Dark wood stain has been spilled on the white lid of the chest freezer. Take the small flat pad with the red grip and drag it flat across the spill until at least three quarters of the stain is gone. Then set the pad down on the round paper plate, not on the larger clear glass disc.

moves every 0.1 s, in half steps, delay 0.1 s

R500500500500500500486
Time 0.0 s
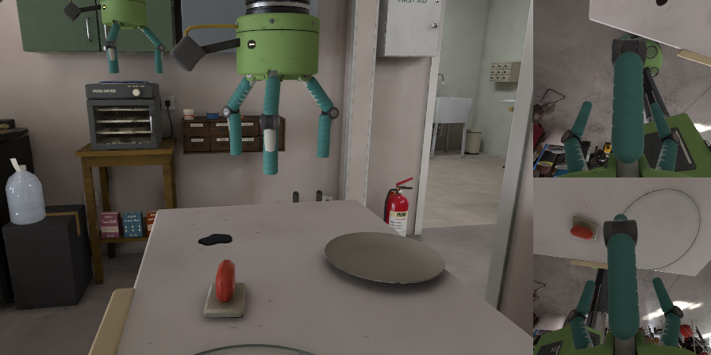C514 R501527356500600500580500439102e457467301 L430503456500600500580500440102e361459456

R495508508502502499500
R484518519504506500500
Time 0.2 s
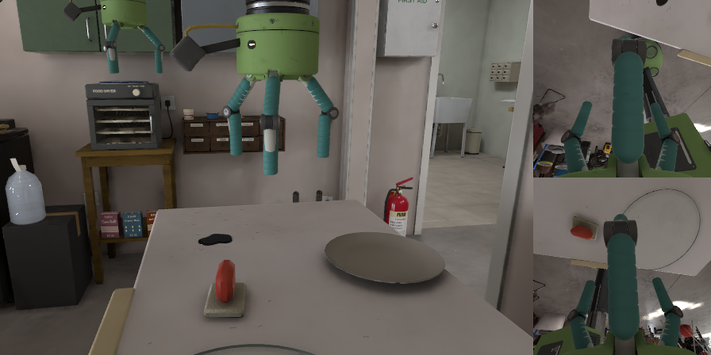C514 R501527356500600500580500439097e457467301 L430503456500600500580500440102e361459456

R470538539509514501500
R456556558513520501500
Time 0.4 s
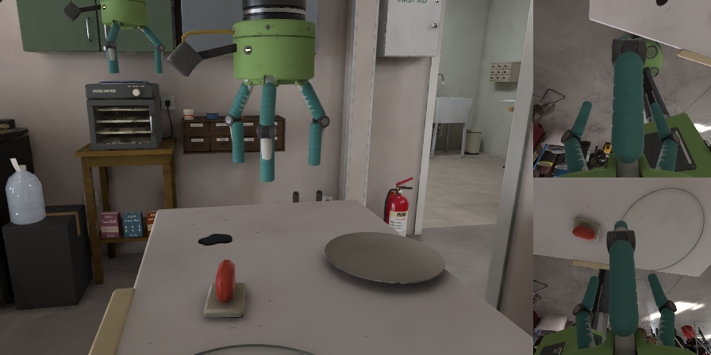C514 R500528357500600501578501438088e458468301 L430503456500600500580500440102e361459456

R446572570518524502500
R439584575520526503500
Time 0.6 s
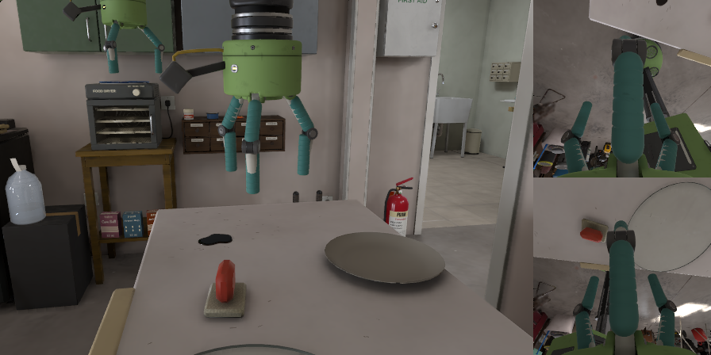C514 R496533362500600505575503433088e458468301 L430503456500600500580500440102e361459456

R441590574520528503500e521520511
R442596572519528504500e528522517
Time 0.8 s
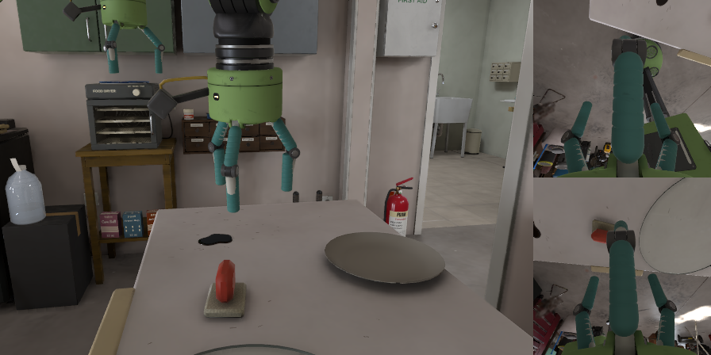C514 R491540368500599510569507428088e460470301 L430503456500600500580500440102e361459456

R450600565519528505500e531528520
R459602555519528505500
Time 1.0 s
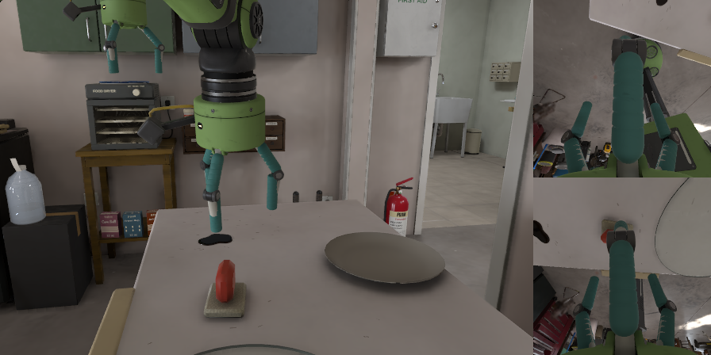C514 R486548374500599515563512423088e462472302 L430503456500600500580500440102e361459456

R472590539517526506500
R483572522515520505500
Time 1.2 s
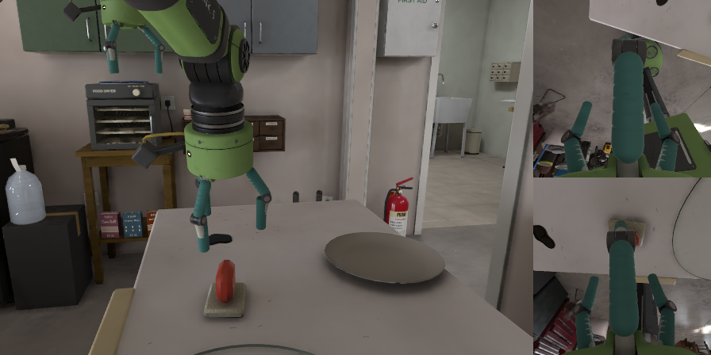C514 R484555378500598519558515420088e465475304 L430503456500600500580500440102e361459456

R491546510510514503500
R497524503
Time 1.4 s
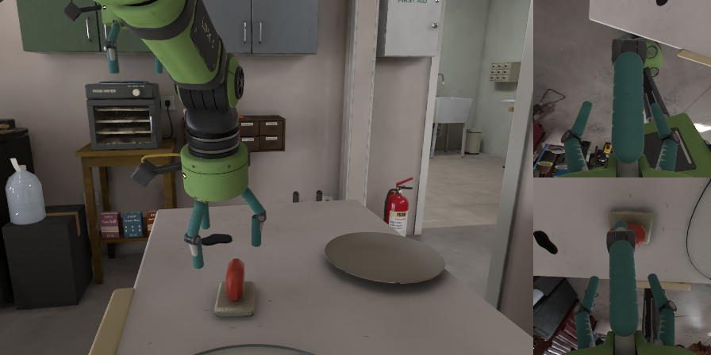C514 R482562380500597524552521417088e467478305 L430503456500600500580500440102e361459456

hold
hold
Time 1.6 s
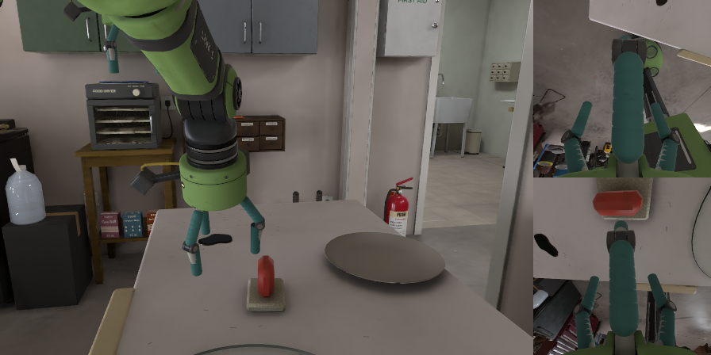C514 R482564381500597525550522416088e467479305 L430503456500600500580500440102e361459456

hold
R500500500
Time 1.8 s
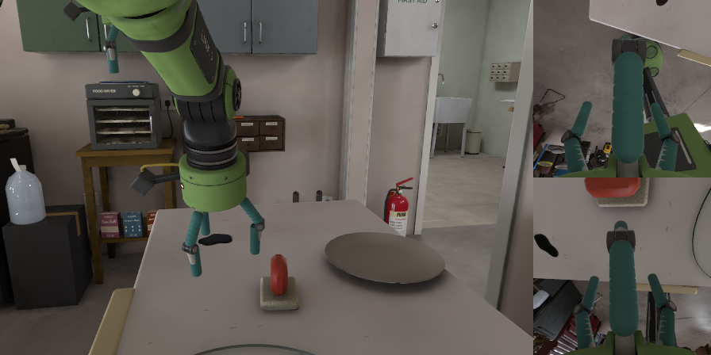C514 R482564381500597525550522416088e467479305 L430503456500600500580500440102e361459456

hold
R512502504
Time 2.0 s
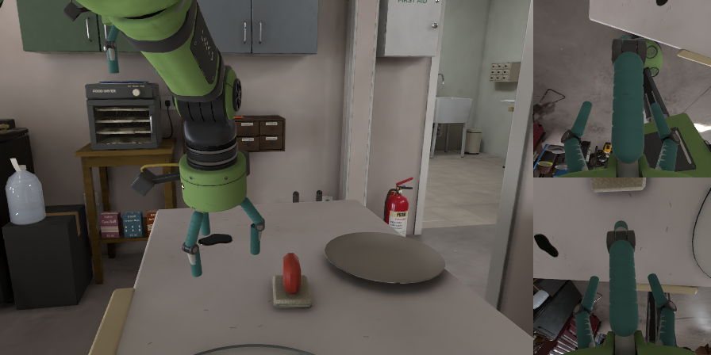C514 R482564381500597526550522416088e467479305 L430503456500600500580500440102e361459456

R533504508
R560510515
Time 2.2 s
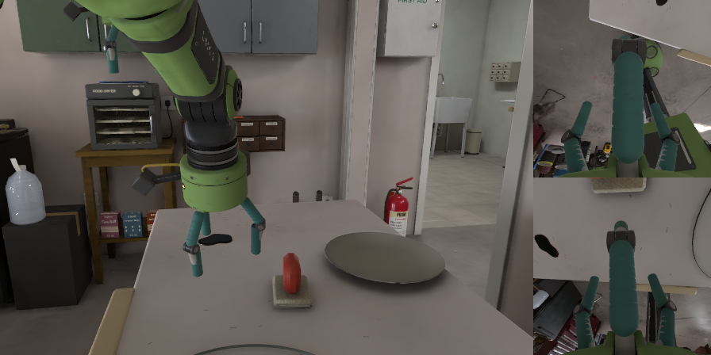C514 R482564381500597525550522416088e467479305 L430503456500600500580500440102e361459456

R583516521
R581532520501498502500
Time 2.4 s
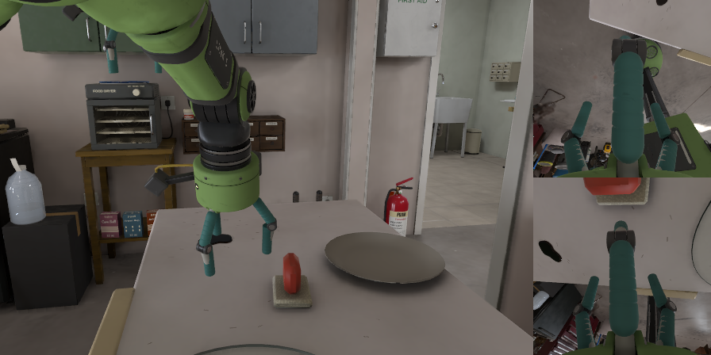C514 R487565382500597525550522416088e469482305 L430503456500600500580500440102e361459456

R558550512
R532558505
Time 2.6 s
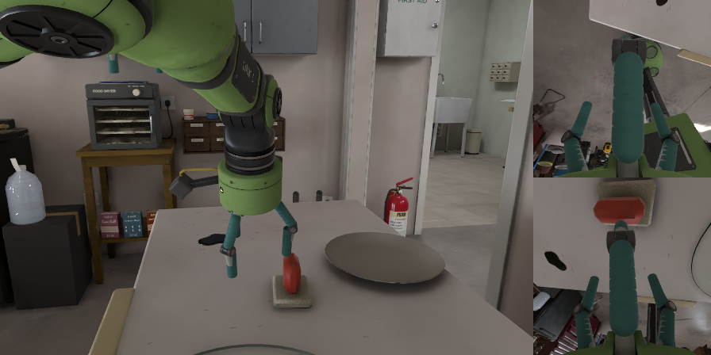C514 R494568384499597526550522417088e472489307 L430503456500600500580500440102e361459456

R511550500
R499546496500500500460
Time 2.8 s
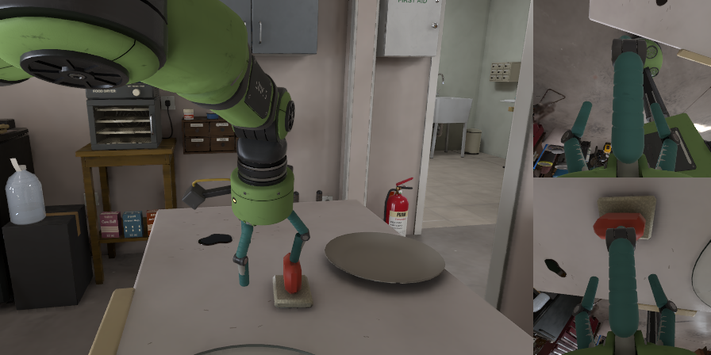C514 R497570385500597526551522417089e473493308 L430503456500600500580500440102e361459456

R494538496500500504460
R496528495498500507460
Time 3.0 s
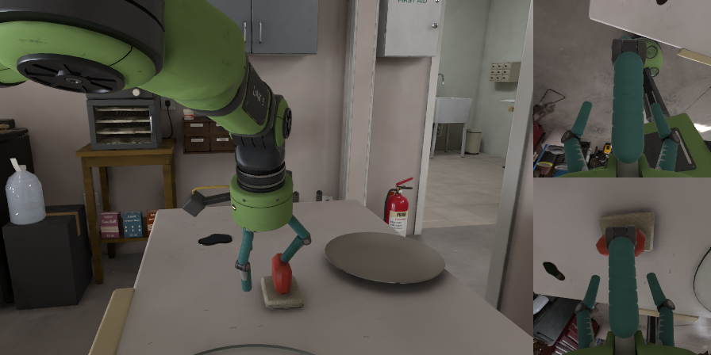C514 R497573385502596526551522417075e474494308 L429503456500600500580500440102e361459456

R497516497498500505460
R496508495499500503490
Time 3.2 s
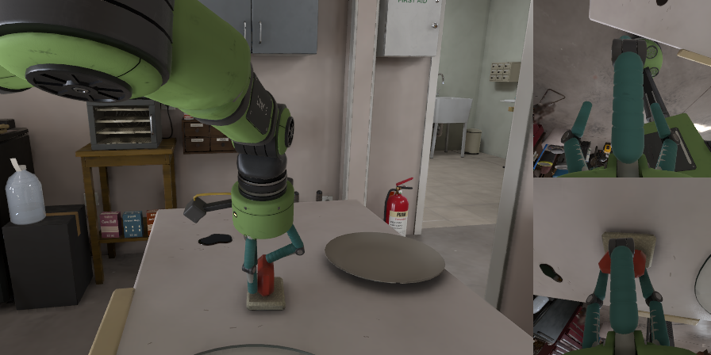C514 R497575385500596526551522417047e474495308 L430503456500600500580500440102e361459456

R495506498500500500460
R498506501500500500460
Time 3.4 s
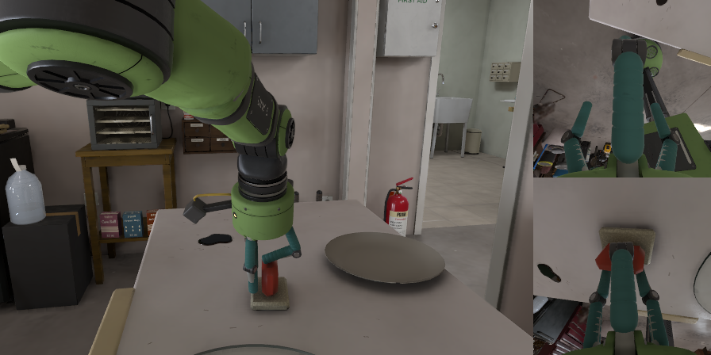C514 R497575384500597526551522417043e474495309 L430503456500600500580500440102e361459456

R500504500500500500460
R500504500500500500460
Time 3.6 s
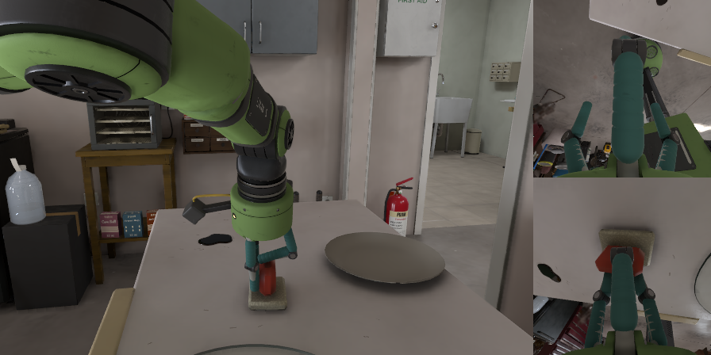C514 R497576384500597526551522417024e474495308 L430503456500600500580500440102e361459456

R500502500500500500470
hold
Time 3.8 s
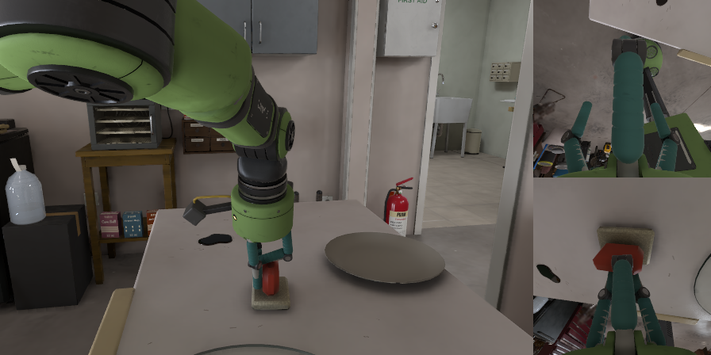C514 R497576384500597526551522417016e474495309 L430503456500600500580500440102e361459456

hold
hold
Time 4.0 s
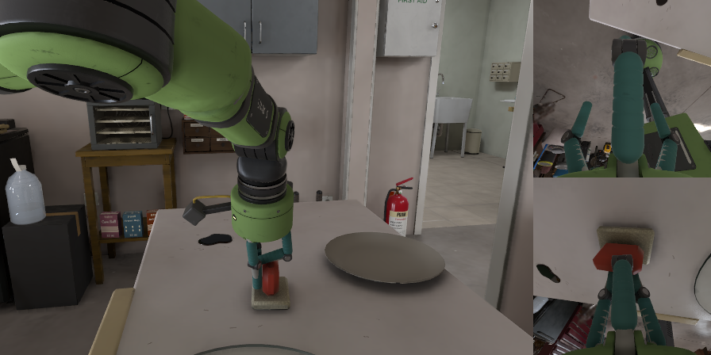C514 R497576384500597526551522417016e474495309 L430503456500600500580500440102e361459456

hold
hold
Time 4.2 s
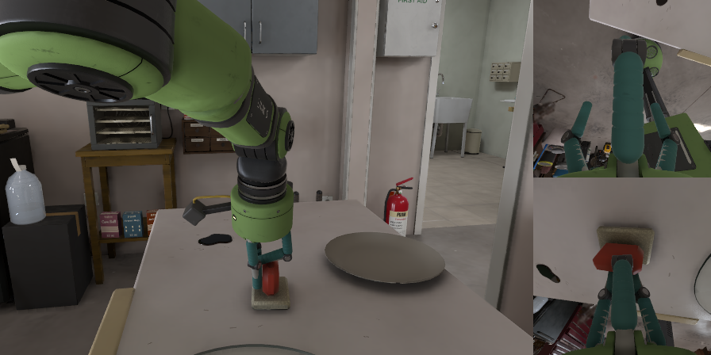C514 R497576384500597526551522417016e474495309 L430503456500600500580500440102e361459456

hold
hold
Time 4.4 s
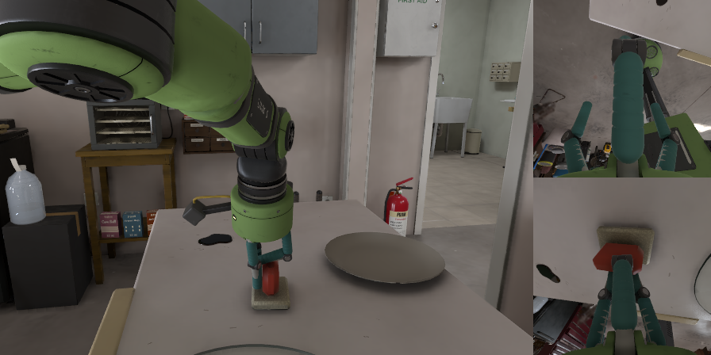C514 R497576384500597526551522417016e474495309 L430503456500600500580500440102e361459456

hold
hold
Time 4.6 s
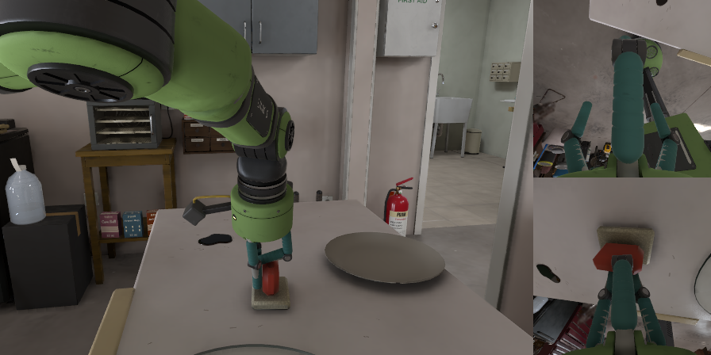C514 R497576384500597526551522417016e474495309 L430503456500600500580500440102e361459456

hold
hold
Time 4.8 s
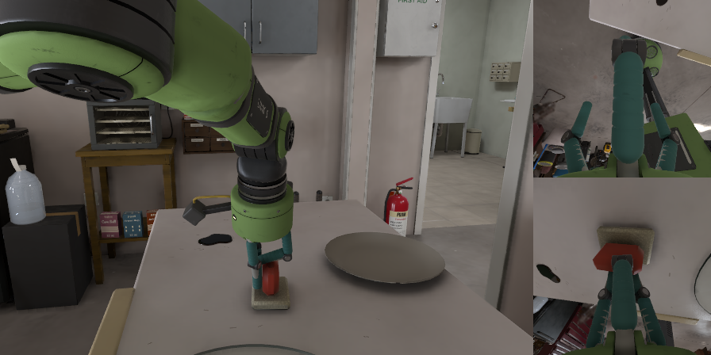C514 R497576384500597526551522417016e474495309 L430503456500600500580500440102e361459456

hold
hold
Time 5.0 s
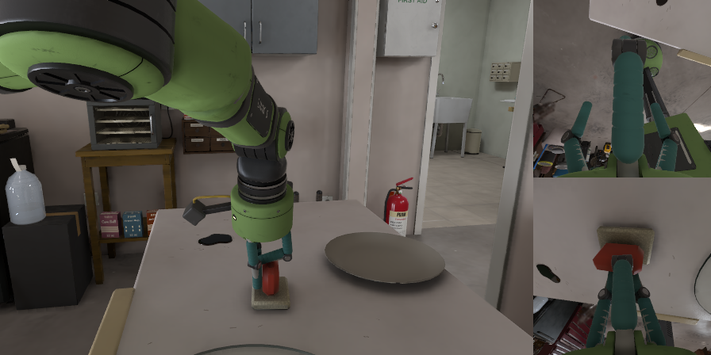C514 R497576384500597526551522417016e474495309 L430503456500600500580500440102e361459456

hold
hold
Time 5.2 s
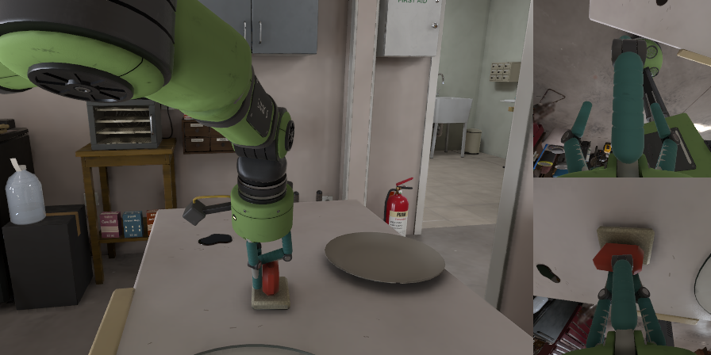C514 R497576384500597526551522417016e474495309 L430503456500600500580500440102e361459456

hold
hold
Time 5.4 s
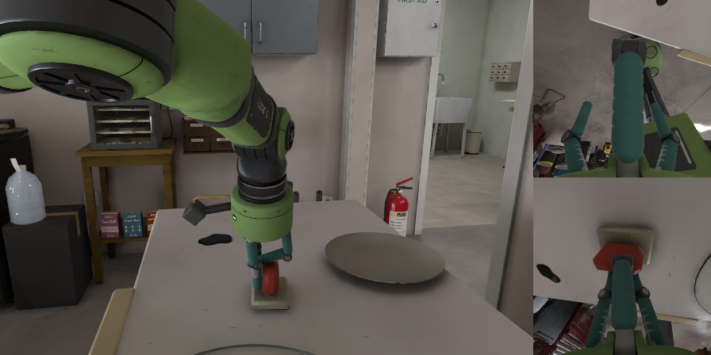C514 R497576384500597526551522417016e474495309 L430503456500600500580500440102e361459456

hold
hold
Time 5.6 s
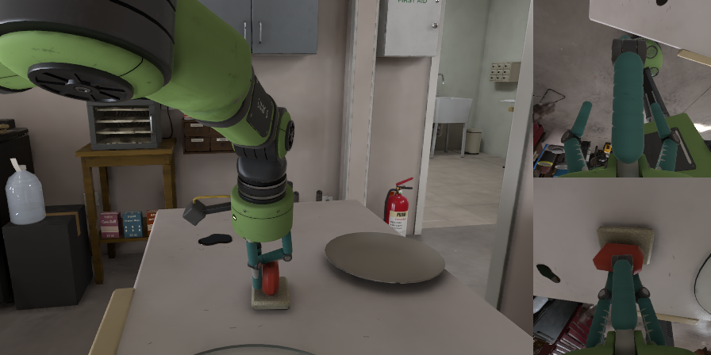C514 R497576384500597526551522417016e474495309 L430503456500600500580500440102e361459456

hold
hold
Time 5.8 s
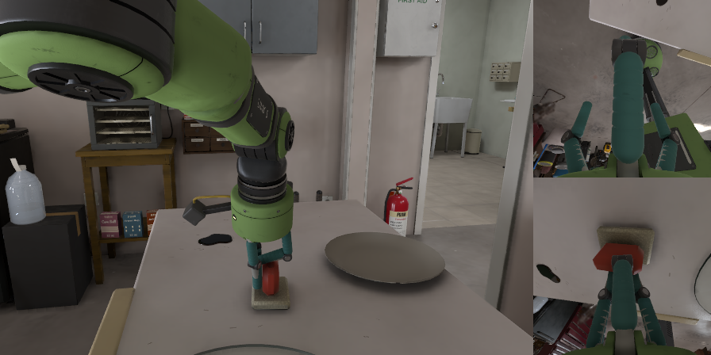C514 R497576384500597526551522417016e474495309 L430503456500600500580500440102e361459456

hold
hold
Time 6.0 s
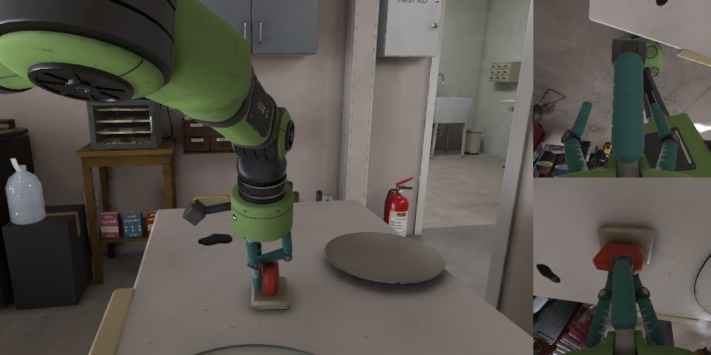C514 R497576384500597526551522417016e474495309 L430503456500600500580500440102e361459456

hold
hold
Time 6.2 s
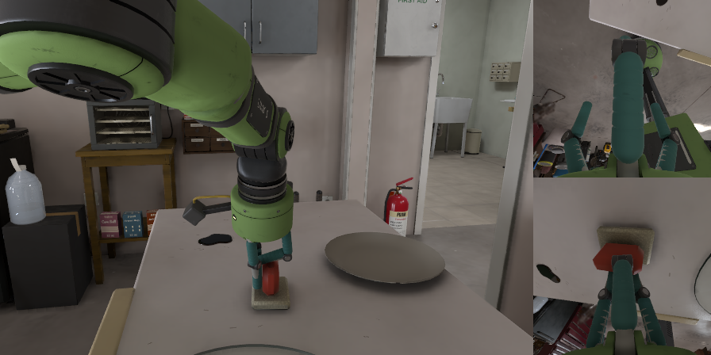C514 R497576384500597526551522417016e474495309 L430503456500600500580500440102e361459456

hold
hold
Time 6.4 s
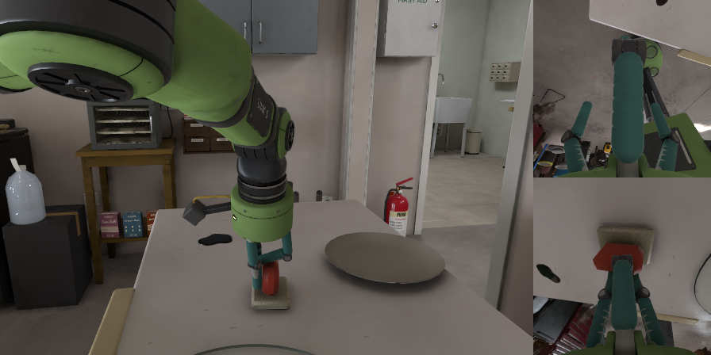C514 R497576384500597526551522417016e474495309 L430503456500600500580500440102e361459456

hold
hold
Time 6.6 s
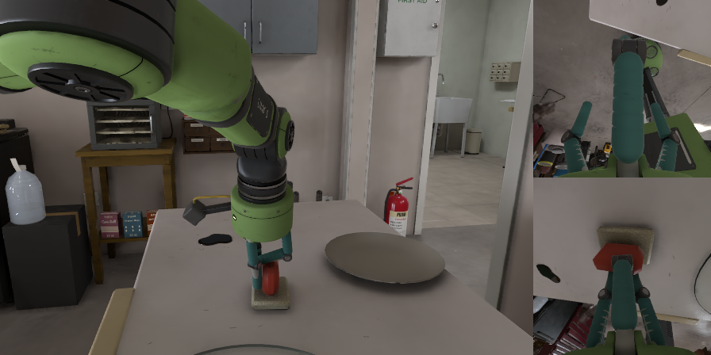C514 R497576384500597526551522417016e474495309 L430503456500600500580500440102e361459456

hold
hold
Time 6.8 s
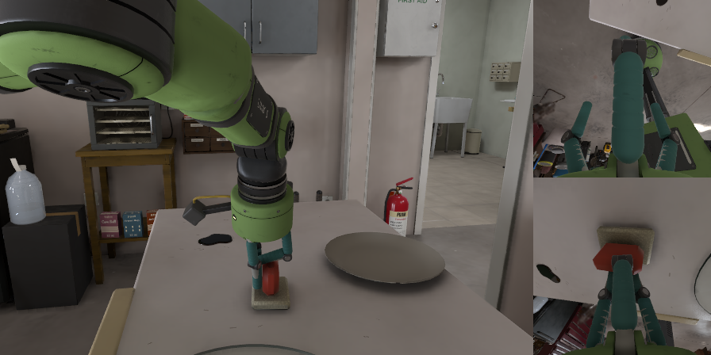C514 R497576384500597526551522417016e474495309 L430503456500600500580500440102e361459456

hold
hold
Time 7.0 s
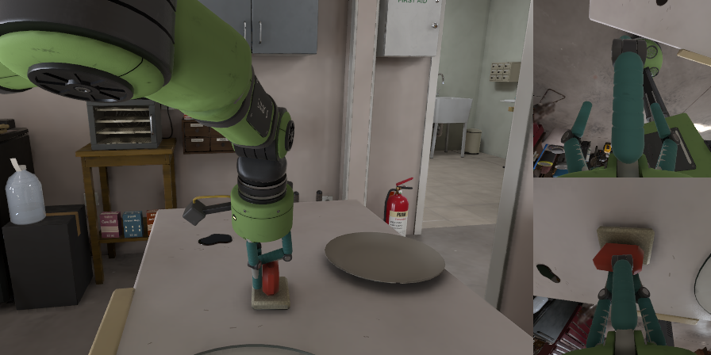C514 R497576384500597526551522417016e474495309 L430503456500600500580500440102e361459456

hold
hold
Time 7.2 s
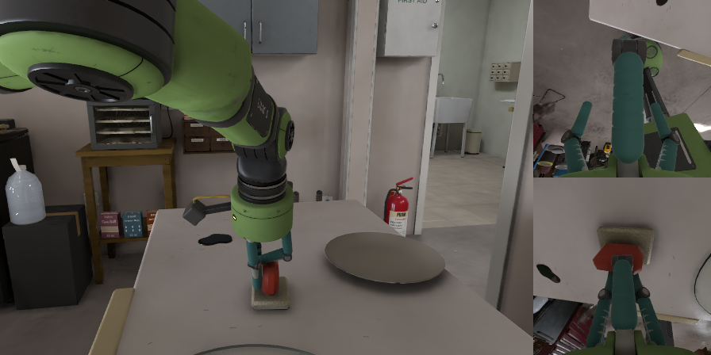C514 R497576384500597526551522417016e474495309 L430503456500600500580500440102e361459456

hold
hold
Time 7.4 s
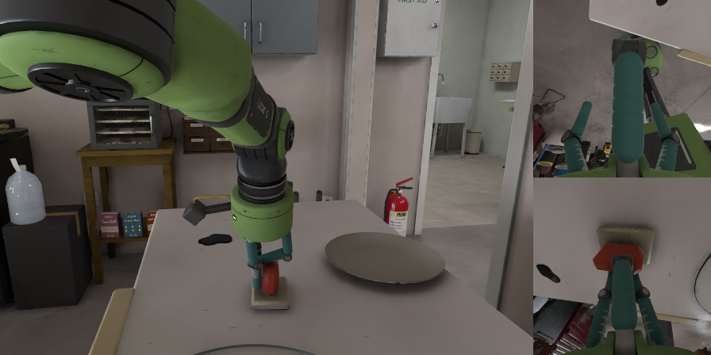C514 R497576384500597526551522417016e474495309 L430503456500600500580500440102e361459456

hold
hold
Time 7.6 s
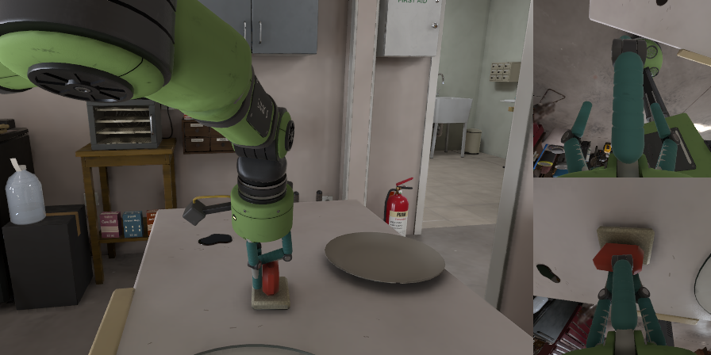C514 R497576384500597526551522417016e474495309 L430503456500600500580500440102e361459456

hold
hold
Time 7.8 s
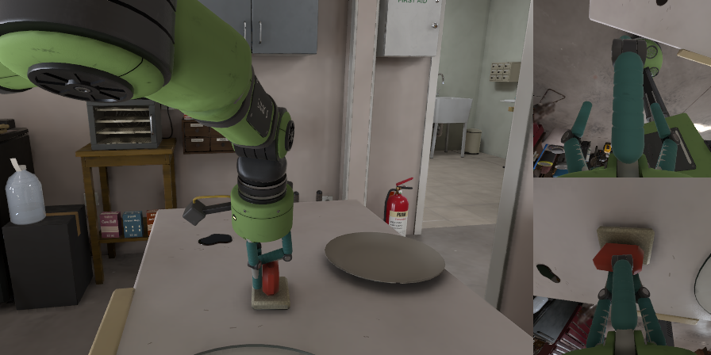C514 R497576384500597526551522417016e474495309 L430503456500600500580500440102e361459456

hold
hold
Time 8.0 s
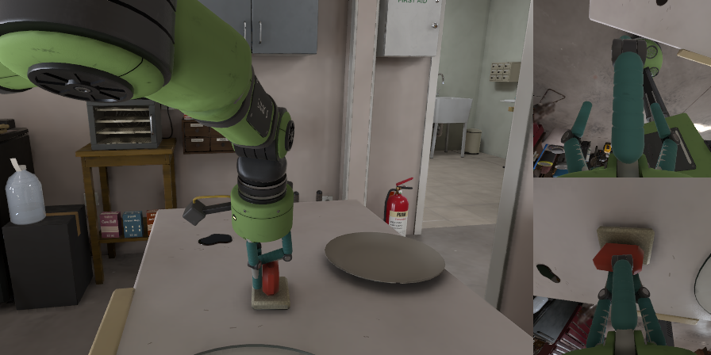C514 R497576384500597526551522417016e474495309 L430503456500600500580500440102e361459456

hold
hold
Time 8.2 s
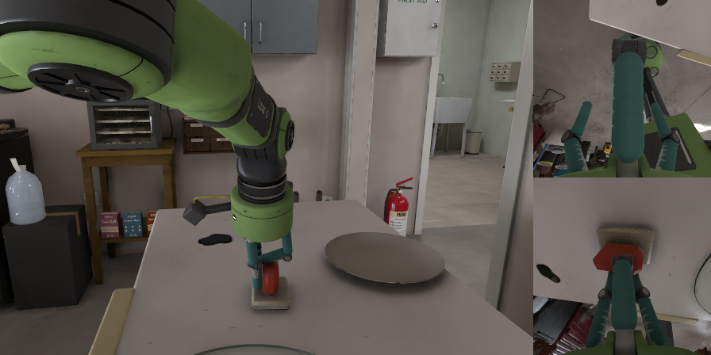C514 R497576384500597526551522417016e474495309 L430503456500600500580500440102e361459456

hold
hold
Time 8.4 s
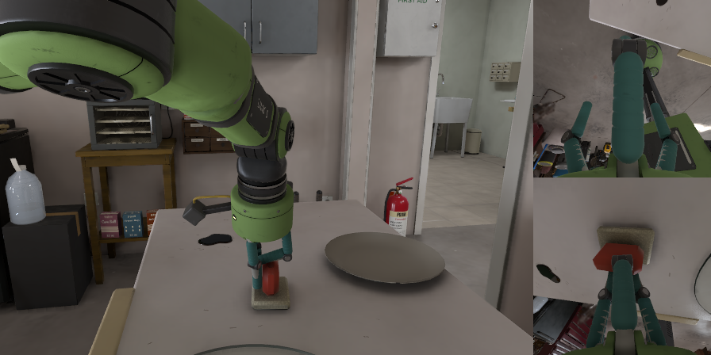C514 R497576384500597526551522417016e474495309 L430503456500600500580500440102e361459456

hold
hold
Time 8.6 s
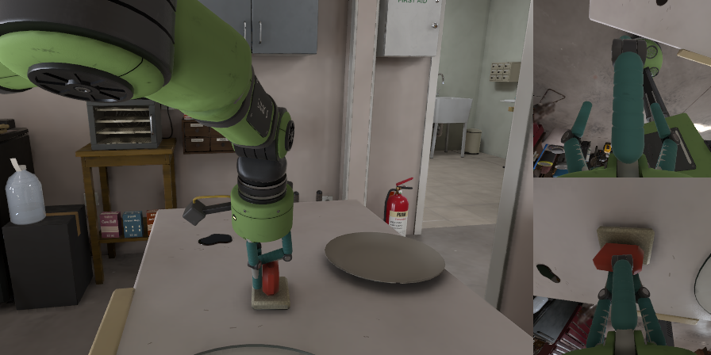C514 R497576384500597526551522417016e474495309 L430503456500600500580500440102e361459456

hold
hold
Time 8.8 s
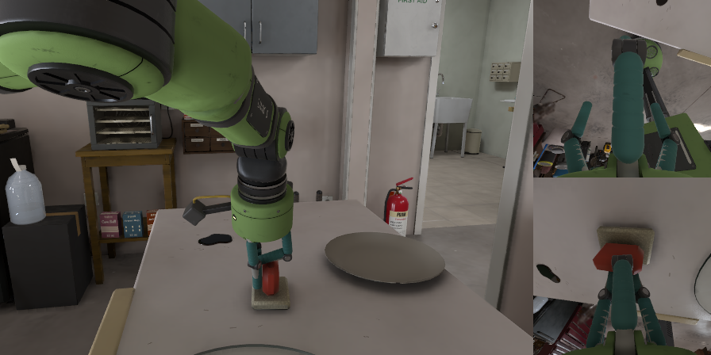C514 R497576384500597526551522417016e474495309 L430503456500600500580500440102e361459456

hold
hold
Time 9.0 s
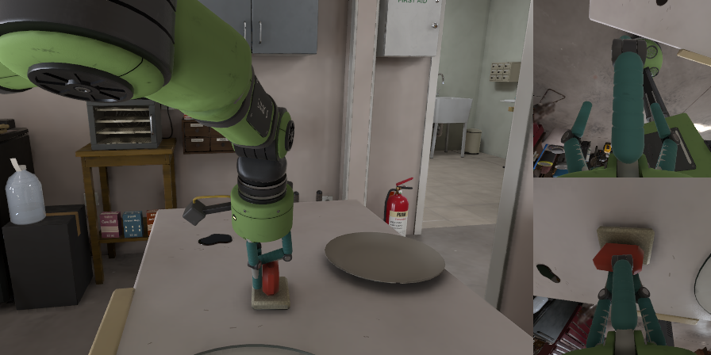C514 R497576384500597526551522417016e474495309 L430503456500600500580500440102e361459456

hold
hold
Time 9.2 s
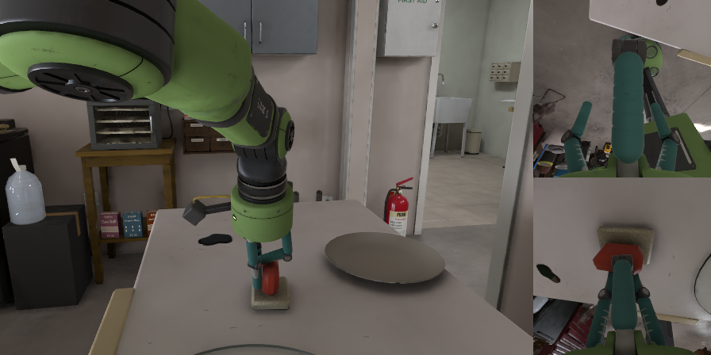C514 R497576384500597526551522417016e474495309 L430503456500600500580500440102e361459456

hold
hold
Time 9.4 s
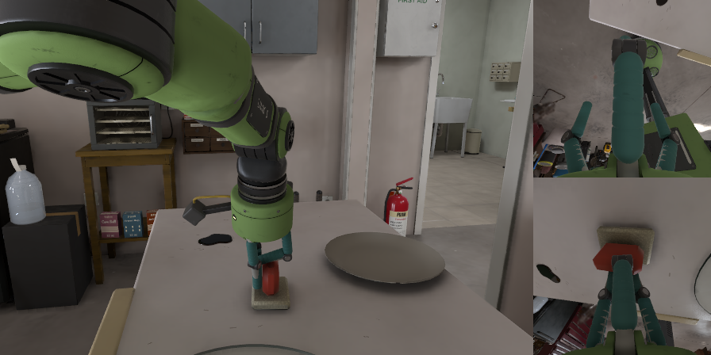C514 R497576384500597526551522417016e474495309 L430503456500600500580500440102e361459456

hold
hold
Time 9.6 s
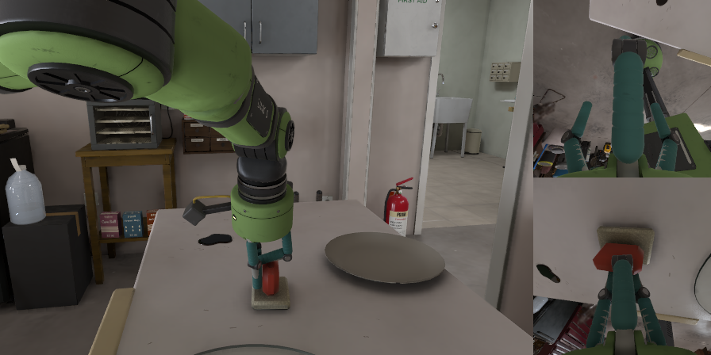C514 R497576384500597526551522417016e474495309 L430503456500600500580500440102e361459456

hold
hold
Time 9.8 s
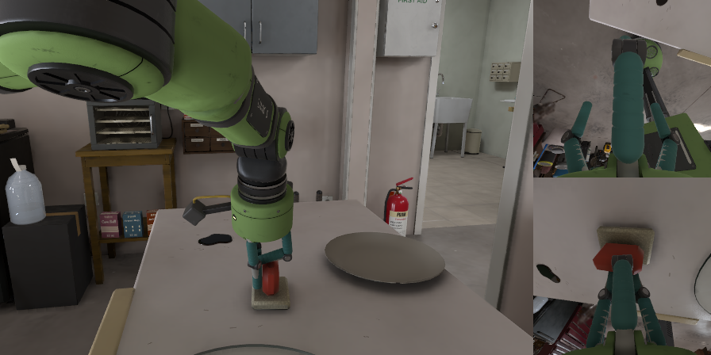C514 R497576384500597526551522417016e474495309 L430503456500600500580500440102e361459456

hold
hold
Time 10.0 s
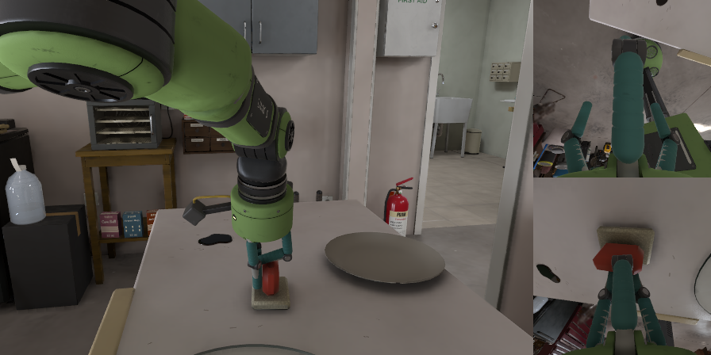C514 R497576384500597526551522417016e474495309 L430503456500600500580500440102e361459456

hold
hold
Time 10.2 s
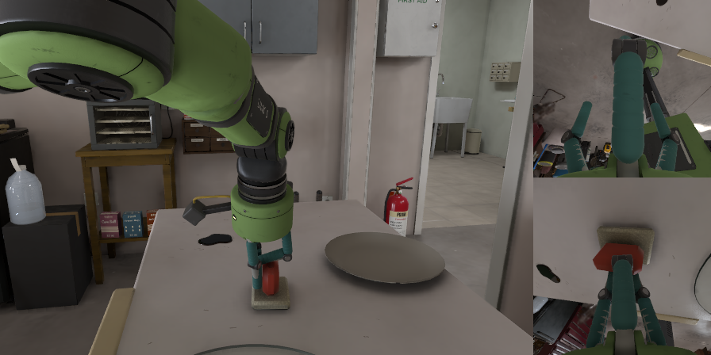C514 R497576384500597526551522417016e474495309 L430503456500600500580500440102e361459456

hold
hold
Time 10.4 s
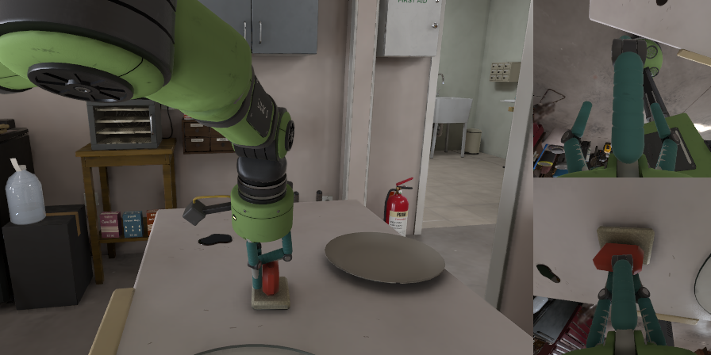C514 R497576384500597526551522417016e474495309 L430503456500600500580500440102e361459456

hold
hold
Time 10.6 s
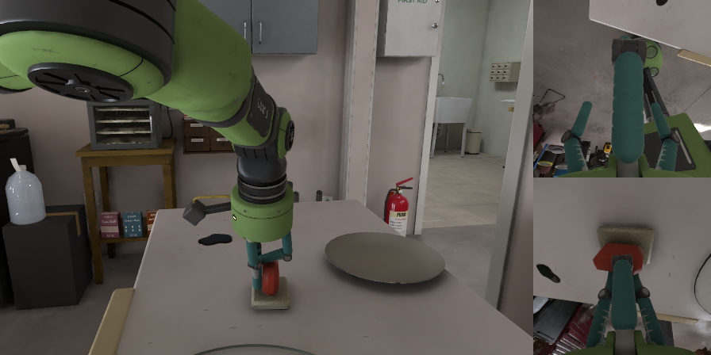C514 R497576384500597526551522417016e474495309 L430503456500600500580500440102e361459456

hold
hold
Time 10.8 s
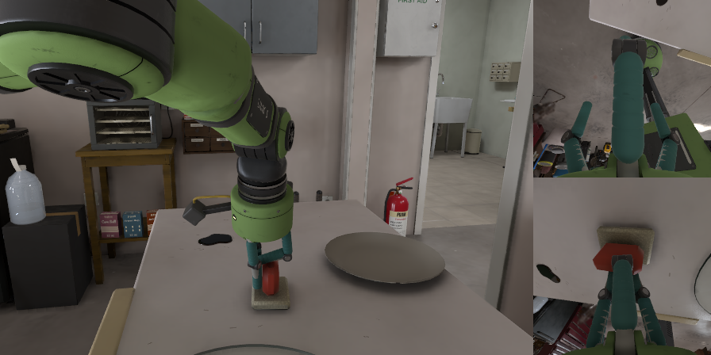C514 R497576384500597526551522417016e474495309 L430503456500600500580500440102e361459456

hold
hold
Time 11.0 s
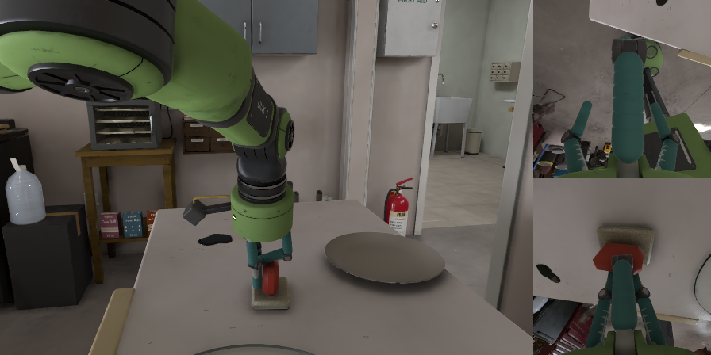C514 R497576384500597526551522417016e474495309 L430503456500600500580500440102e361459456

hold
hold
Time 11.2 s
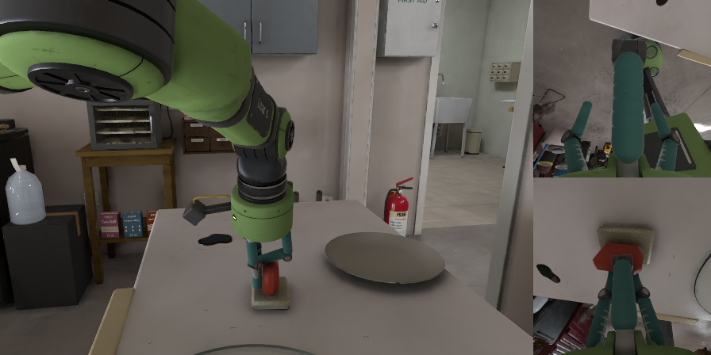C514 R497576384500597526551522417016e474495309 L430503456500600500580500440102e361459456

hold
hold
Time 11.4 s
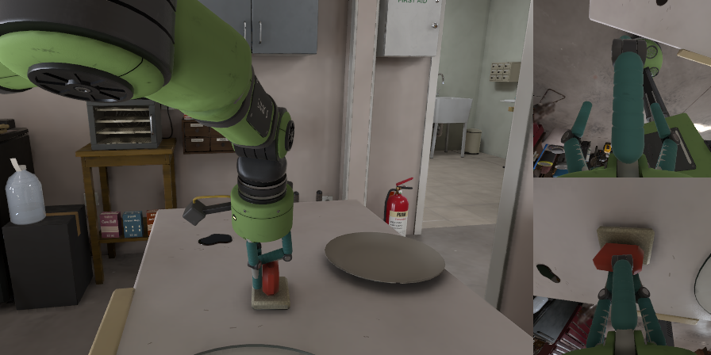C514 R497576384500597526551522417016e474495309 L430503456500600500580500440102e361459456

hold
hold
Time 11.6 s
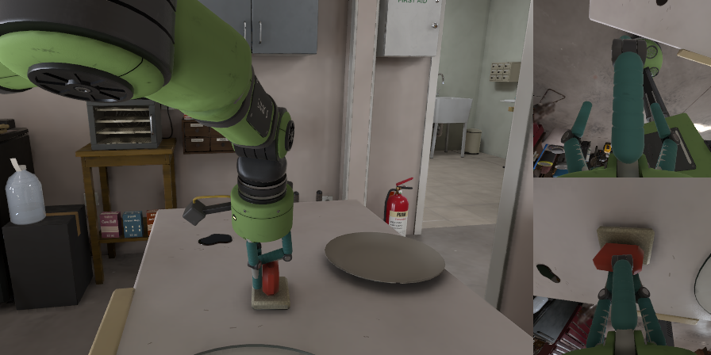C514 R497576384500597526551522417016e474495309 L430503456500600500580500440102e361459456

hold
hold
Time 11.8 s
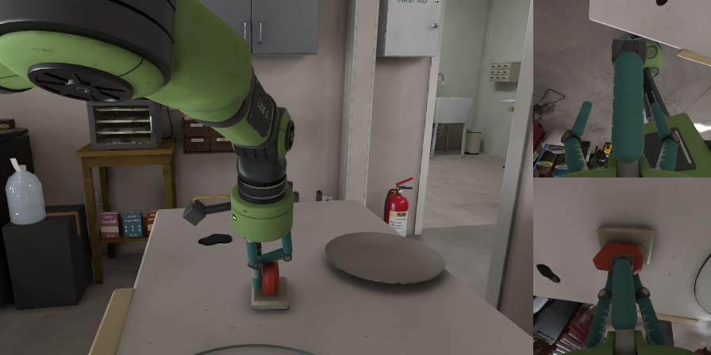C514 R497576384500597526551522417016e474495309 L430503456500600500580500440102e361459456

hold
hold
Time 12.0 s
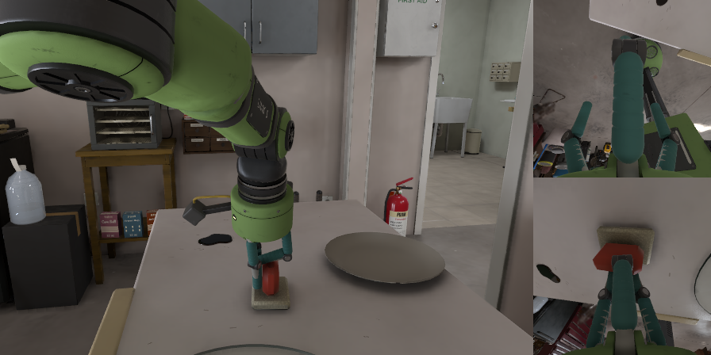C514 R497576384500597526551522417016e474495309 L430503456500600500580500440102e361459456

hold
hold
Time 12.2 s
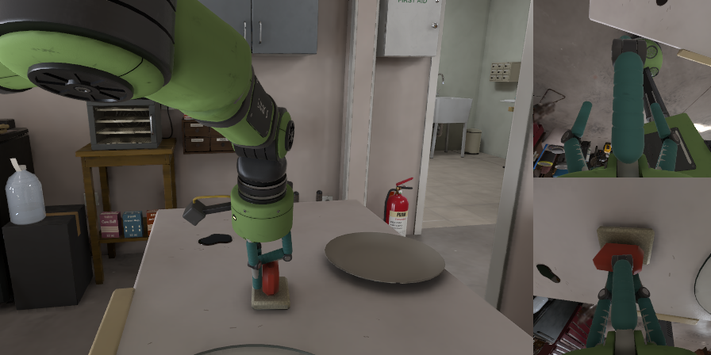C514 R497576384500597526551522417016e474495309 L430503456500600500580500440102e361459456

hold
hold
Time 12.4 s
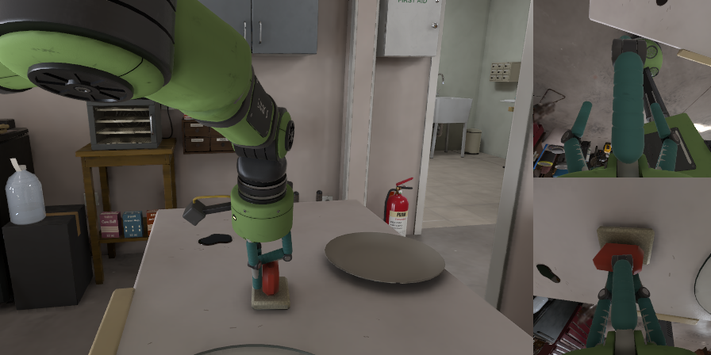C514 R497576384500597526551522417016e474495309 L430503456500600500580500440102e361459456

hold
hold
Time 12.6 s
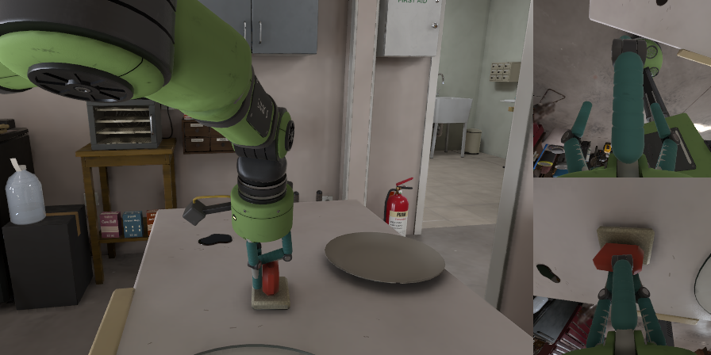C514 R497576384500597526551522417016e474495309 L430503456500600500580500440102e361459456

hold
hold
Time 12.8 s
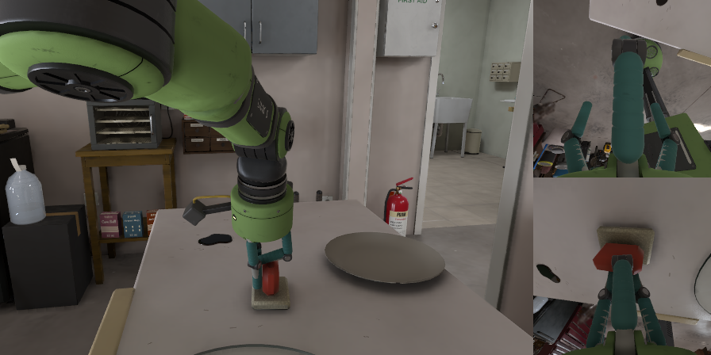C514 R497576384500597526551522417016e474495309 L430503456500600500580500440102e361459456

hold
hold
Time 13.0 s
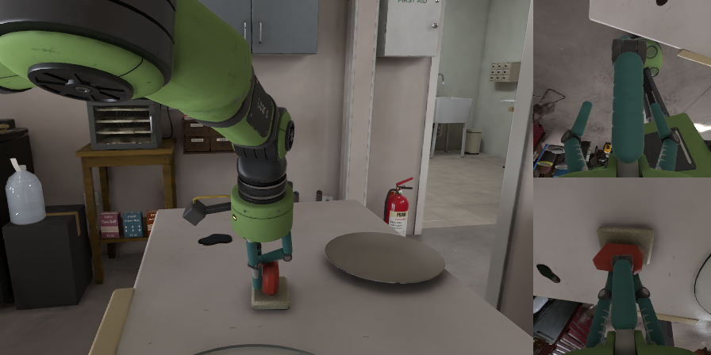C514 R497576384500597526551522417016e474495309 L430503456500600500580500440102e361459456

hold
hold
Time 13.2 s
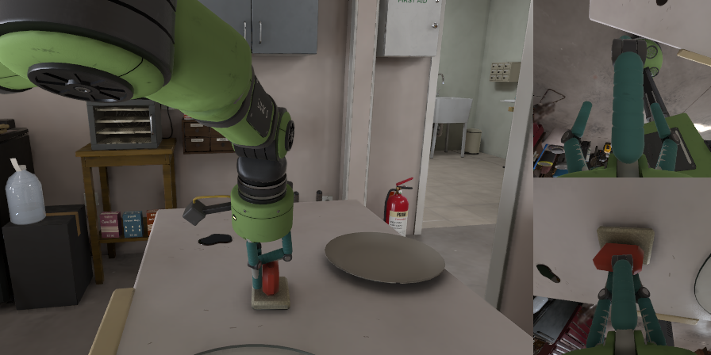C514 R497576384500597526551522417016e474495309 L430503456500600500580500440102e361459456

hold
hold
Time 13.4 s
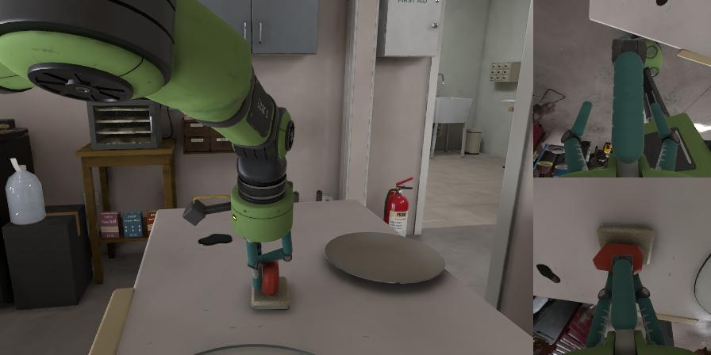C514 R497576384500597526551522417016e474495309 L430503456500600500580500440102e361459456

R500498500500500500540
R500496500500500500540
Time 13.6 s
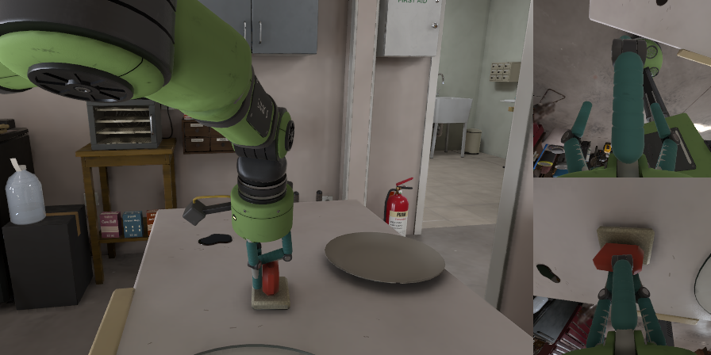C514 R497576384500597526551522417016e474495309 L430503456500600500580500440102e361459456

R500488500500500500540
R500480500500500500530
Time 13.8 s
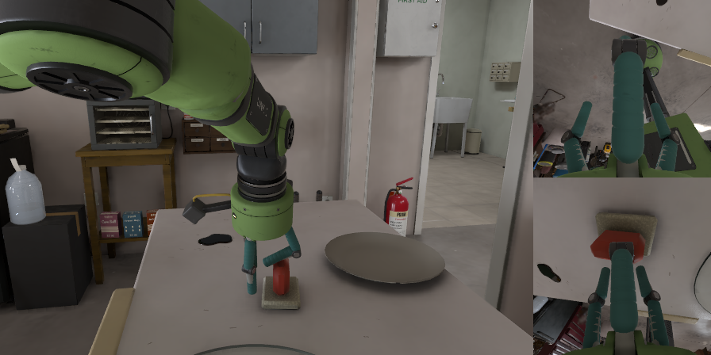C514 R497575384500597526551522417060e474495309 L430503456500600500580500440102e361459456

R500464500e495492491
R500452500e493484492
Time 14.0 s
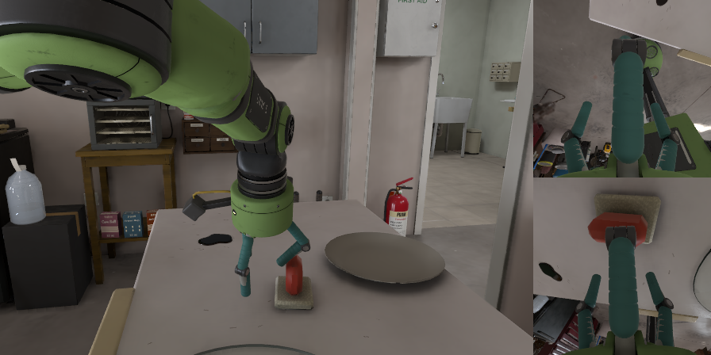C514 R497574384500597526551522417083e474495308 L430503456500600500580500440102e361459456

R498452501e493482494
R500464500e494482496
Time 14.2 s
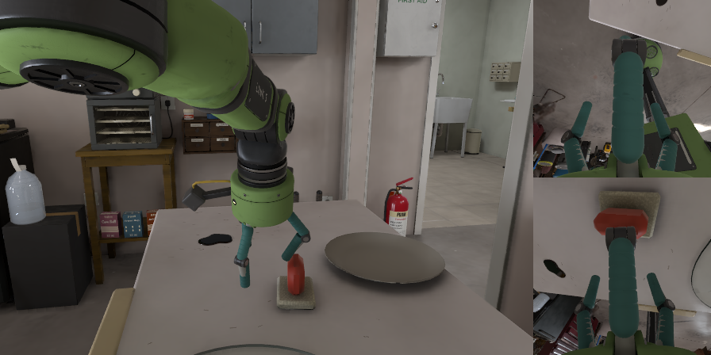C514 R497570384500597526551522417085e473494307 L430503456500600500580500440102e361459456

R500480500e497490497
hold
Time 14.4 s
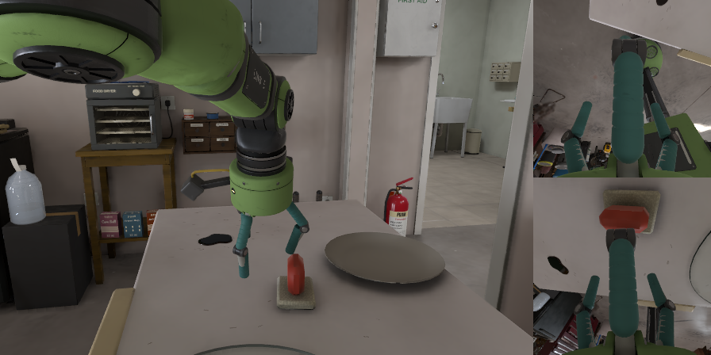C514 R497567385500597526551522417086e473493307 L430503456500600500580500440102e361459456

hold
hold
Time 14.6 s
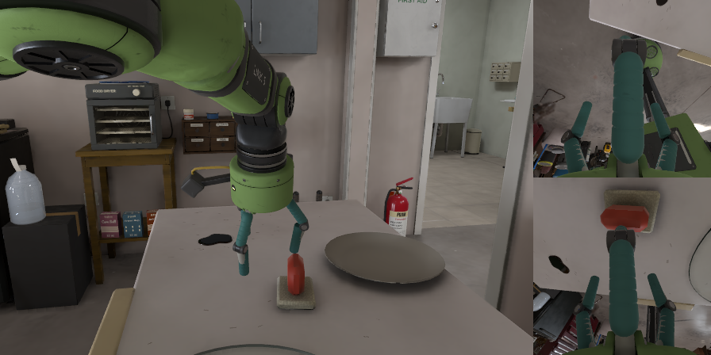C514 R497566385500597526551522417087e473492307 L430503456500600500580500440102e361459456

hold
R520498503500504500500
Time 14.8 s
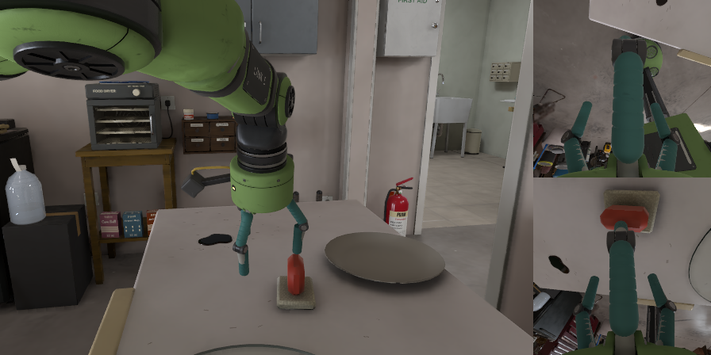C514 R497566384500597526551522417088e473492307 L430503456500600500580500440102e361459456

R540498504
R556500506500506500500
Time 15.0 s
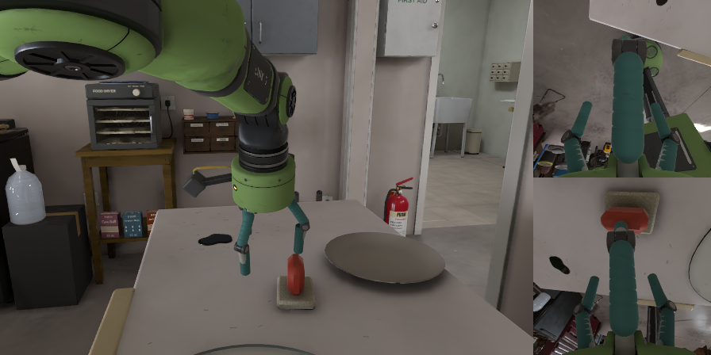C514 R498566385500597526550522416088e473492307 L430503456500600500580500440102e361459456

R559504507500506500500
R543504507
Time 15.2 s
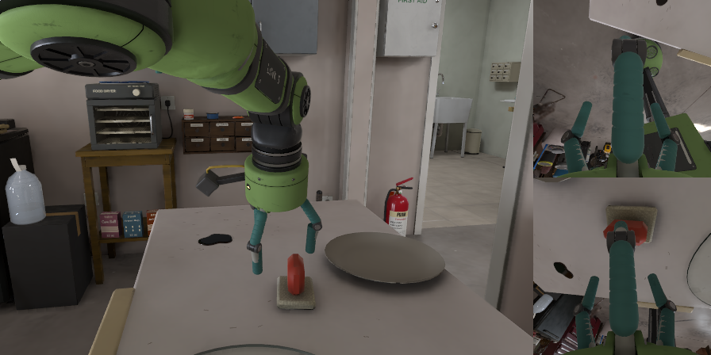C514 R503566385501597526549522415088e474492309 L430503456500600500580500440102e361459456

hold
hold
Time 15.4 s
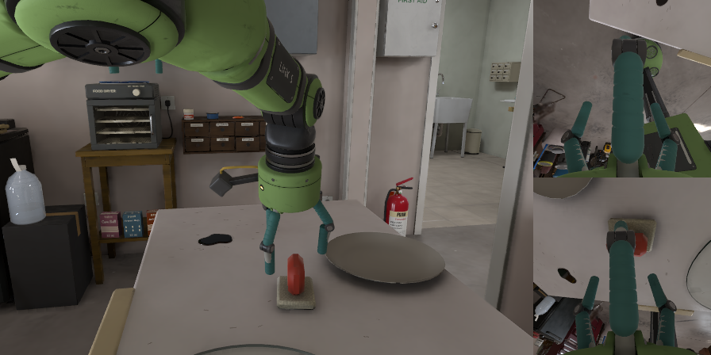C514 R507566386501597525547522415088e475490312 L430503456500600500580500440102e361459456

hold
hold
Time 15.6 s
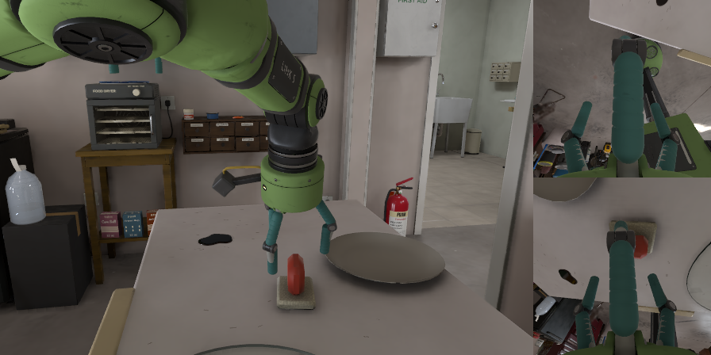C514 R507566386501597526547522415088e475490312 L430503456500600500580500440102e361459456

hold
R500516500
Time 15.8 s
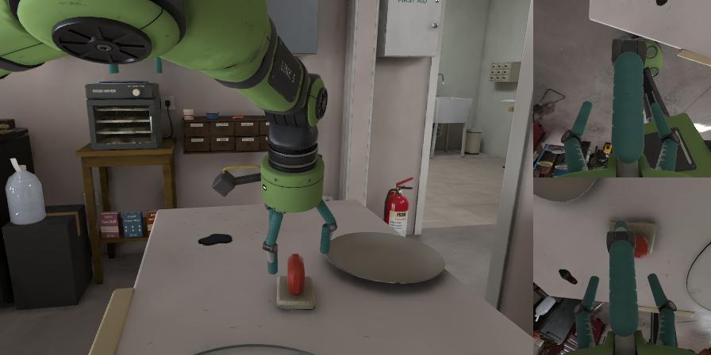C514 R507566386501597526547522415088e475490312 L430503456500600500580500440102e361459456

R500530500
R500542500
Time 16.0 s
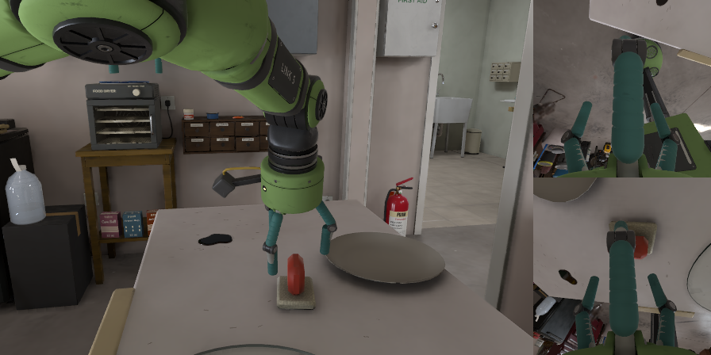C514 R507567386501597526547522415088e475490312 L430503456500600500580500440102e361459456

R502544499
R502540499
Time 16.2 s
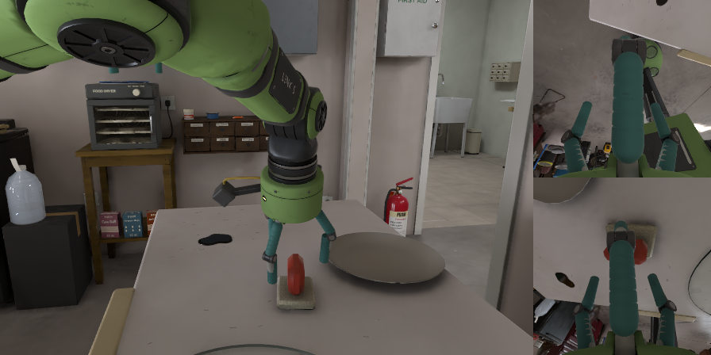C514 R507571386501597526547522415088e476490313 L430503456500600500580500440102e361459456

R500530500
R500518500
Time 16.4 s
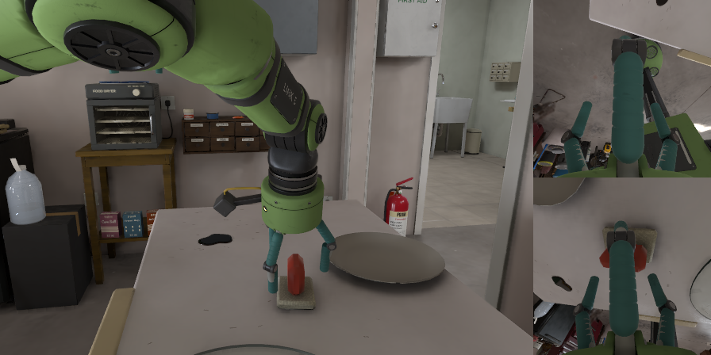C514 R507574386501597526547522415088e476490315 L430503456500600500580500440102e361459456

hold
hold
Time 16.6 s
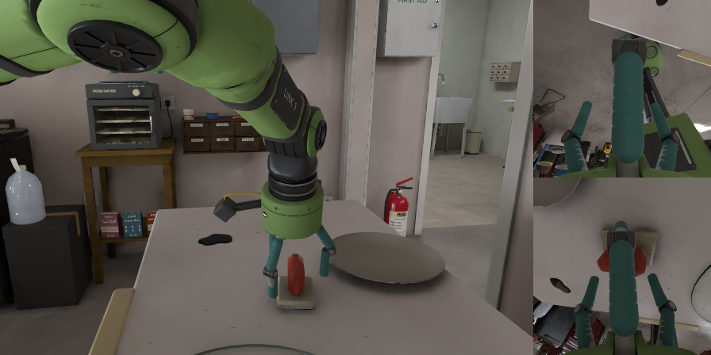C514 R507576386501597526547522415088e477491315 L430503456500600500580500440102e361459456

R500500500500500500460
R500500500500500500460
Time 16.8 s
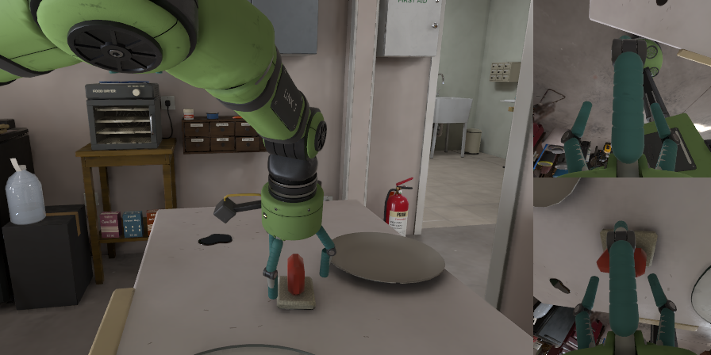C514 R507576386501597526547522415088e477491315 L430503456500600500580500440102e361459456

R500500500501500502460
R500500500500500500460
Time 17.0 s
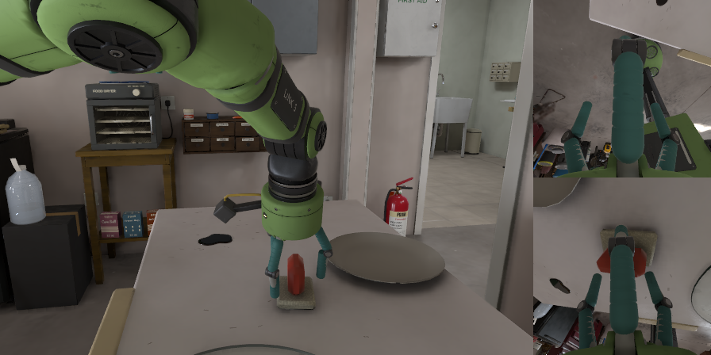C514 R507576386501597526547522415078e477491315 L430503456500600500580500440102e361459456

R500500500500500500460
R500500500500500500460
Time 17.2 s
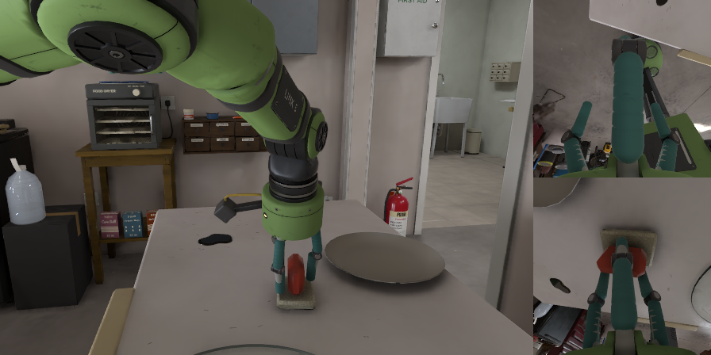C514 R507576386501597526547522415043e477491315 L430503456500600500580500440102e361459456

R500500500500500500464
hold
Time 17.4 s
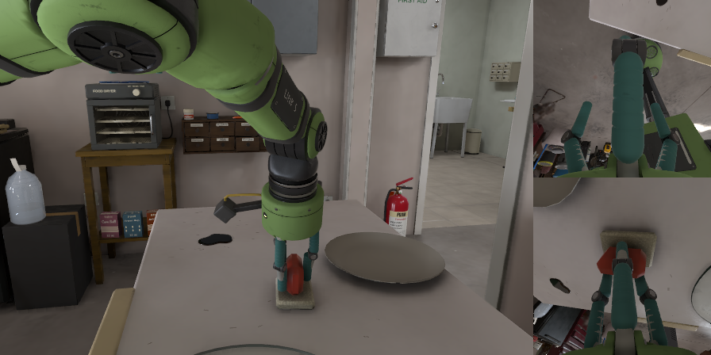C514 R507576386501597526547522415035e477491315 L430503456500600500580500440102e361459456

hold
hold
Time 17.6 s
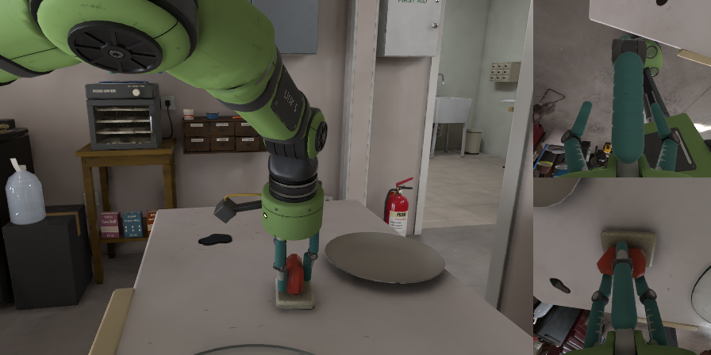C514 R507576386501597526547522415035e477491315 L430503456500600500580500440102e361459456

R496490500
R489476498
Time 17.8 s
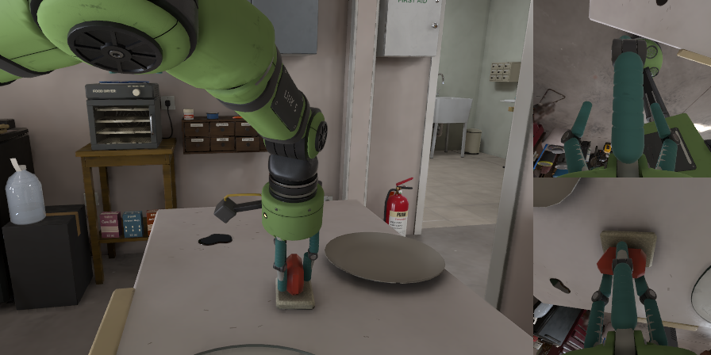C514 R507576386501597526547522415035e477491315 L430503456500600500580500440102e361459456

R467458493
R446450489
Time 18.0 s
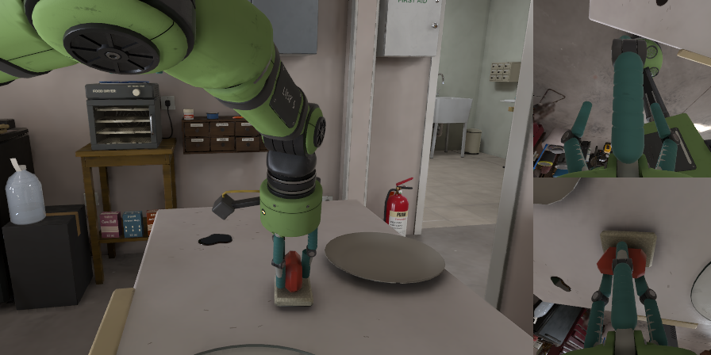C514 R506574386501597526547522415035e476491314 L430503456500600500580500440102e361459456

R432454490
R430464491
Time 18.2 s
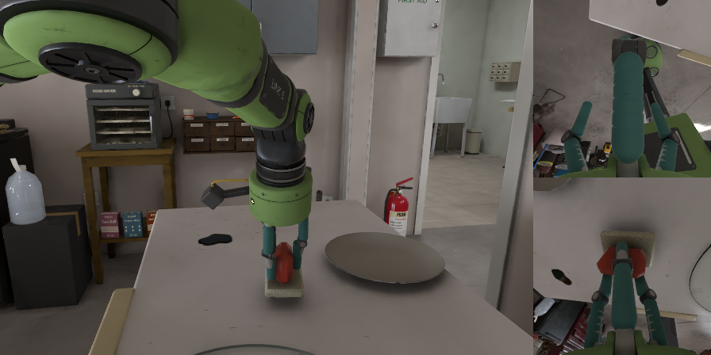C514 R503571385501597526547522415035e475493310 L430503456500600500580500440102e361459456

R447480495
R471490496
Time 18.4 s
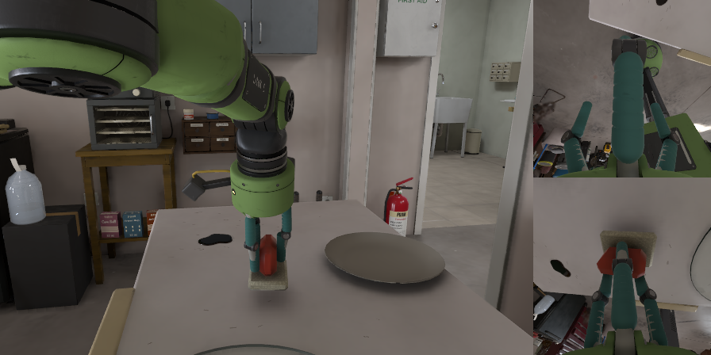C514 R496567384501597526547522415035e473495306 L430503455500600500580500440102e361459456

hold
hold
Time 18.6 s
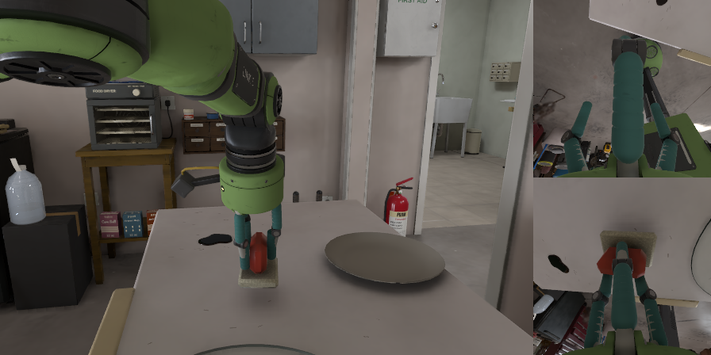C514 R494566384501597526547522415035e472493305 L430503456500600500580500440102e361459456

hold
hold
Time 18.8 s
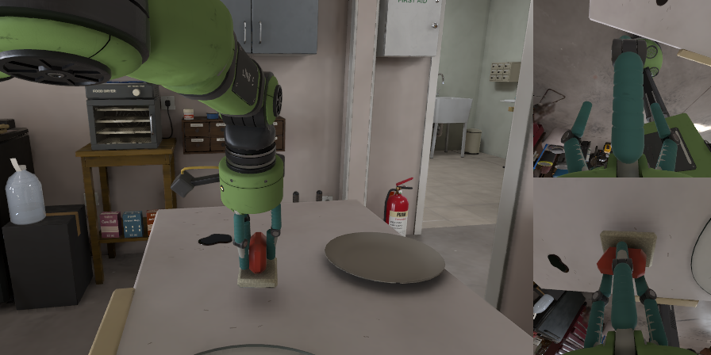C514 R494566383501597526547522415035e472493305 L430503456500600500580500440102e361459456

hold
R498500501500502500500
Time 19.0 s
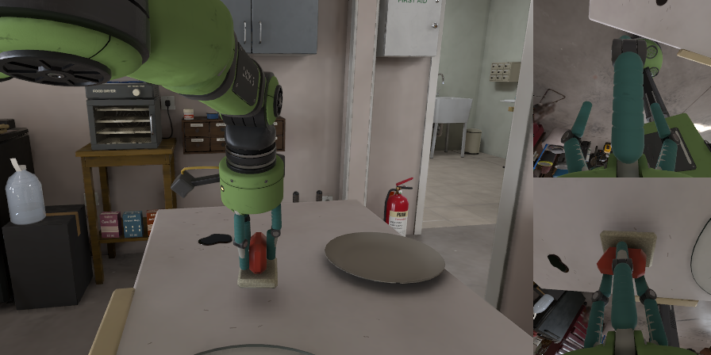C514 R494566383501597526547522415035e472493305 L430503456500600500580500440102e361459456

R499502498500506500500e499504496
R499504498500512500500e498508494
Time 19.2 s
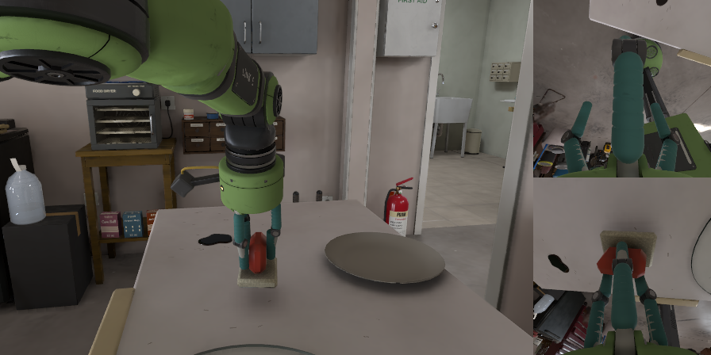C514 R494566383501597526547522414035e472493305 L430503456500600500580500440102e361459456

R499504498500516500500e499522492
R498506501500520500500e499528492
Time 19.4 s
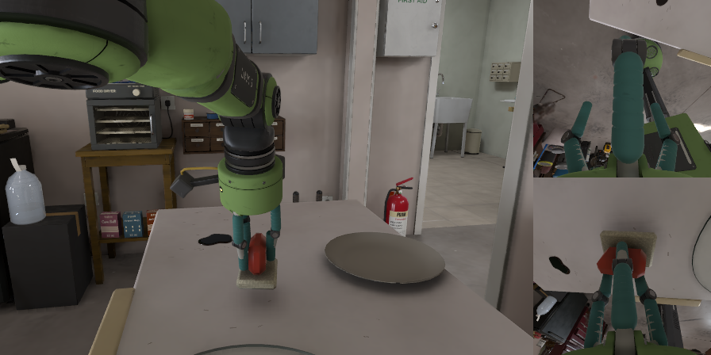C514 R494566383502597526544522413035e471493304 L430503456500600500580500440102e361459456

R495508504500524500500e500542489
R491510510500526500500e504550499
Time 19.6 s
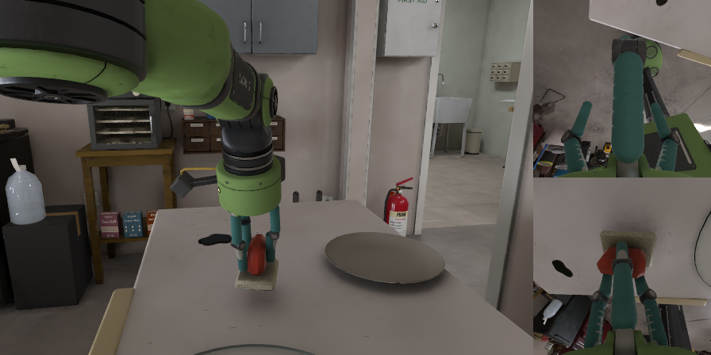C514 R494567383503597526539522411035e471495304 L430503456500600500580500440102e361459456

R489508517500528500500e508556503
R487508527500528500500e509564512
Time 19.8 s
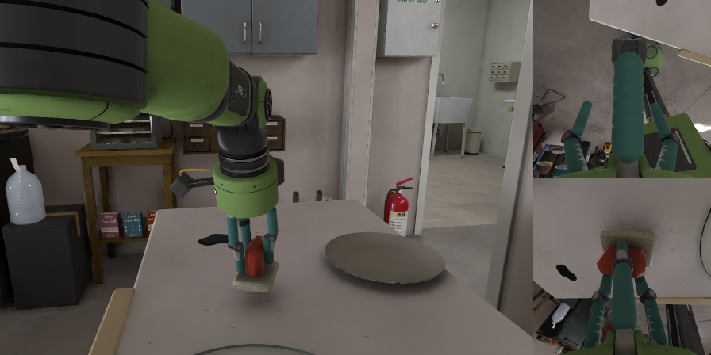C514 R493568384505597525532522408035e472499303 L430503456500600500580500440102e361459456

R486504536500528500500e515566522
R484500543500526500500e518562534
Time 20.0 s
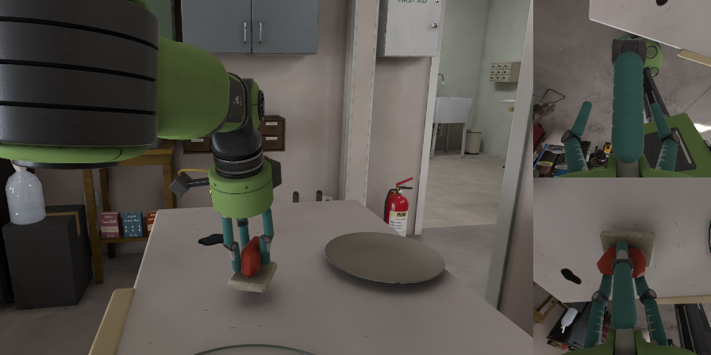C514 R492568386507597525524522406035e472504304 L430503456500600500580500440102e361459456

R484496551500524500500e521554543
R481490557500522500500e523548553
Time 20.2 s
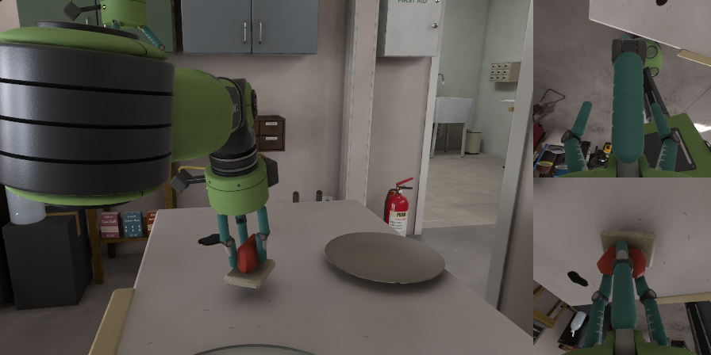C514 R491568390509597524517522404035e473510306 L430503456500600500580500440102e361459456

R483484560500520500500e524540562
R483478560500518500500e524526562
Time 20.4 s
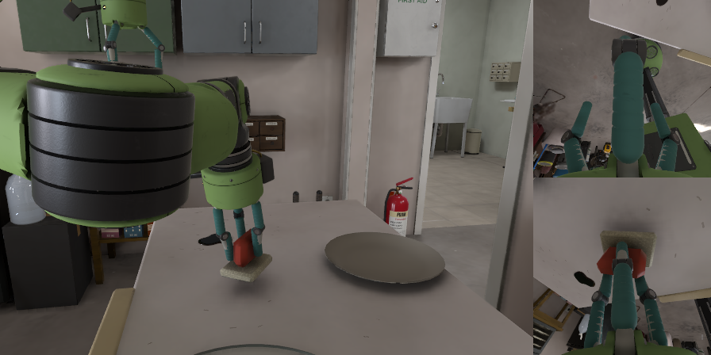C514 R489568393510597524512522403035e475514310 L430503456500600500580500440102e361459456

R486474559500516500500e523516564
R487472554502516499500e519510561
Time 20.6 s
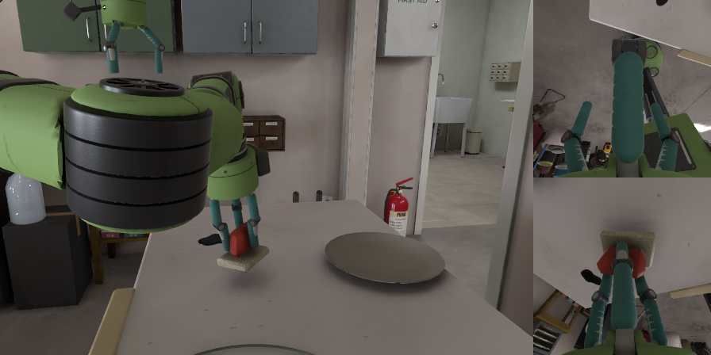C514 R488567398511597523507522403035e477517315 L430503456500600500580500440102e361459456

R489470549502514499500e517502555
R491472542501512497500e514498548
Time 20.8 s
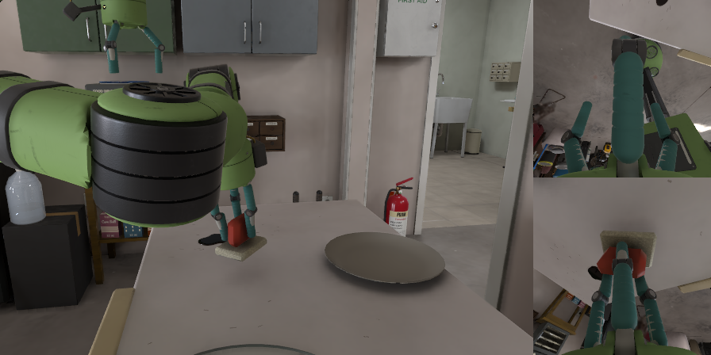C514 R487564403512597522502522403035e479518321 L430503456500600500580500440102e361459456

R494474534500510500500e512494542
R497480525e509492533
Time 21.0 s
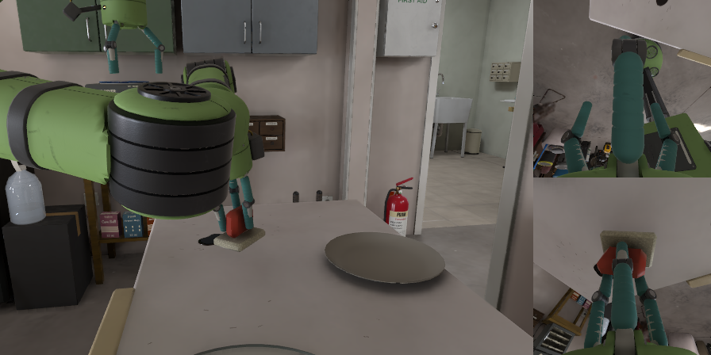C514 R486561407514597522498523403035e480518325 L430503456500600500580500440102e361459456

R498486516500504500500
hold
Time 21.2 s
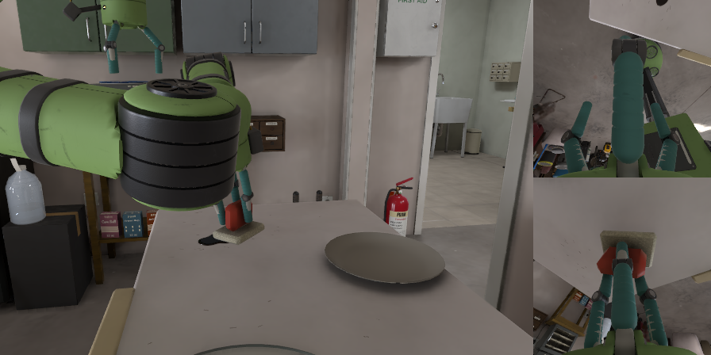C514 R486560409514597522496522403035e481517328 L430503456500600500580500440102e361459456

hold
hold
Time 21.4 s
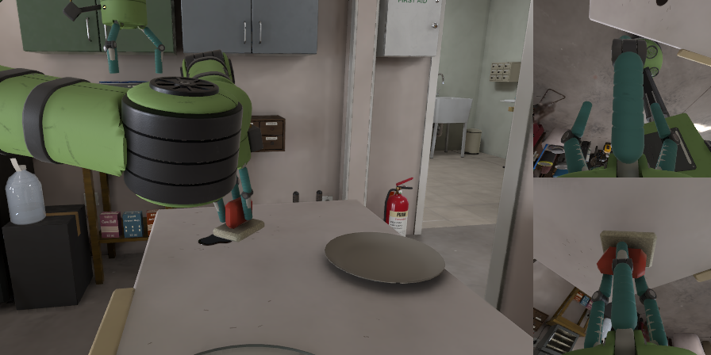C514 R486559410514597522495522403035e481517329 L430503456500600500580500440102e361459456

R488500520500506500500
R476502544500514500500
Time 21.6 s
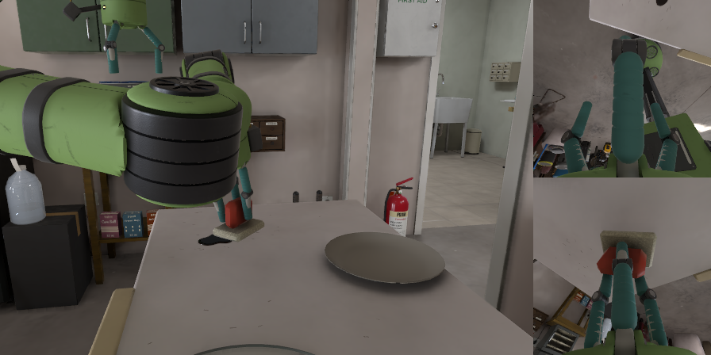C514 R485559410515597522495523403035e481517329 L430503456500600500580500440102e361459456

R460506578500522500500
R448512604500530500500
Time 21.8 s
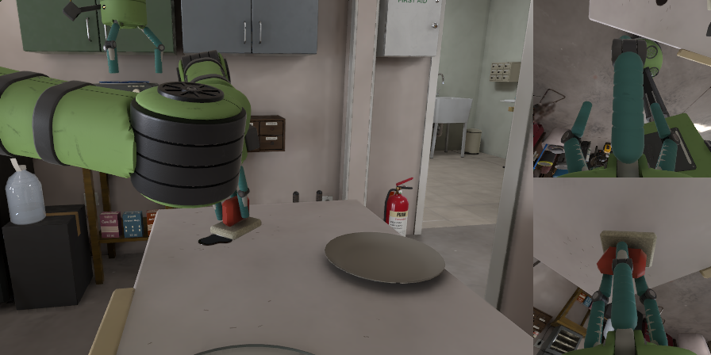C514 R484559412515597521493523403035e482518332 L430503455500600500580500440102e361459456

R441518618500534500500
R439522618500536500500
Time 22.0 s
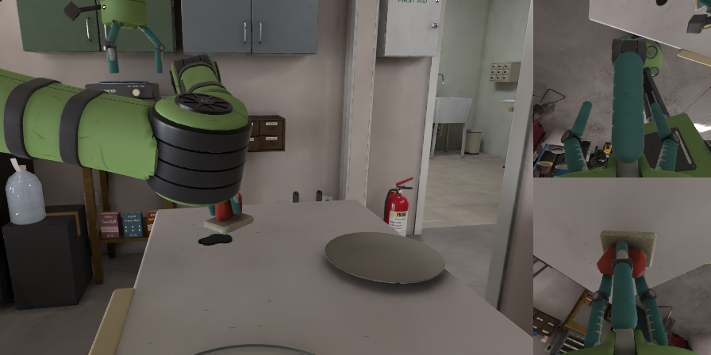C514 R479560422517597519483522404035e482521341 L430503456500600500580500440102e361459456

R448522598500530500500
R462520573502524499500
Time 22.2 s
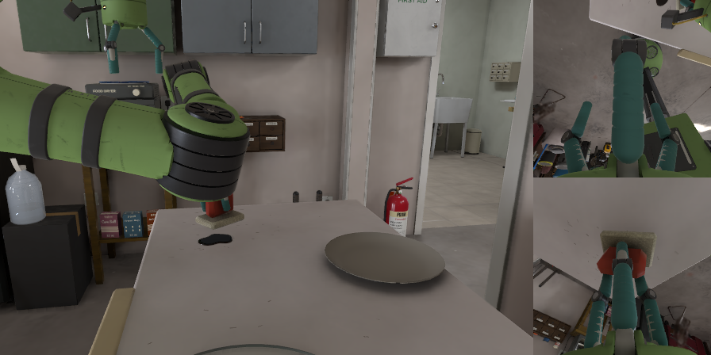C514 R474562432519597517473522406035e481524354 L430503456500600500580500440102e361459456

R477514541502516499500
hold
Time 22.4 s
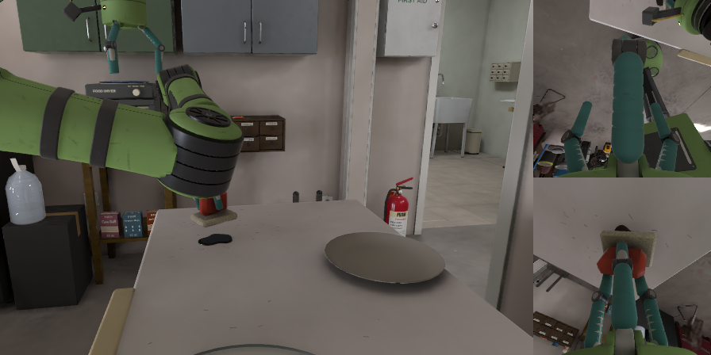C514 R472564437520597516468522408035e479526362 L430503456500600500580500440102e361459456

hold
R498500501500500500500
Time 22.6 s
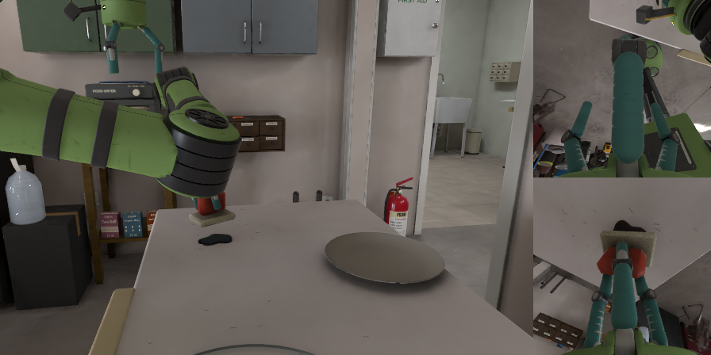C514 R470565439520597516465523409035e478526365 L430503456500600500580500440102e361459456

hold
hold
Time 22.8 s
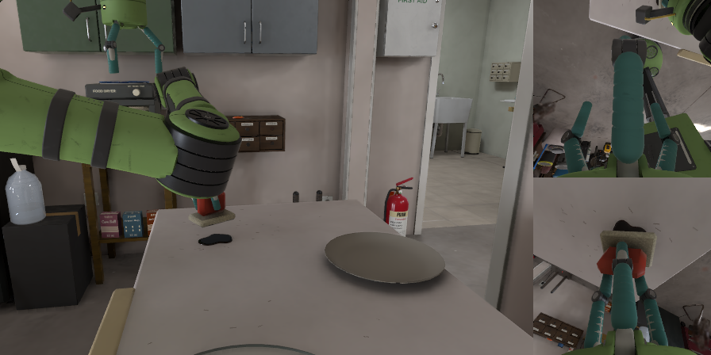C514 R470565439520597516464523409035e478526365 L430503456500600500580500440102e361459456

R503524501e500504496
R504548500e497516493
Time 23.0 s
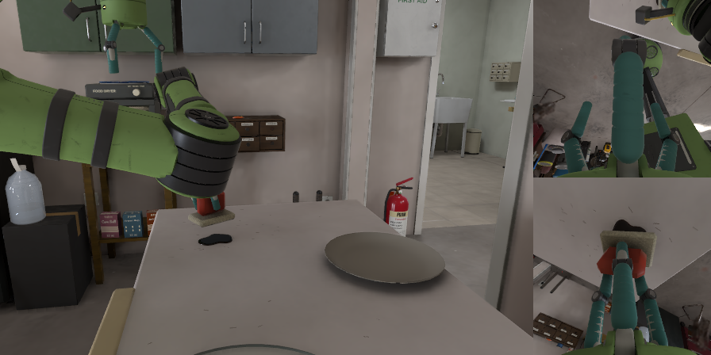C514 R470565440520597516465522409035e478526365 L430503456500600500580500440102e361459456

R505564502e496520491
R506558504
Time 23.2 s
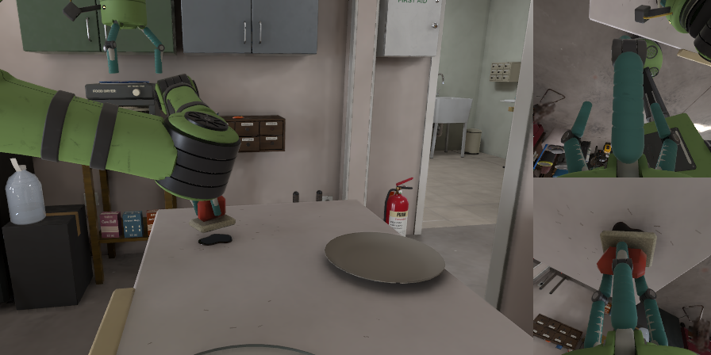C514 R470569440520597516465522409035e478527365 L430503456500600500580500440102e361459456

R506544504
R508530505
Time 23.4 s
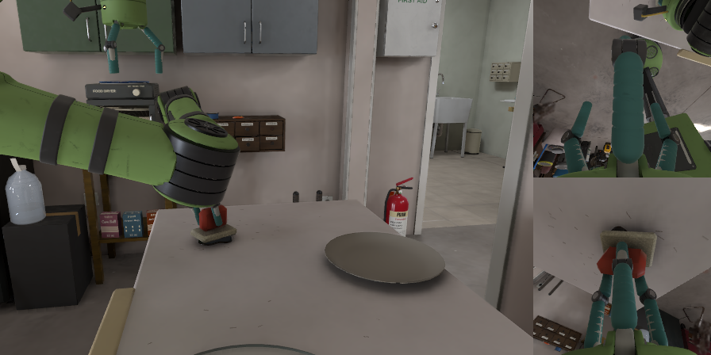C514 R471574440520597516465522409035e477529364 L430503456500600500580500440102e361459456

R512516504
R520510501
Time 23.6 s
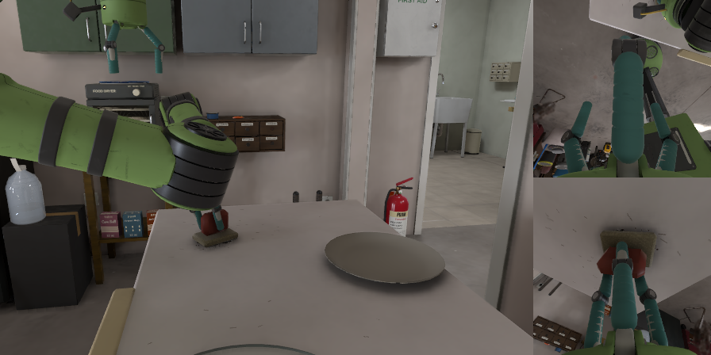C514 R472576440521597516465523409035e477530364 L430503456500600500580500440102e361459456

R532508490
R540508476
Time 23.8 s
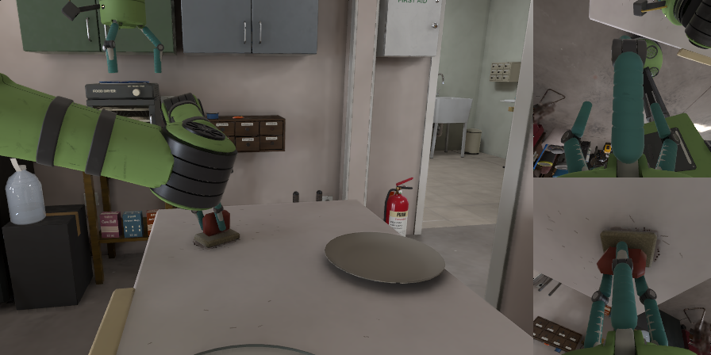C514 R473576441521597516465523409035e477530364 L430503455500600500580500440102e361459456

R537508458
R525508447
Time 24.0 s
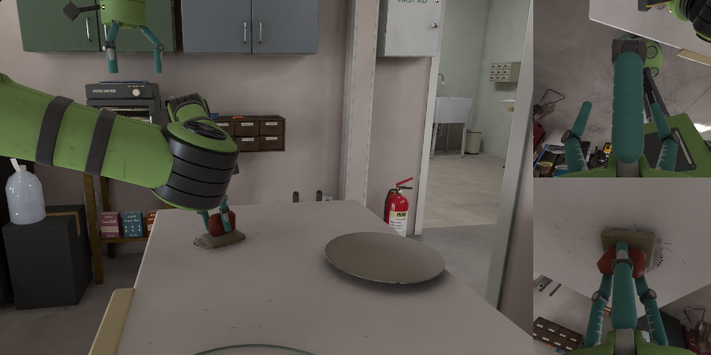C514 R475576440521597516465523409035e478530362 L430503456500600500580500440102e361459456

R492508462
R459508488
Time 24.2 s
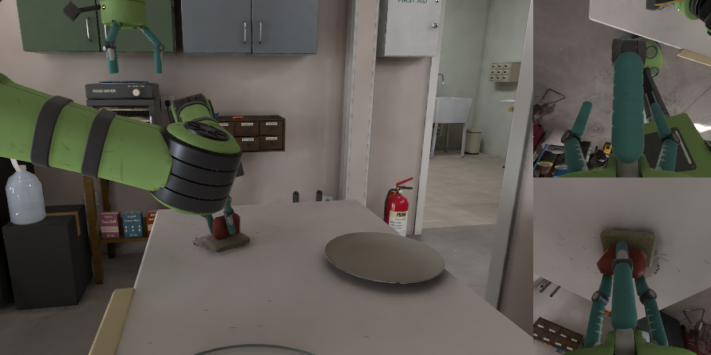C514 R478576435521597516465523409035e479529358 L430503456500600500580500440102e361459456

R435508527
R427508556
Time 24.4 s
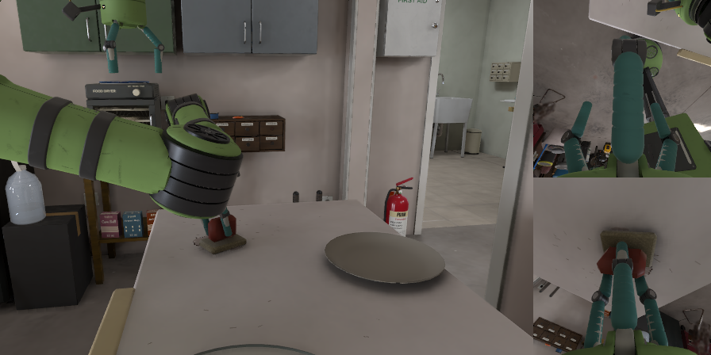C514 R475576434521597516465523409035e479530357 L430503455500600500580500440102e361459456

R434508577
R453508583e471504584
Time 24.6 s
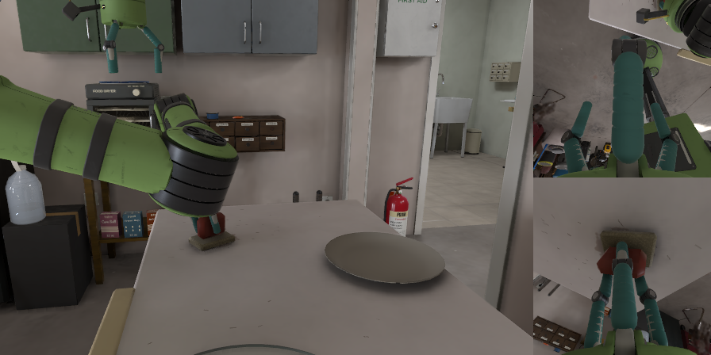C514 R470576437521596516465523409035e477531362 L430503455500600500580500440102e361459456

R490508562
R526508528
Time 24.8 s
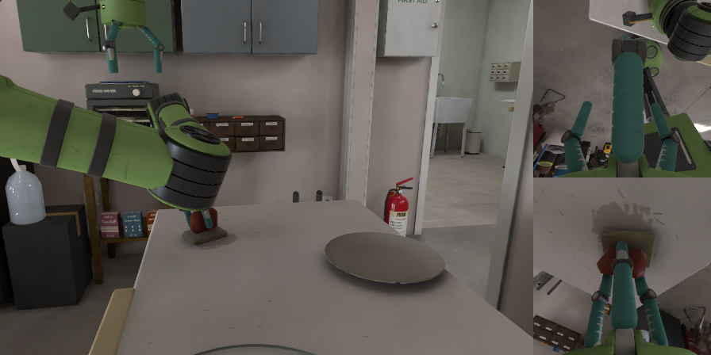C514 R465576444521596516465523409035e475532369 L430503455500600500580500440102e361459456

R555508483
R567508446
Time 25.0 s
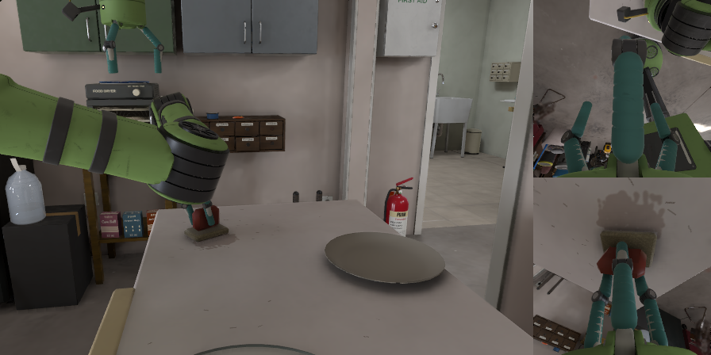C514 R466576448521596516465523409035e474531372 L430503456500600500580500440102e361459456

R567508418
R560508406
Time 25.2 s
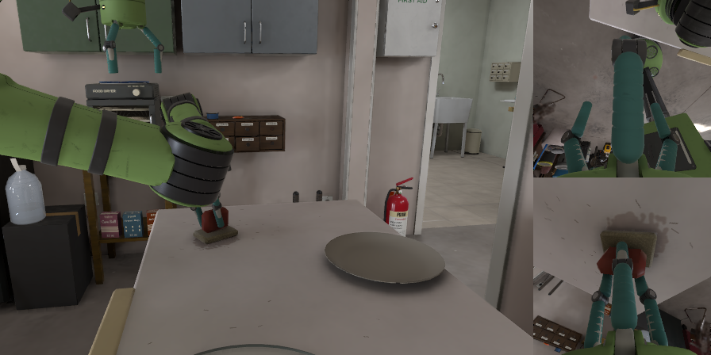C514 R472576443521596516465523409035e475530368 L430503456500600500580500440102e361459456

R551508409
R540508422
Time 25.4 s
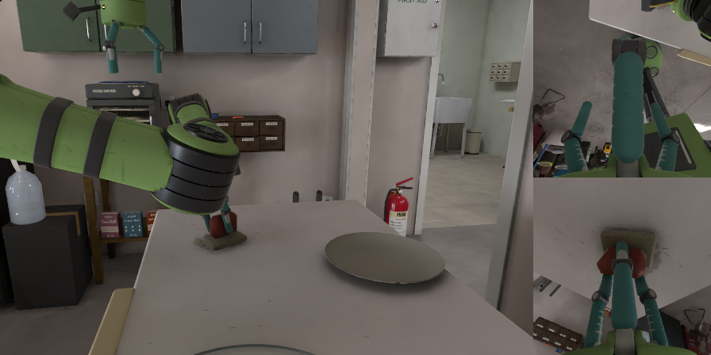C514 R477576436521596516465523409035e478530361 L430503456500600500580500440102e361459456

R526508447e511488440
hold
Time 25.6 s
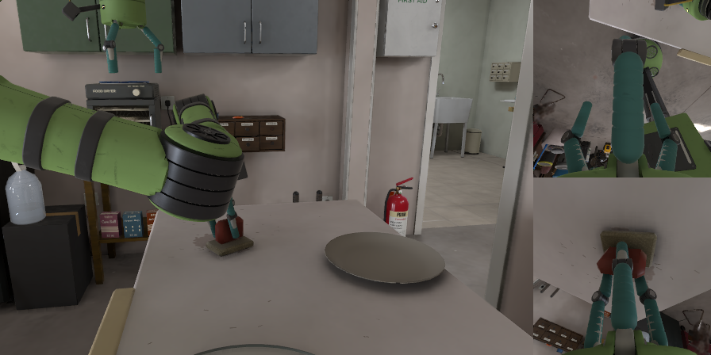C514 R480576430521596516465523409035e479529353 L430503455500600500580500440102e361459456

hold
hold
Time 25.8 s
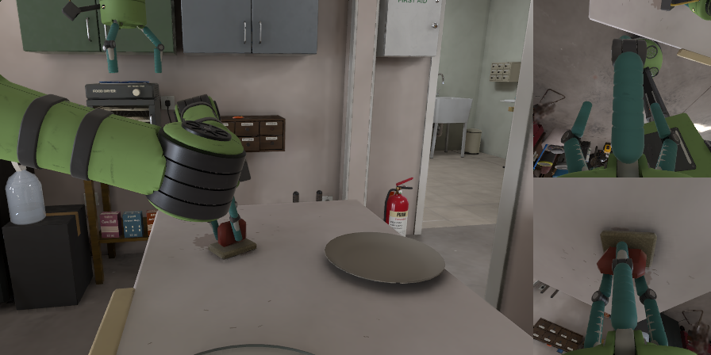C514 R481576428521596516465523409035e480528350 L430503455500600500580500440102e361459456

hold
hold
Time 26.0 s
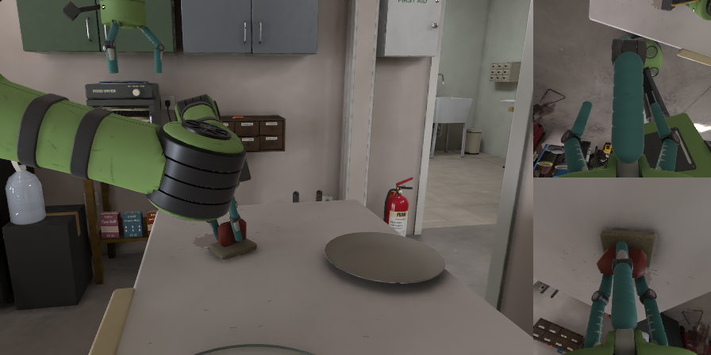C514 R481576428521596516465523409035e480528350 L430503456500600500580500440102e361459456

R507488495
R515466494
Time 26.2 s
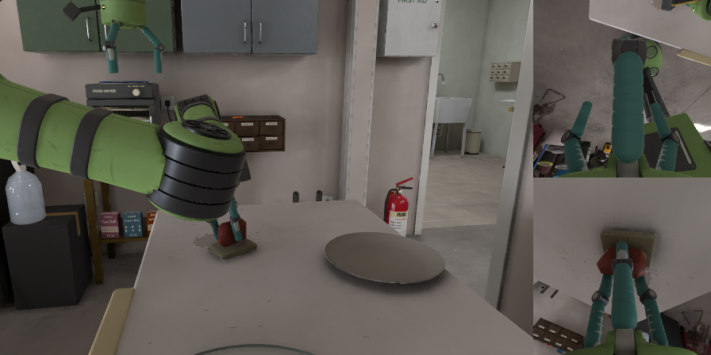C514 R481576428521596516465523409035e480528350 L430503456500600500580500440102e361459456

R539440491
R565426485
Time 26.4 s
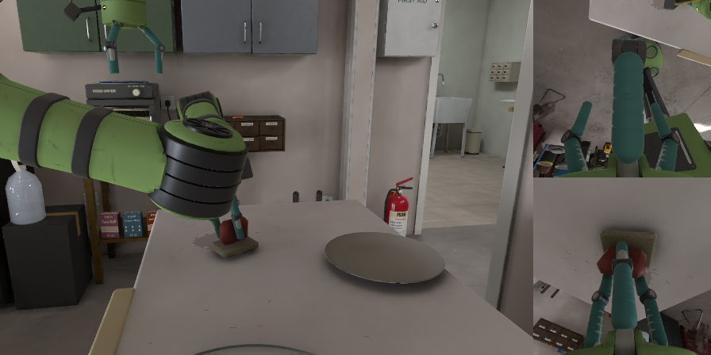C514 R483573427520597516465522409035e480527349 L430503456500600500580500440102e361459456

R596440477
R616462474
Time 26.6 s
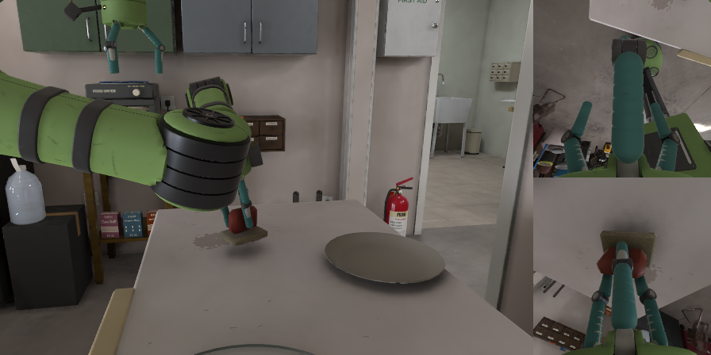C514 R488567426520597516465522409035e481525348 L430503456500600500580500440102e361459456

R630482471
R635492471
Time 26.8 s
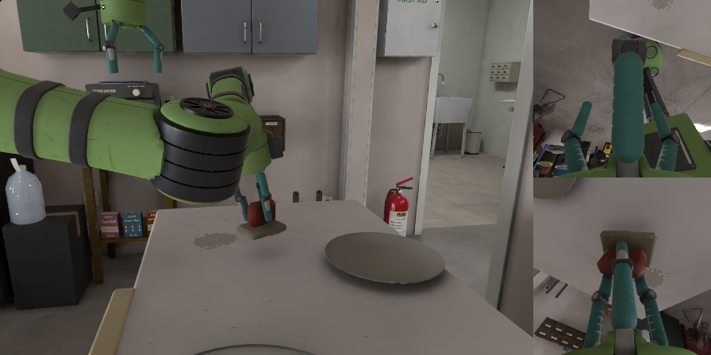C514 R495565424520597516465522409035e482522347 L430503456500600500580500440102e361459456

R637496470
R635500471
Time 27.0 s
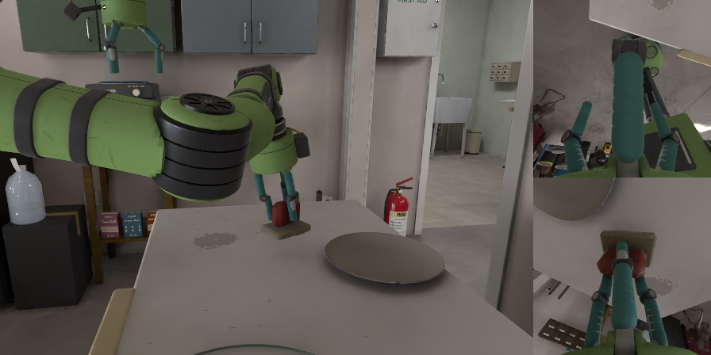C514 R509564422520597516465522409035e482521346 L430503456500600500580500440102e361459456

R635500471e502484521
R633504472e503478535
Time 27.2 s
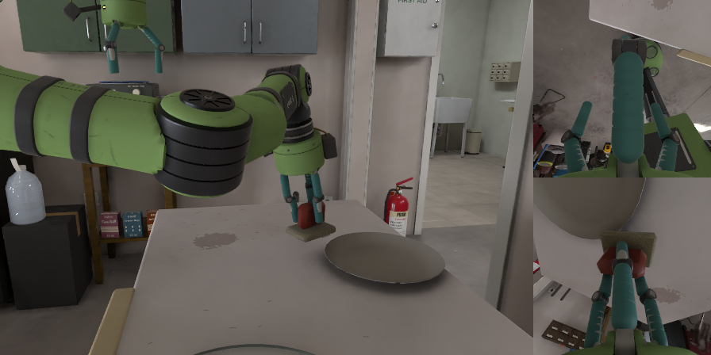C514 R520564419519597516465522409035e482520346 L430503456500600500580500440102e361459456

R627514472e499486548
R615528475e497488557
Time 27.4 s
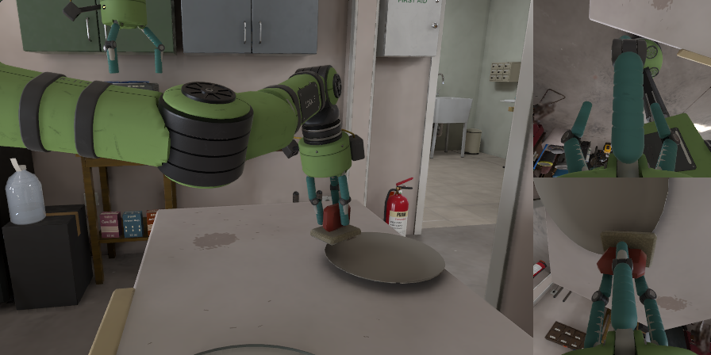C514 R531564417519597516465522409035e483518349 L430503456500600500580500440102e361459456

R587542481
R561552487
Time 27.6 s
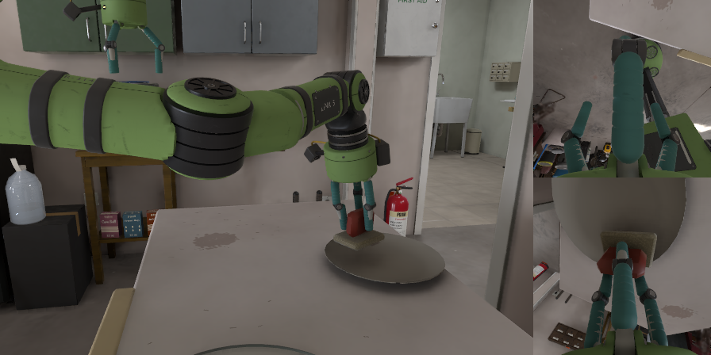C514 R541567415519597516464522409035e482517353 L430503456500600500580500440102e361459456

R534550493
R518542497
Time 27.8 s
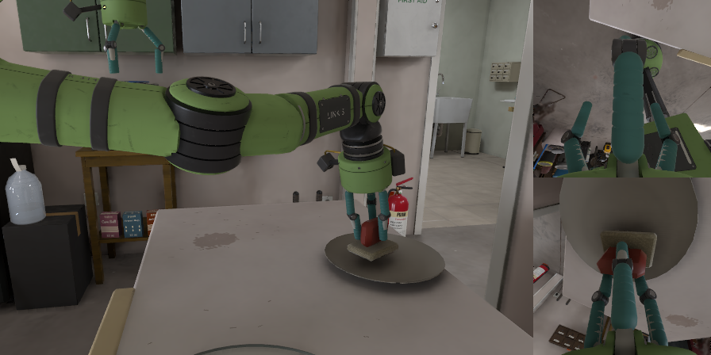C514 R546571414520597516465522409035e482517358 L430503456500600500580500440102e361459456

R506528500
hold
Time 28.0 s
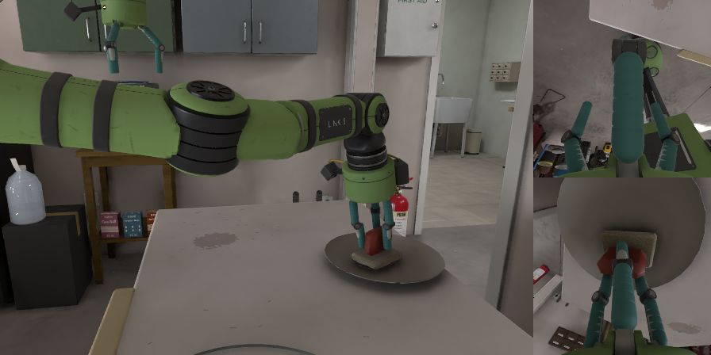C514 R547574413520597516465522409035e481518360 L430503456500600500580500440102e361459456

R500504500
hold
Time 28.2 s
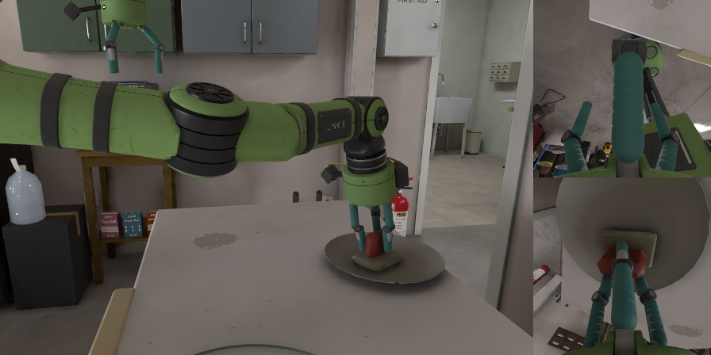C514 R547575414521596516465523409035e481519361 L430503456500600500580500440102e361459456

hold
R500502500500500500536
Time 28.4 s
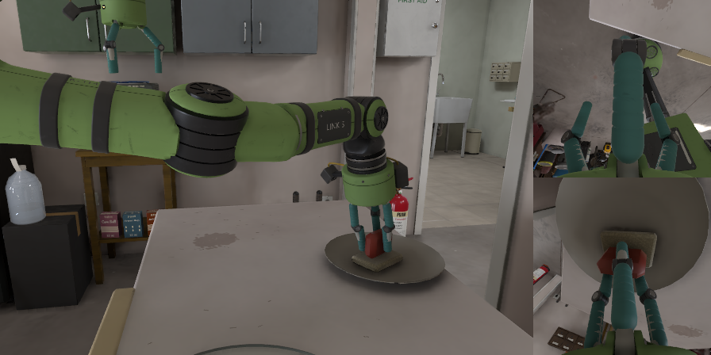C514 R547575414521596516465523409035e481519361 L430503456500600500580500440102e361459456

R500500500
R500492500
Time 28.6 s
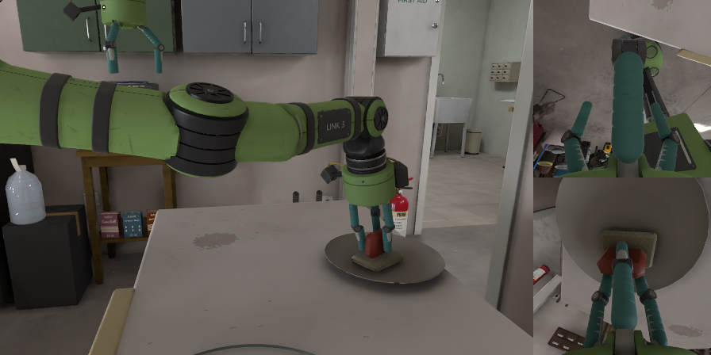C514 R547575414521596516465523409035e481519360 L430503456500600500580500440102e361459456

R500476500
R500446500
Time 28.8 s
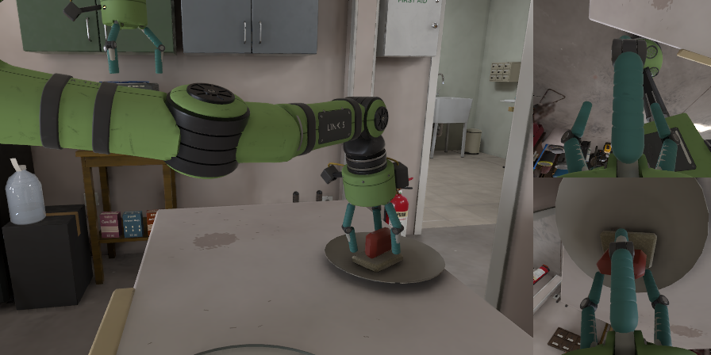C514 R547575413521597516465523409071e481519360 L430503456500600500580500440102e361459456

R500420500
R500404500
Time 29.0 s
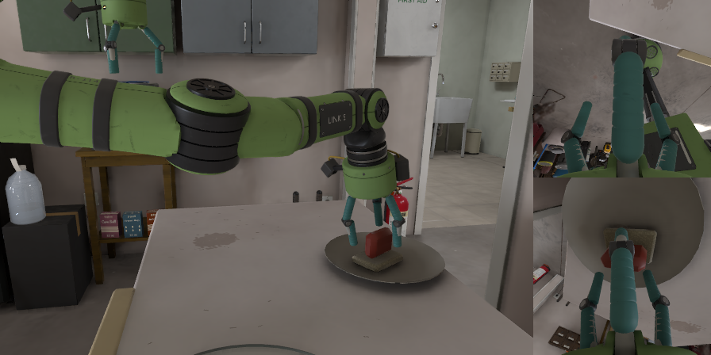C514 R547570413521596516465523409071e481518360 L430503456500600500580500440102e361459456

R500402500
R500418500
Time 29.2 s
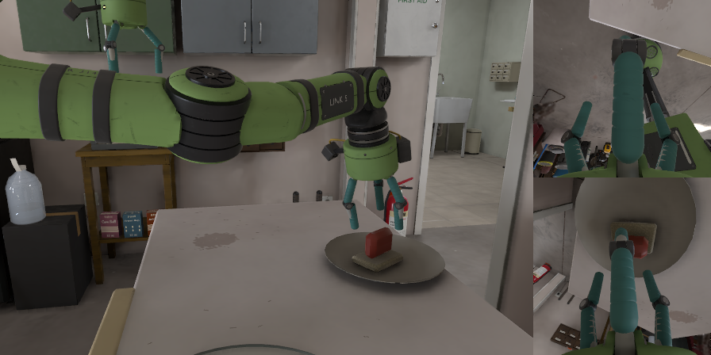C514 R547564413521596516465523409071e482515359 L430503456500600500580500440102e361459456

R500440500
R500466500
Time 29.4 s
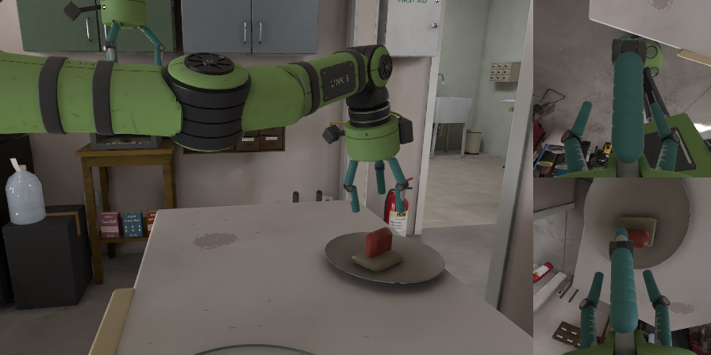C514 R547556413521596516465523409071e482511360 L430503456500600500580500440102e361459456

hold
hold
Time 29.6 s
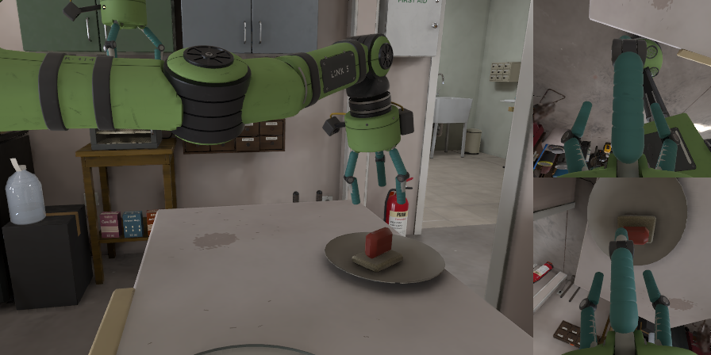C514 R547552413521596516465523409071e482509360 L430503456500600500580500440102e361459456

hold
hold
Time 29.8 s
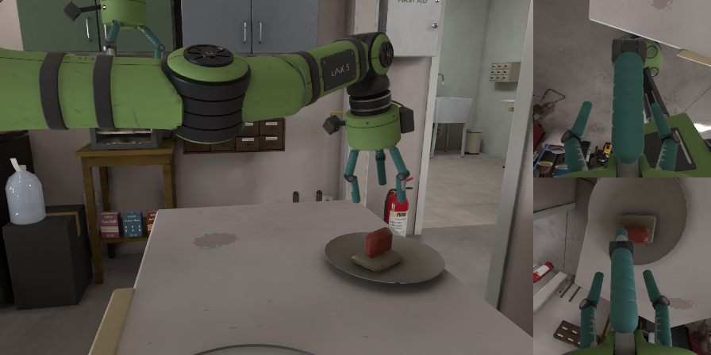C514 R547552413521596516465523409071e482509360 L430503456500600500580500440102e361459456

hold
hold
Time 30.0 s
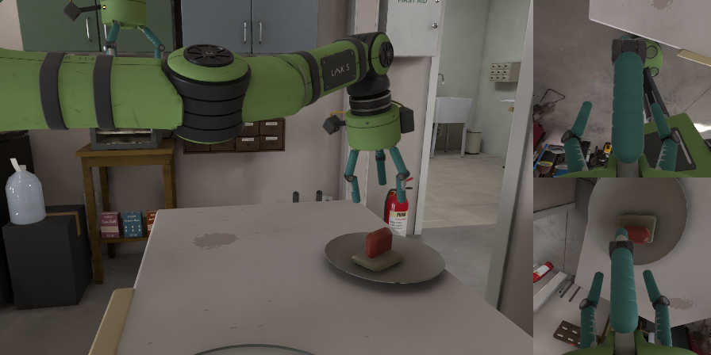C514 R547552413521596516465523409071e482509360 L430503456500600500580500440102e361459456

hold
hold
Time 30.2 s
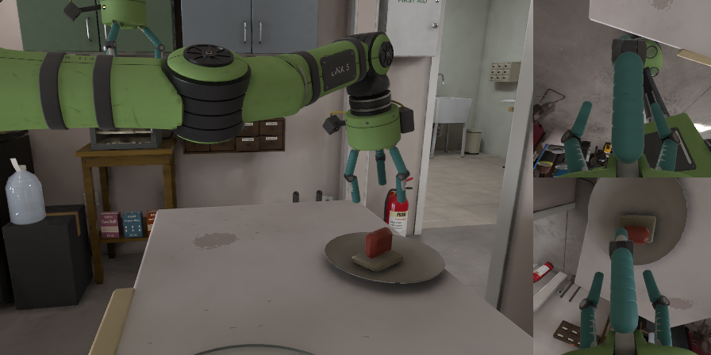C514 R547552413521596516465523409071e482509360 L430503456500600500580500440102e361459456

hold
hold
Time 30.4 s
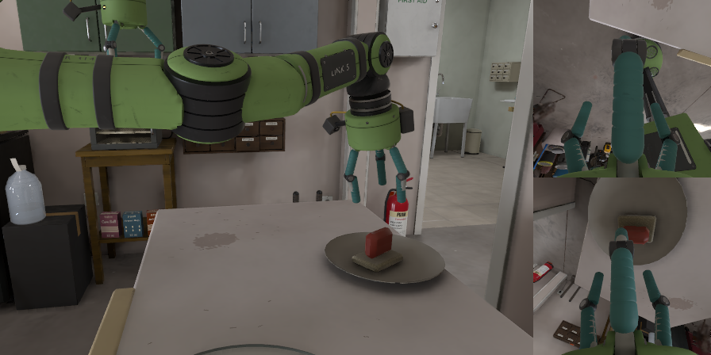C514 R547552413521596516465523409071e482509360 L430503456500600500580500440102e361459456

hold
hold
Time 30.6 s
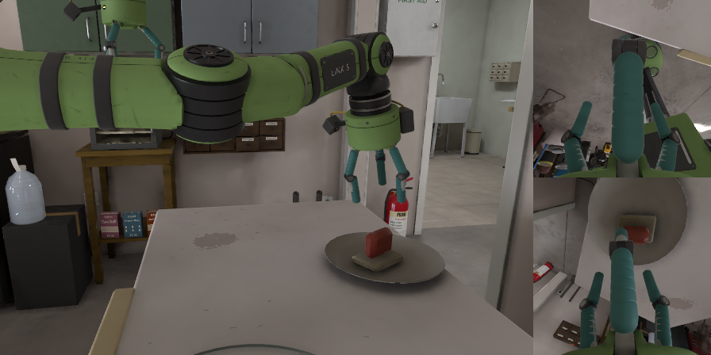C514 R547552413521596516465523409071e482509360 L430503456500600500580500440102e361459456

hold
hold
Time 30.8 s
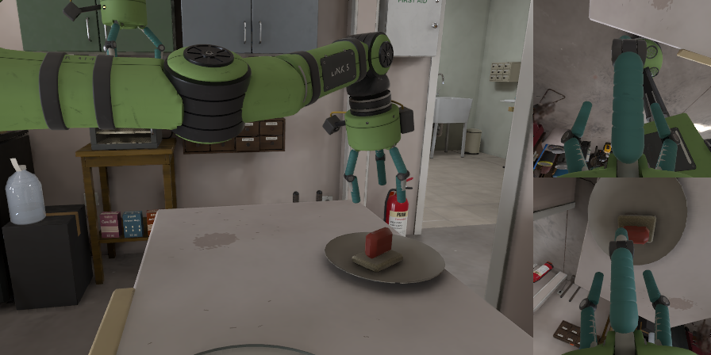C514 R547552413521596516465523409071e482509360 L430503456500600500580500440102e361459456

hold
hold
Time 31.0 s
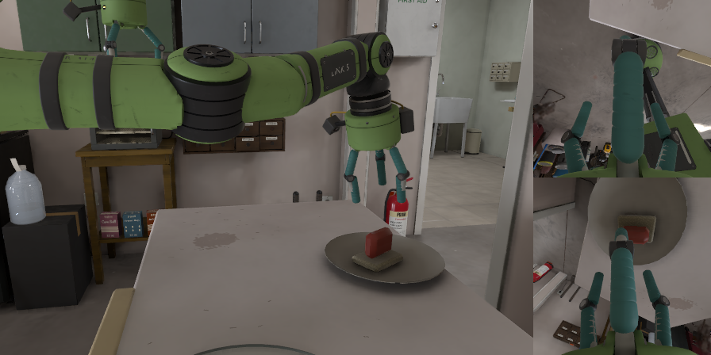C514 R547552413521596516465523409071e482509360 L430503456500600500580500440102e361459456

done
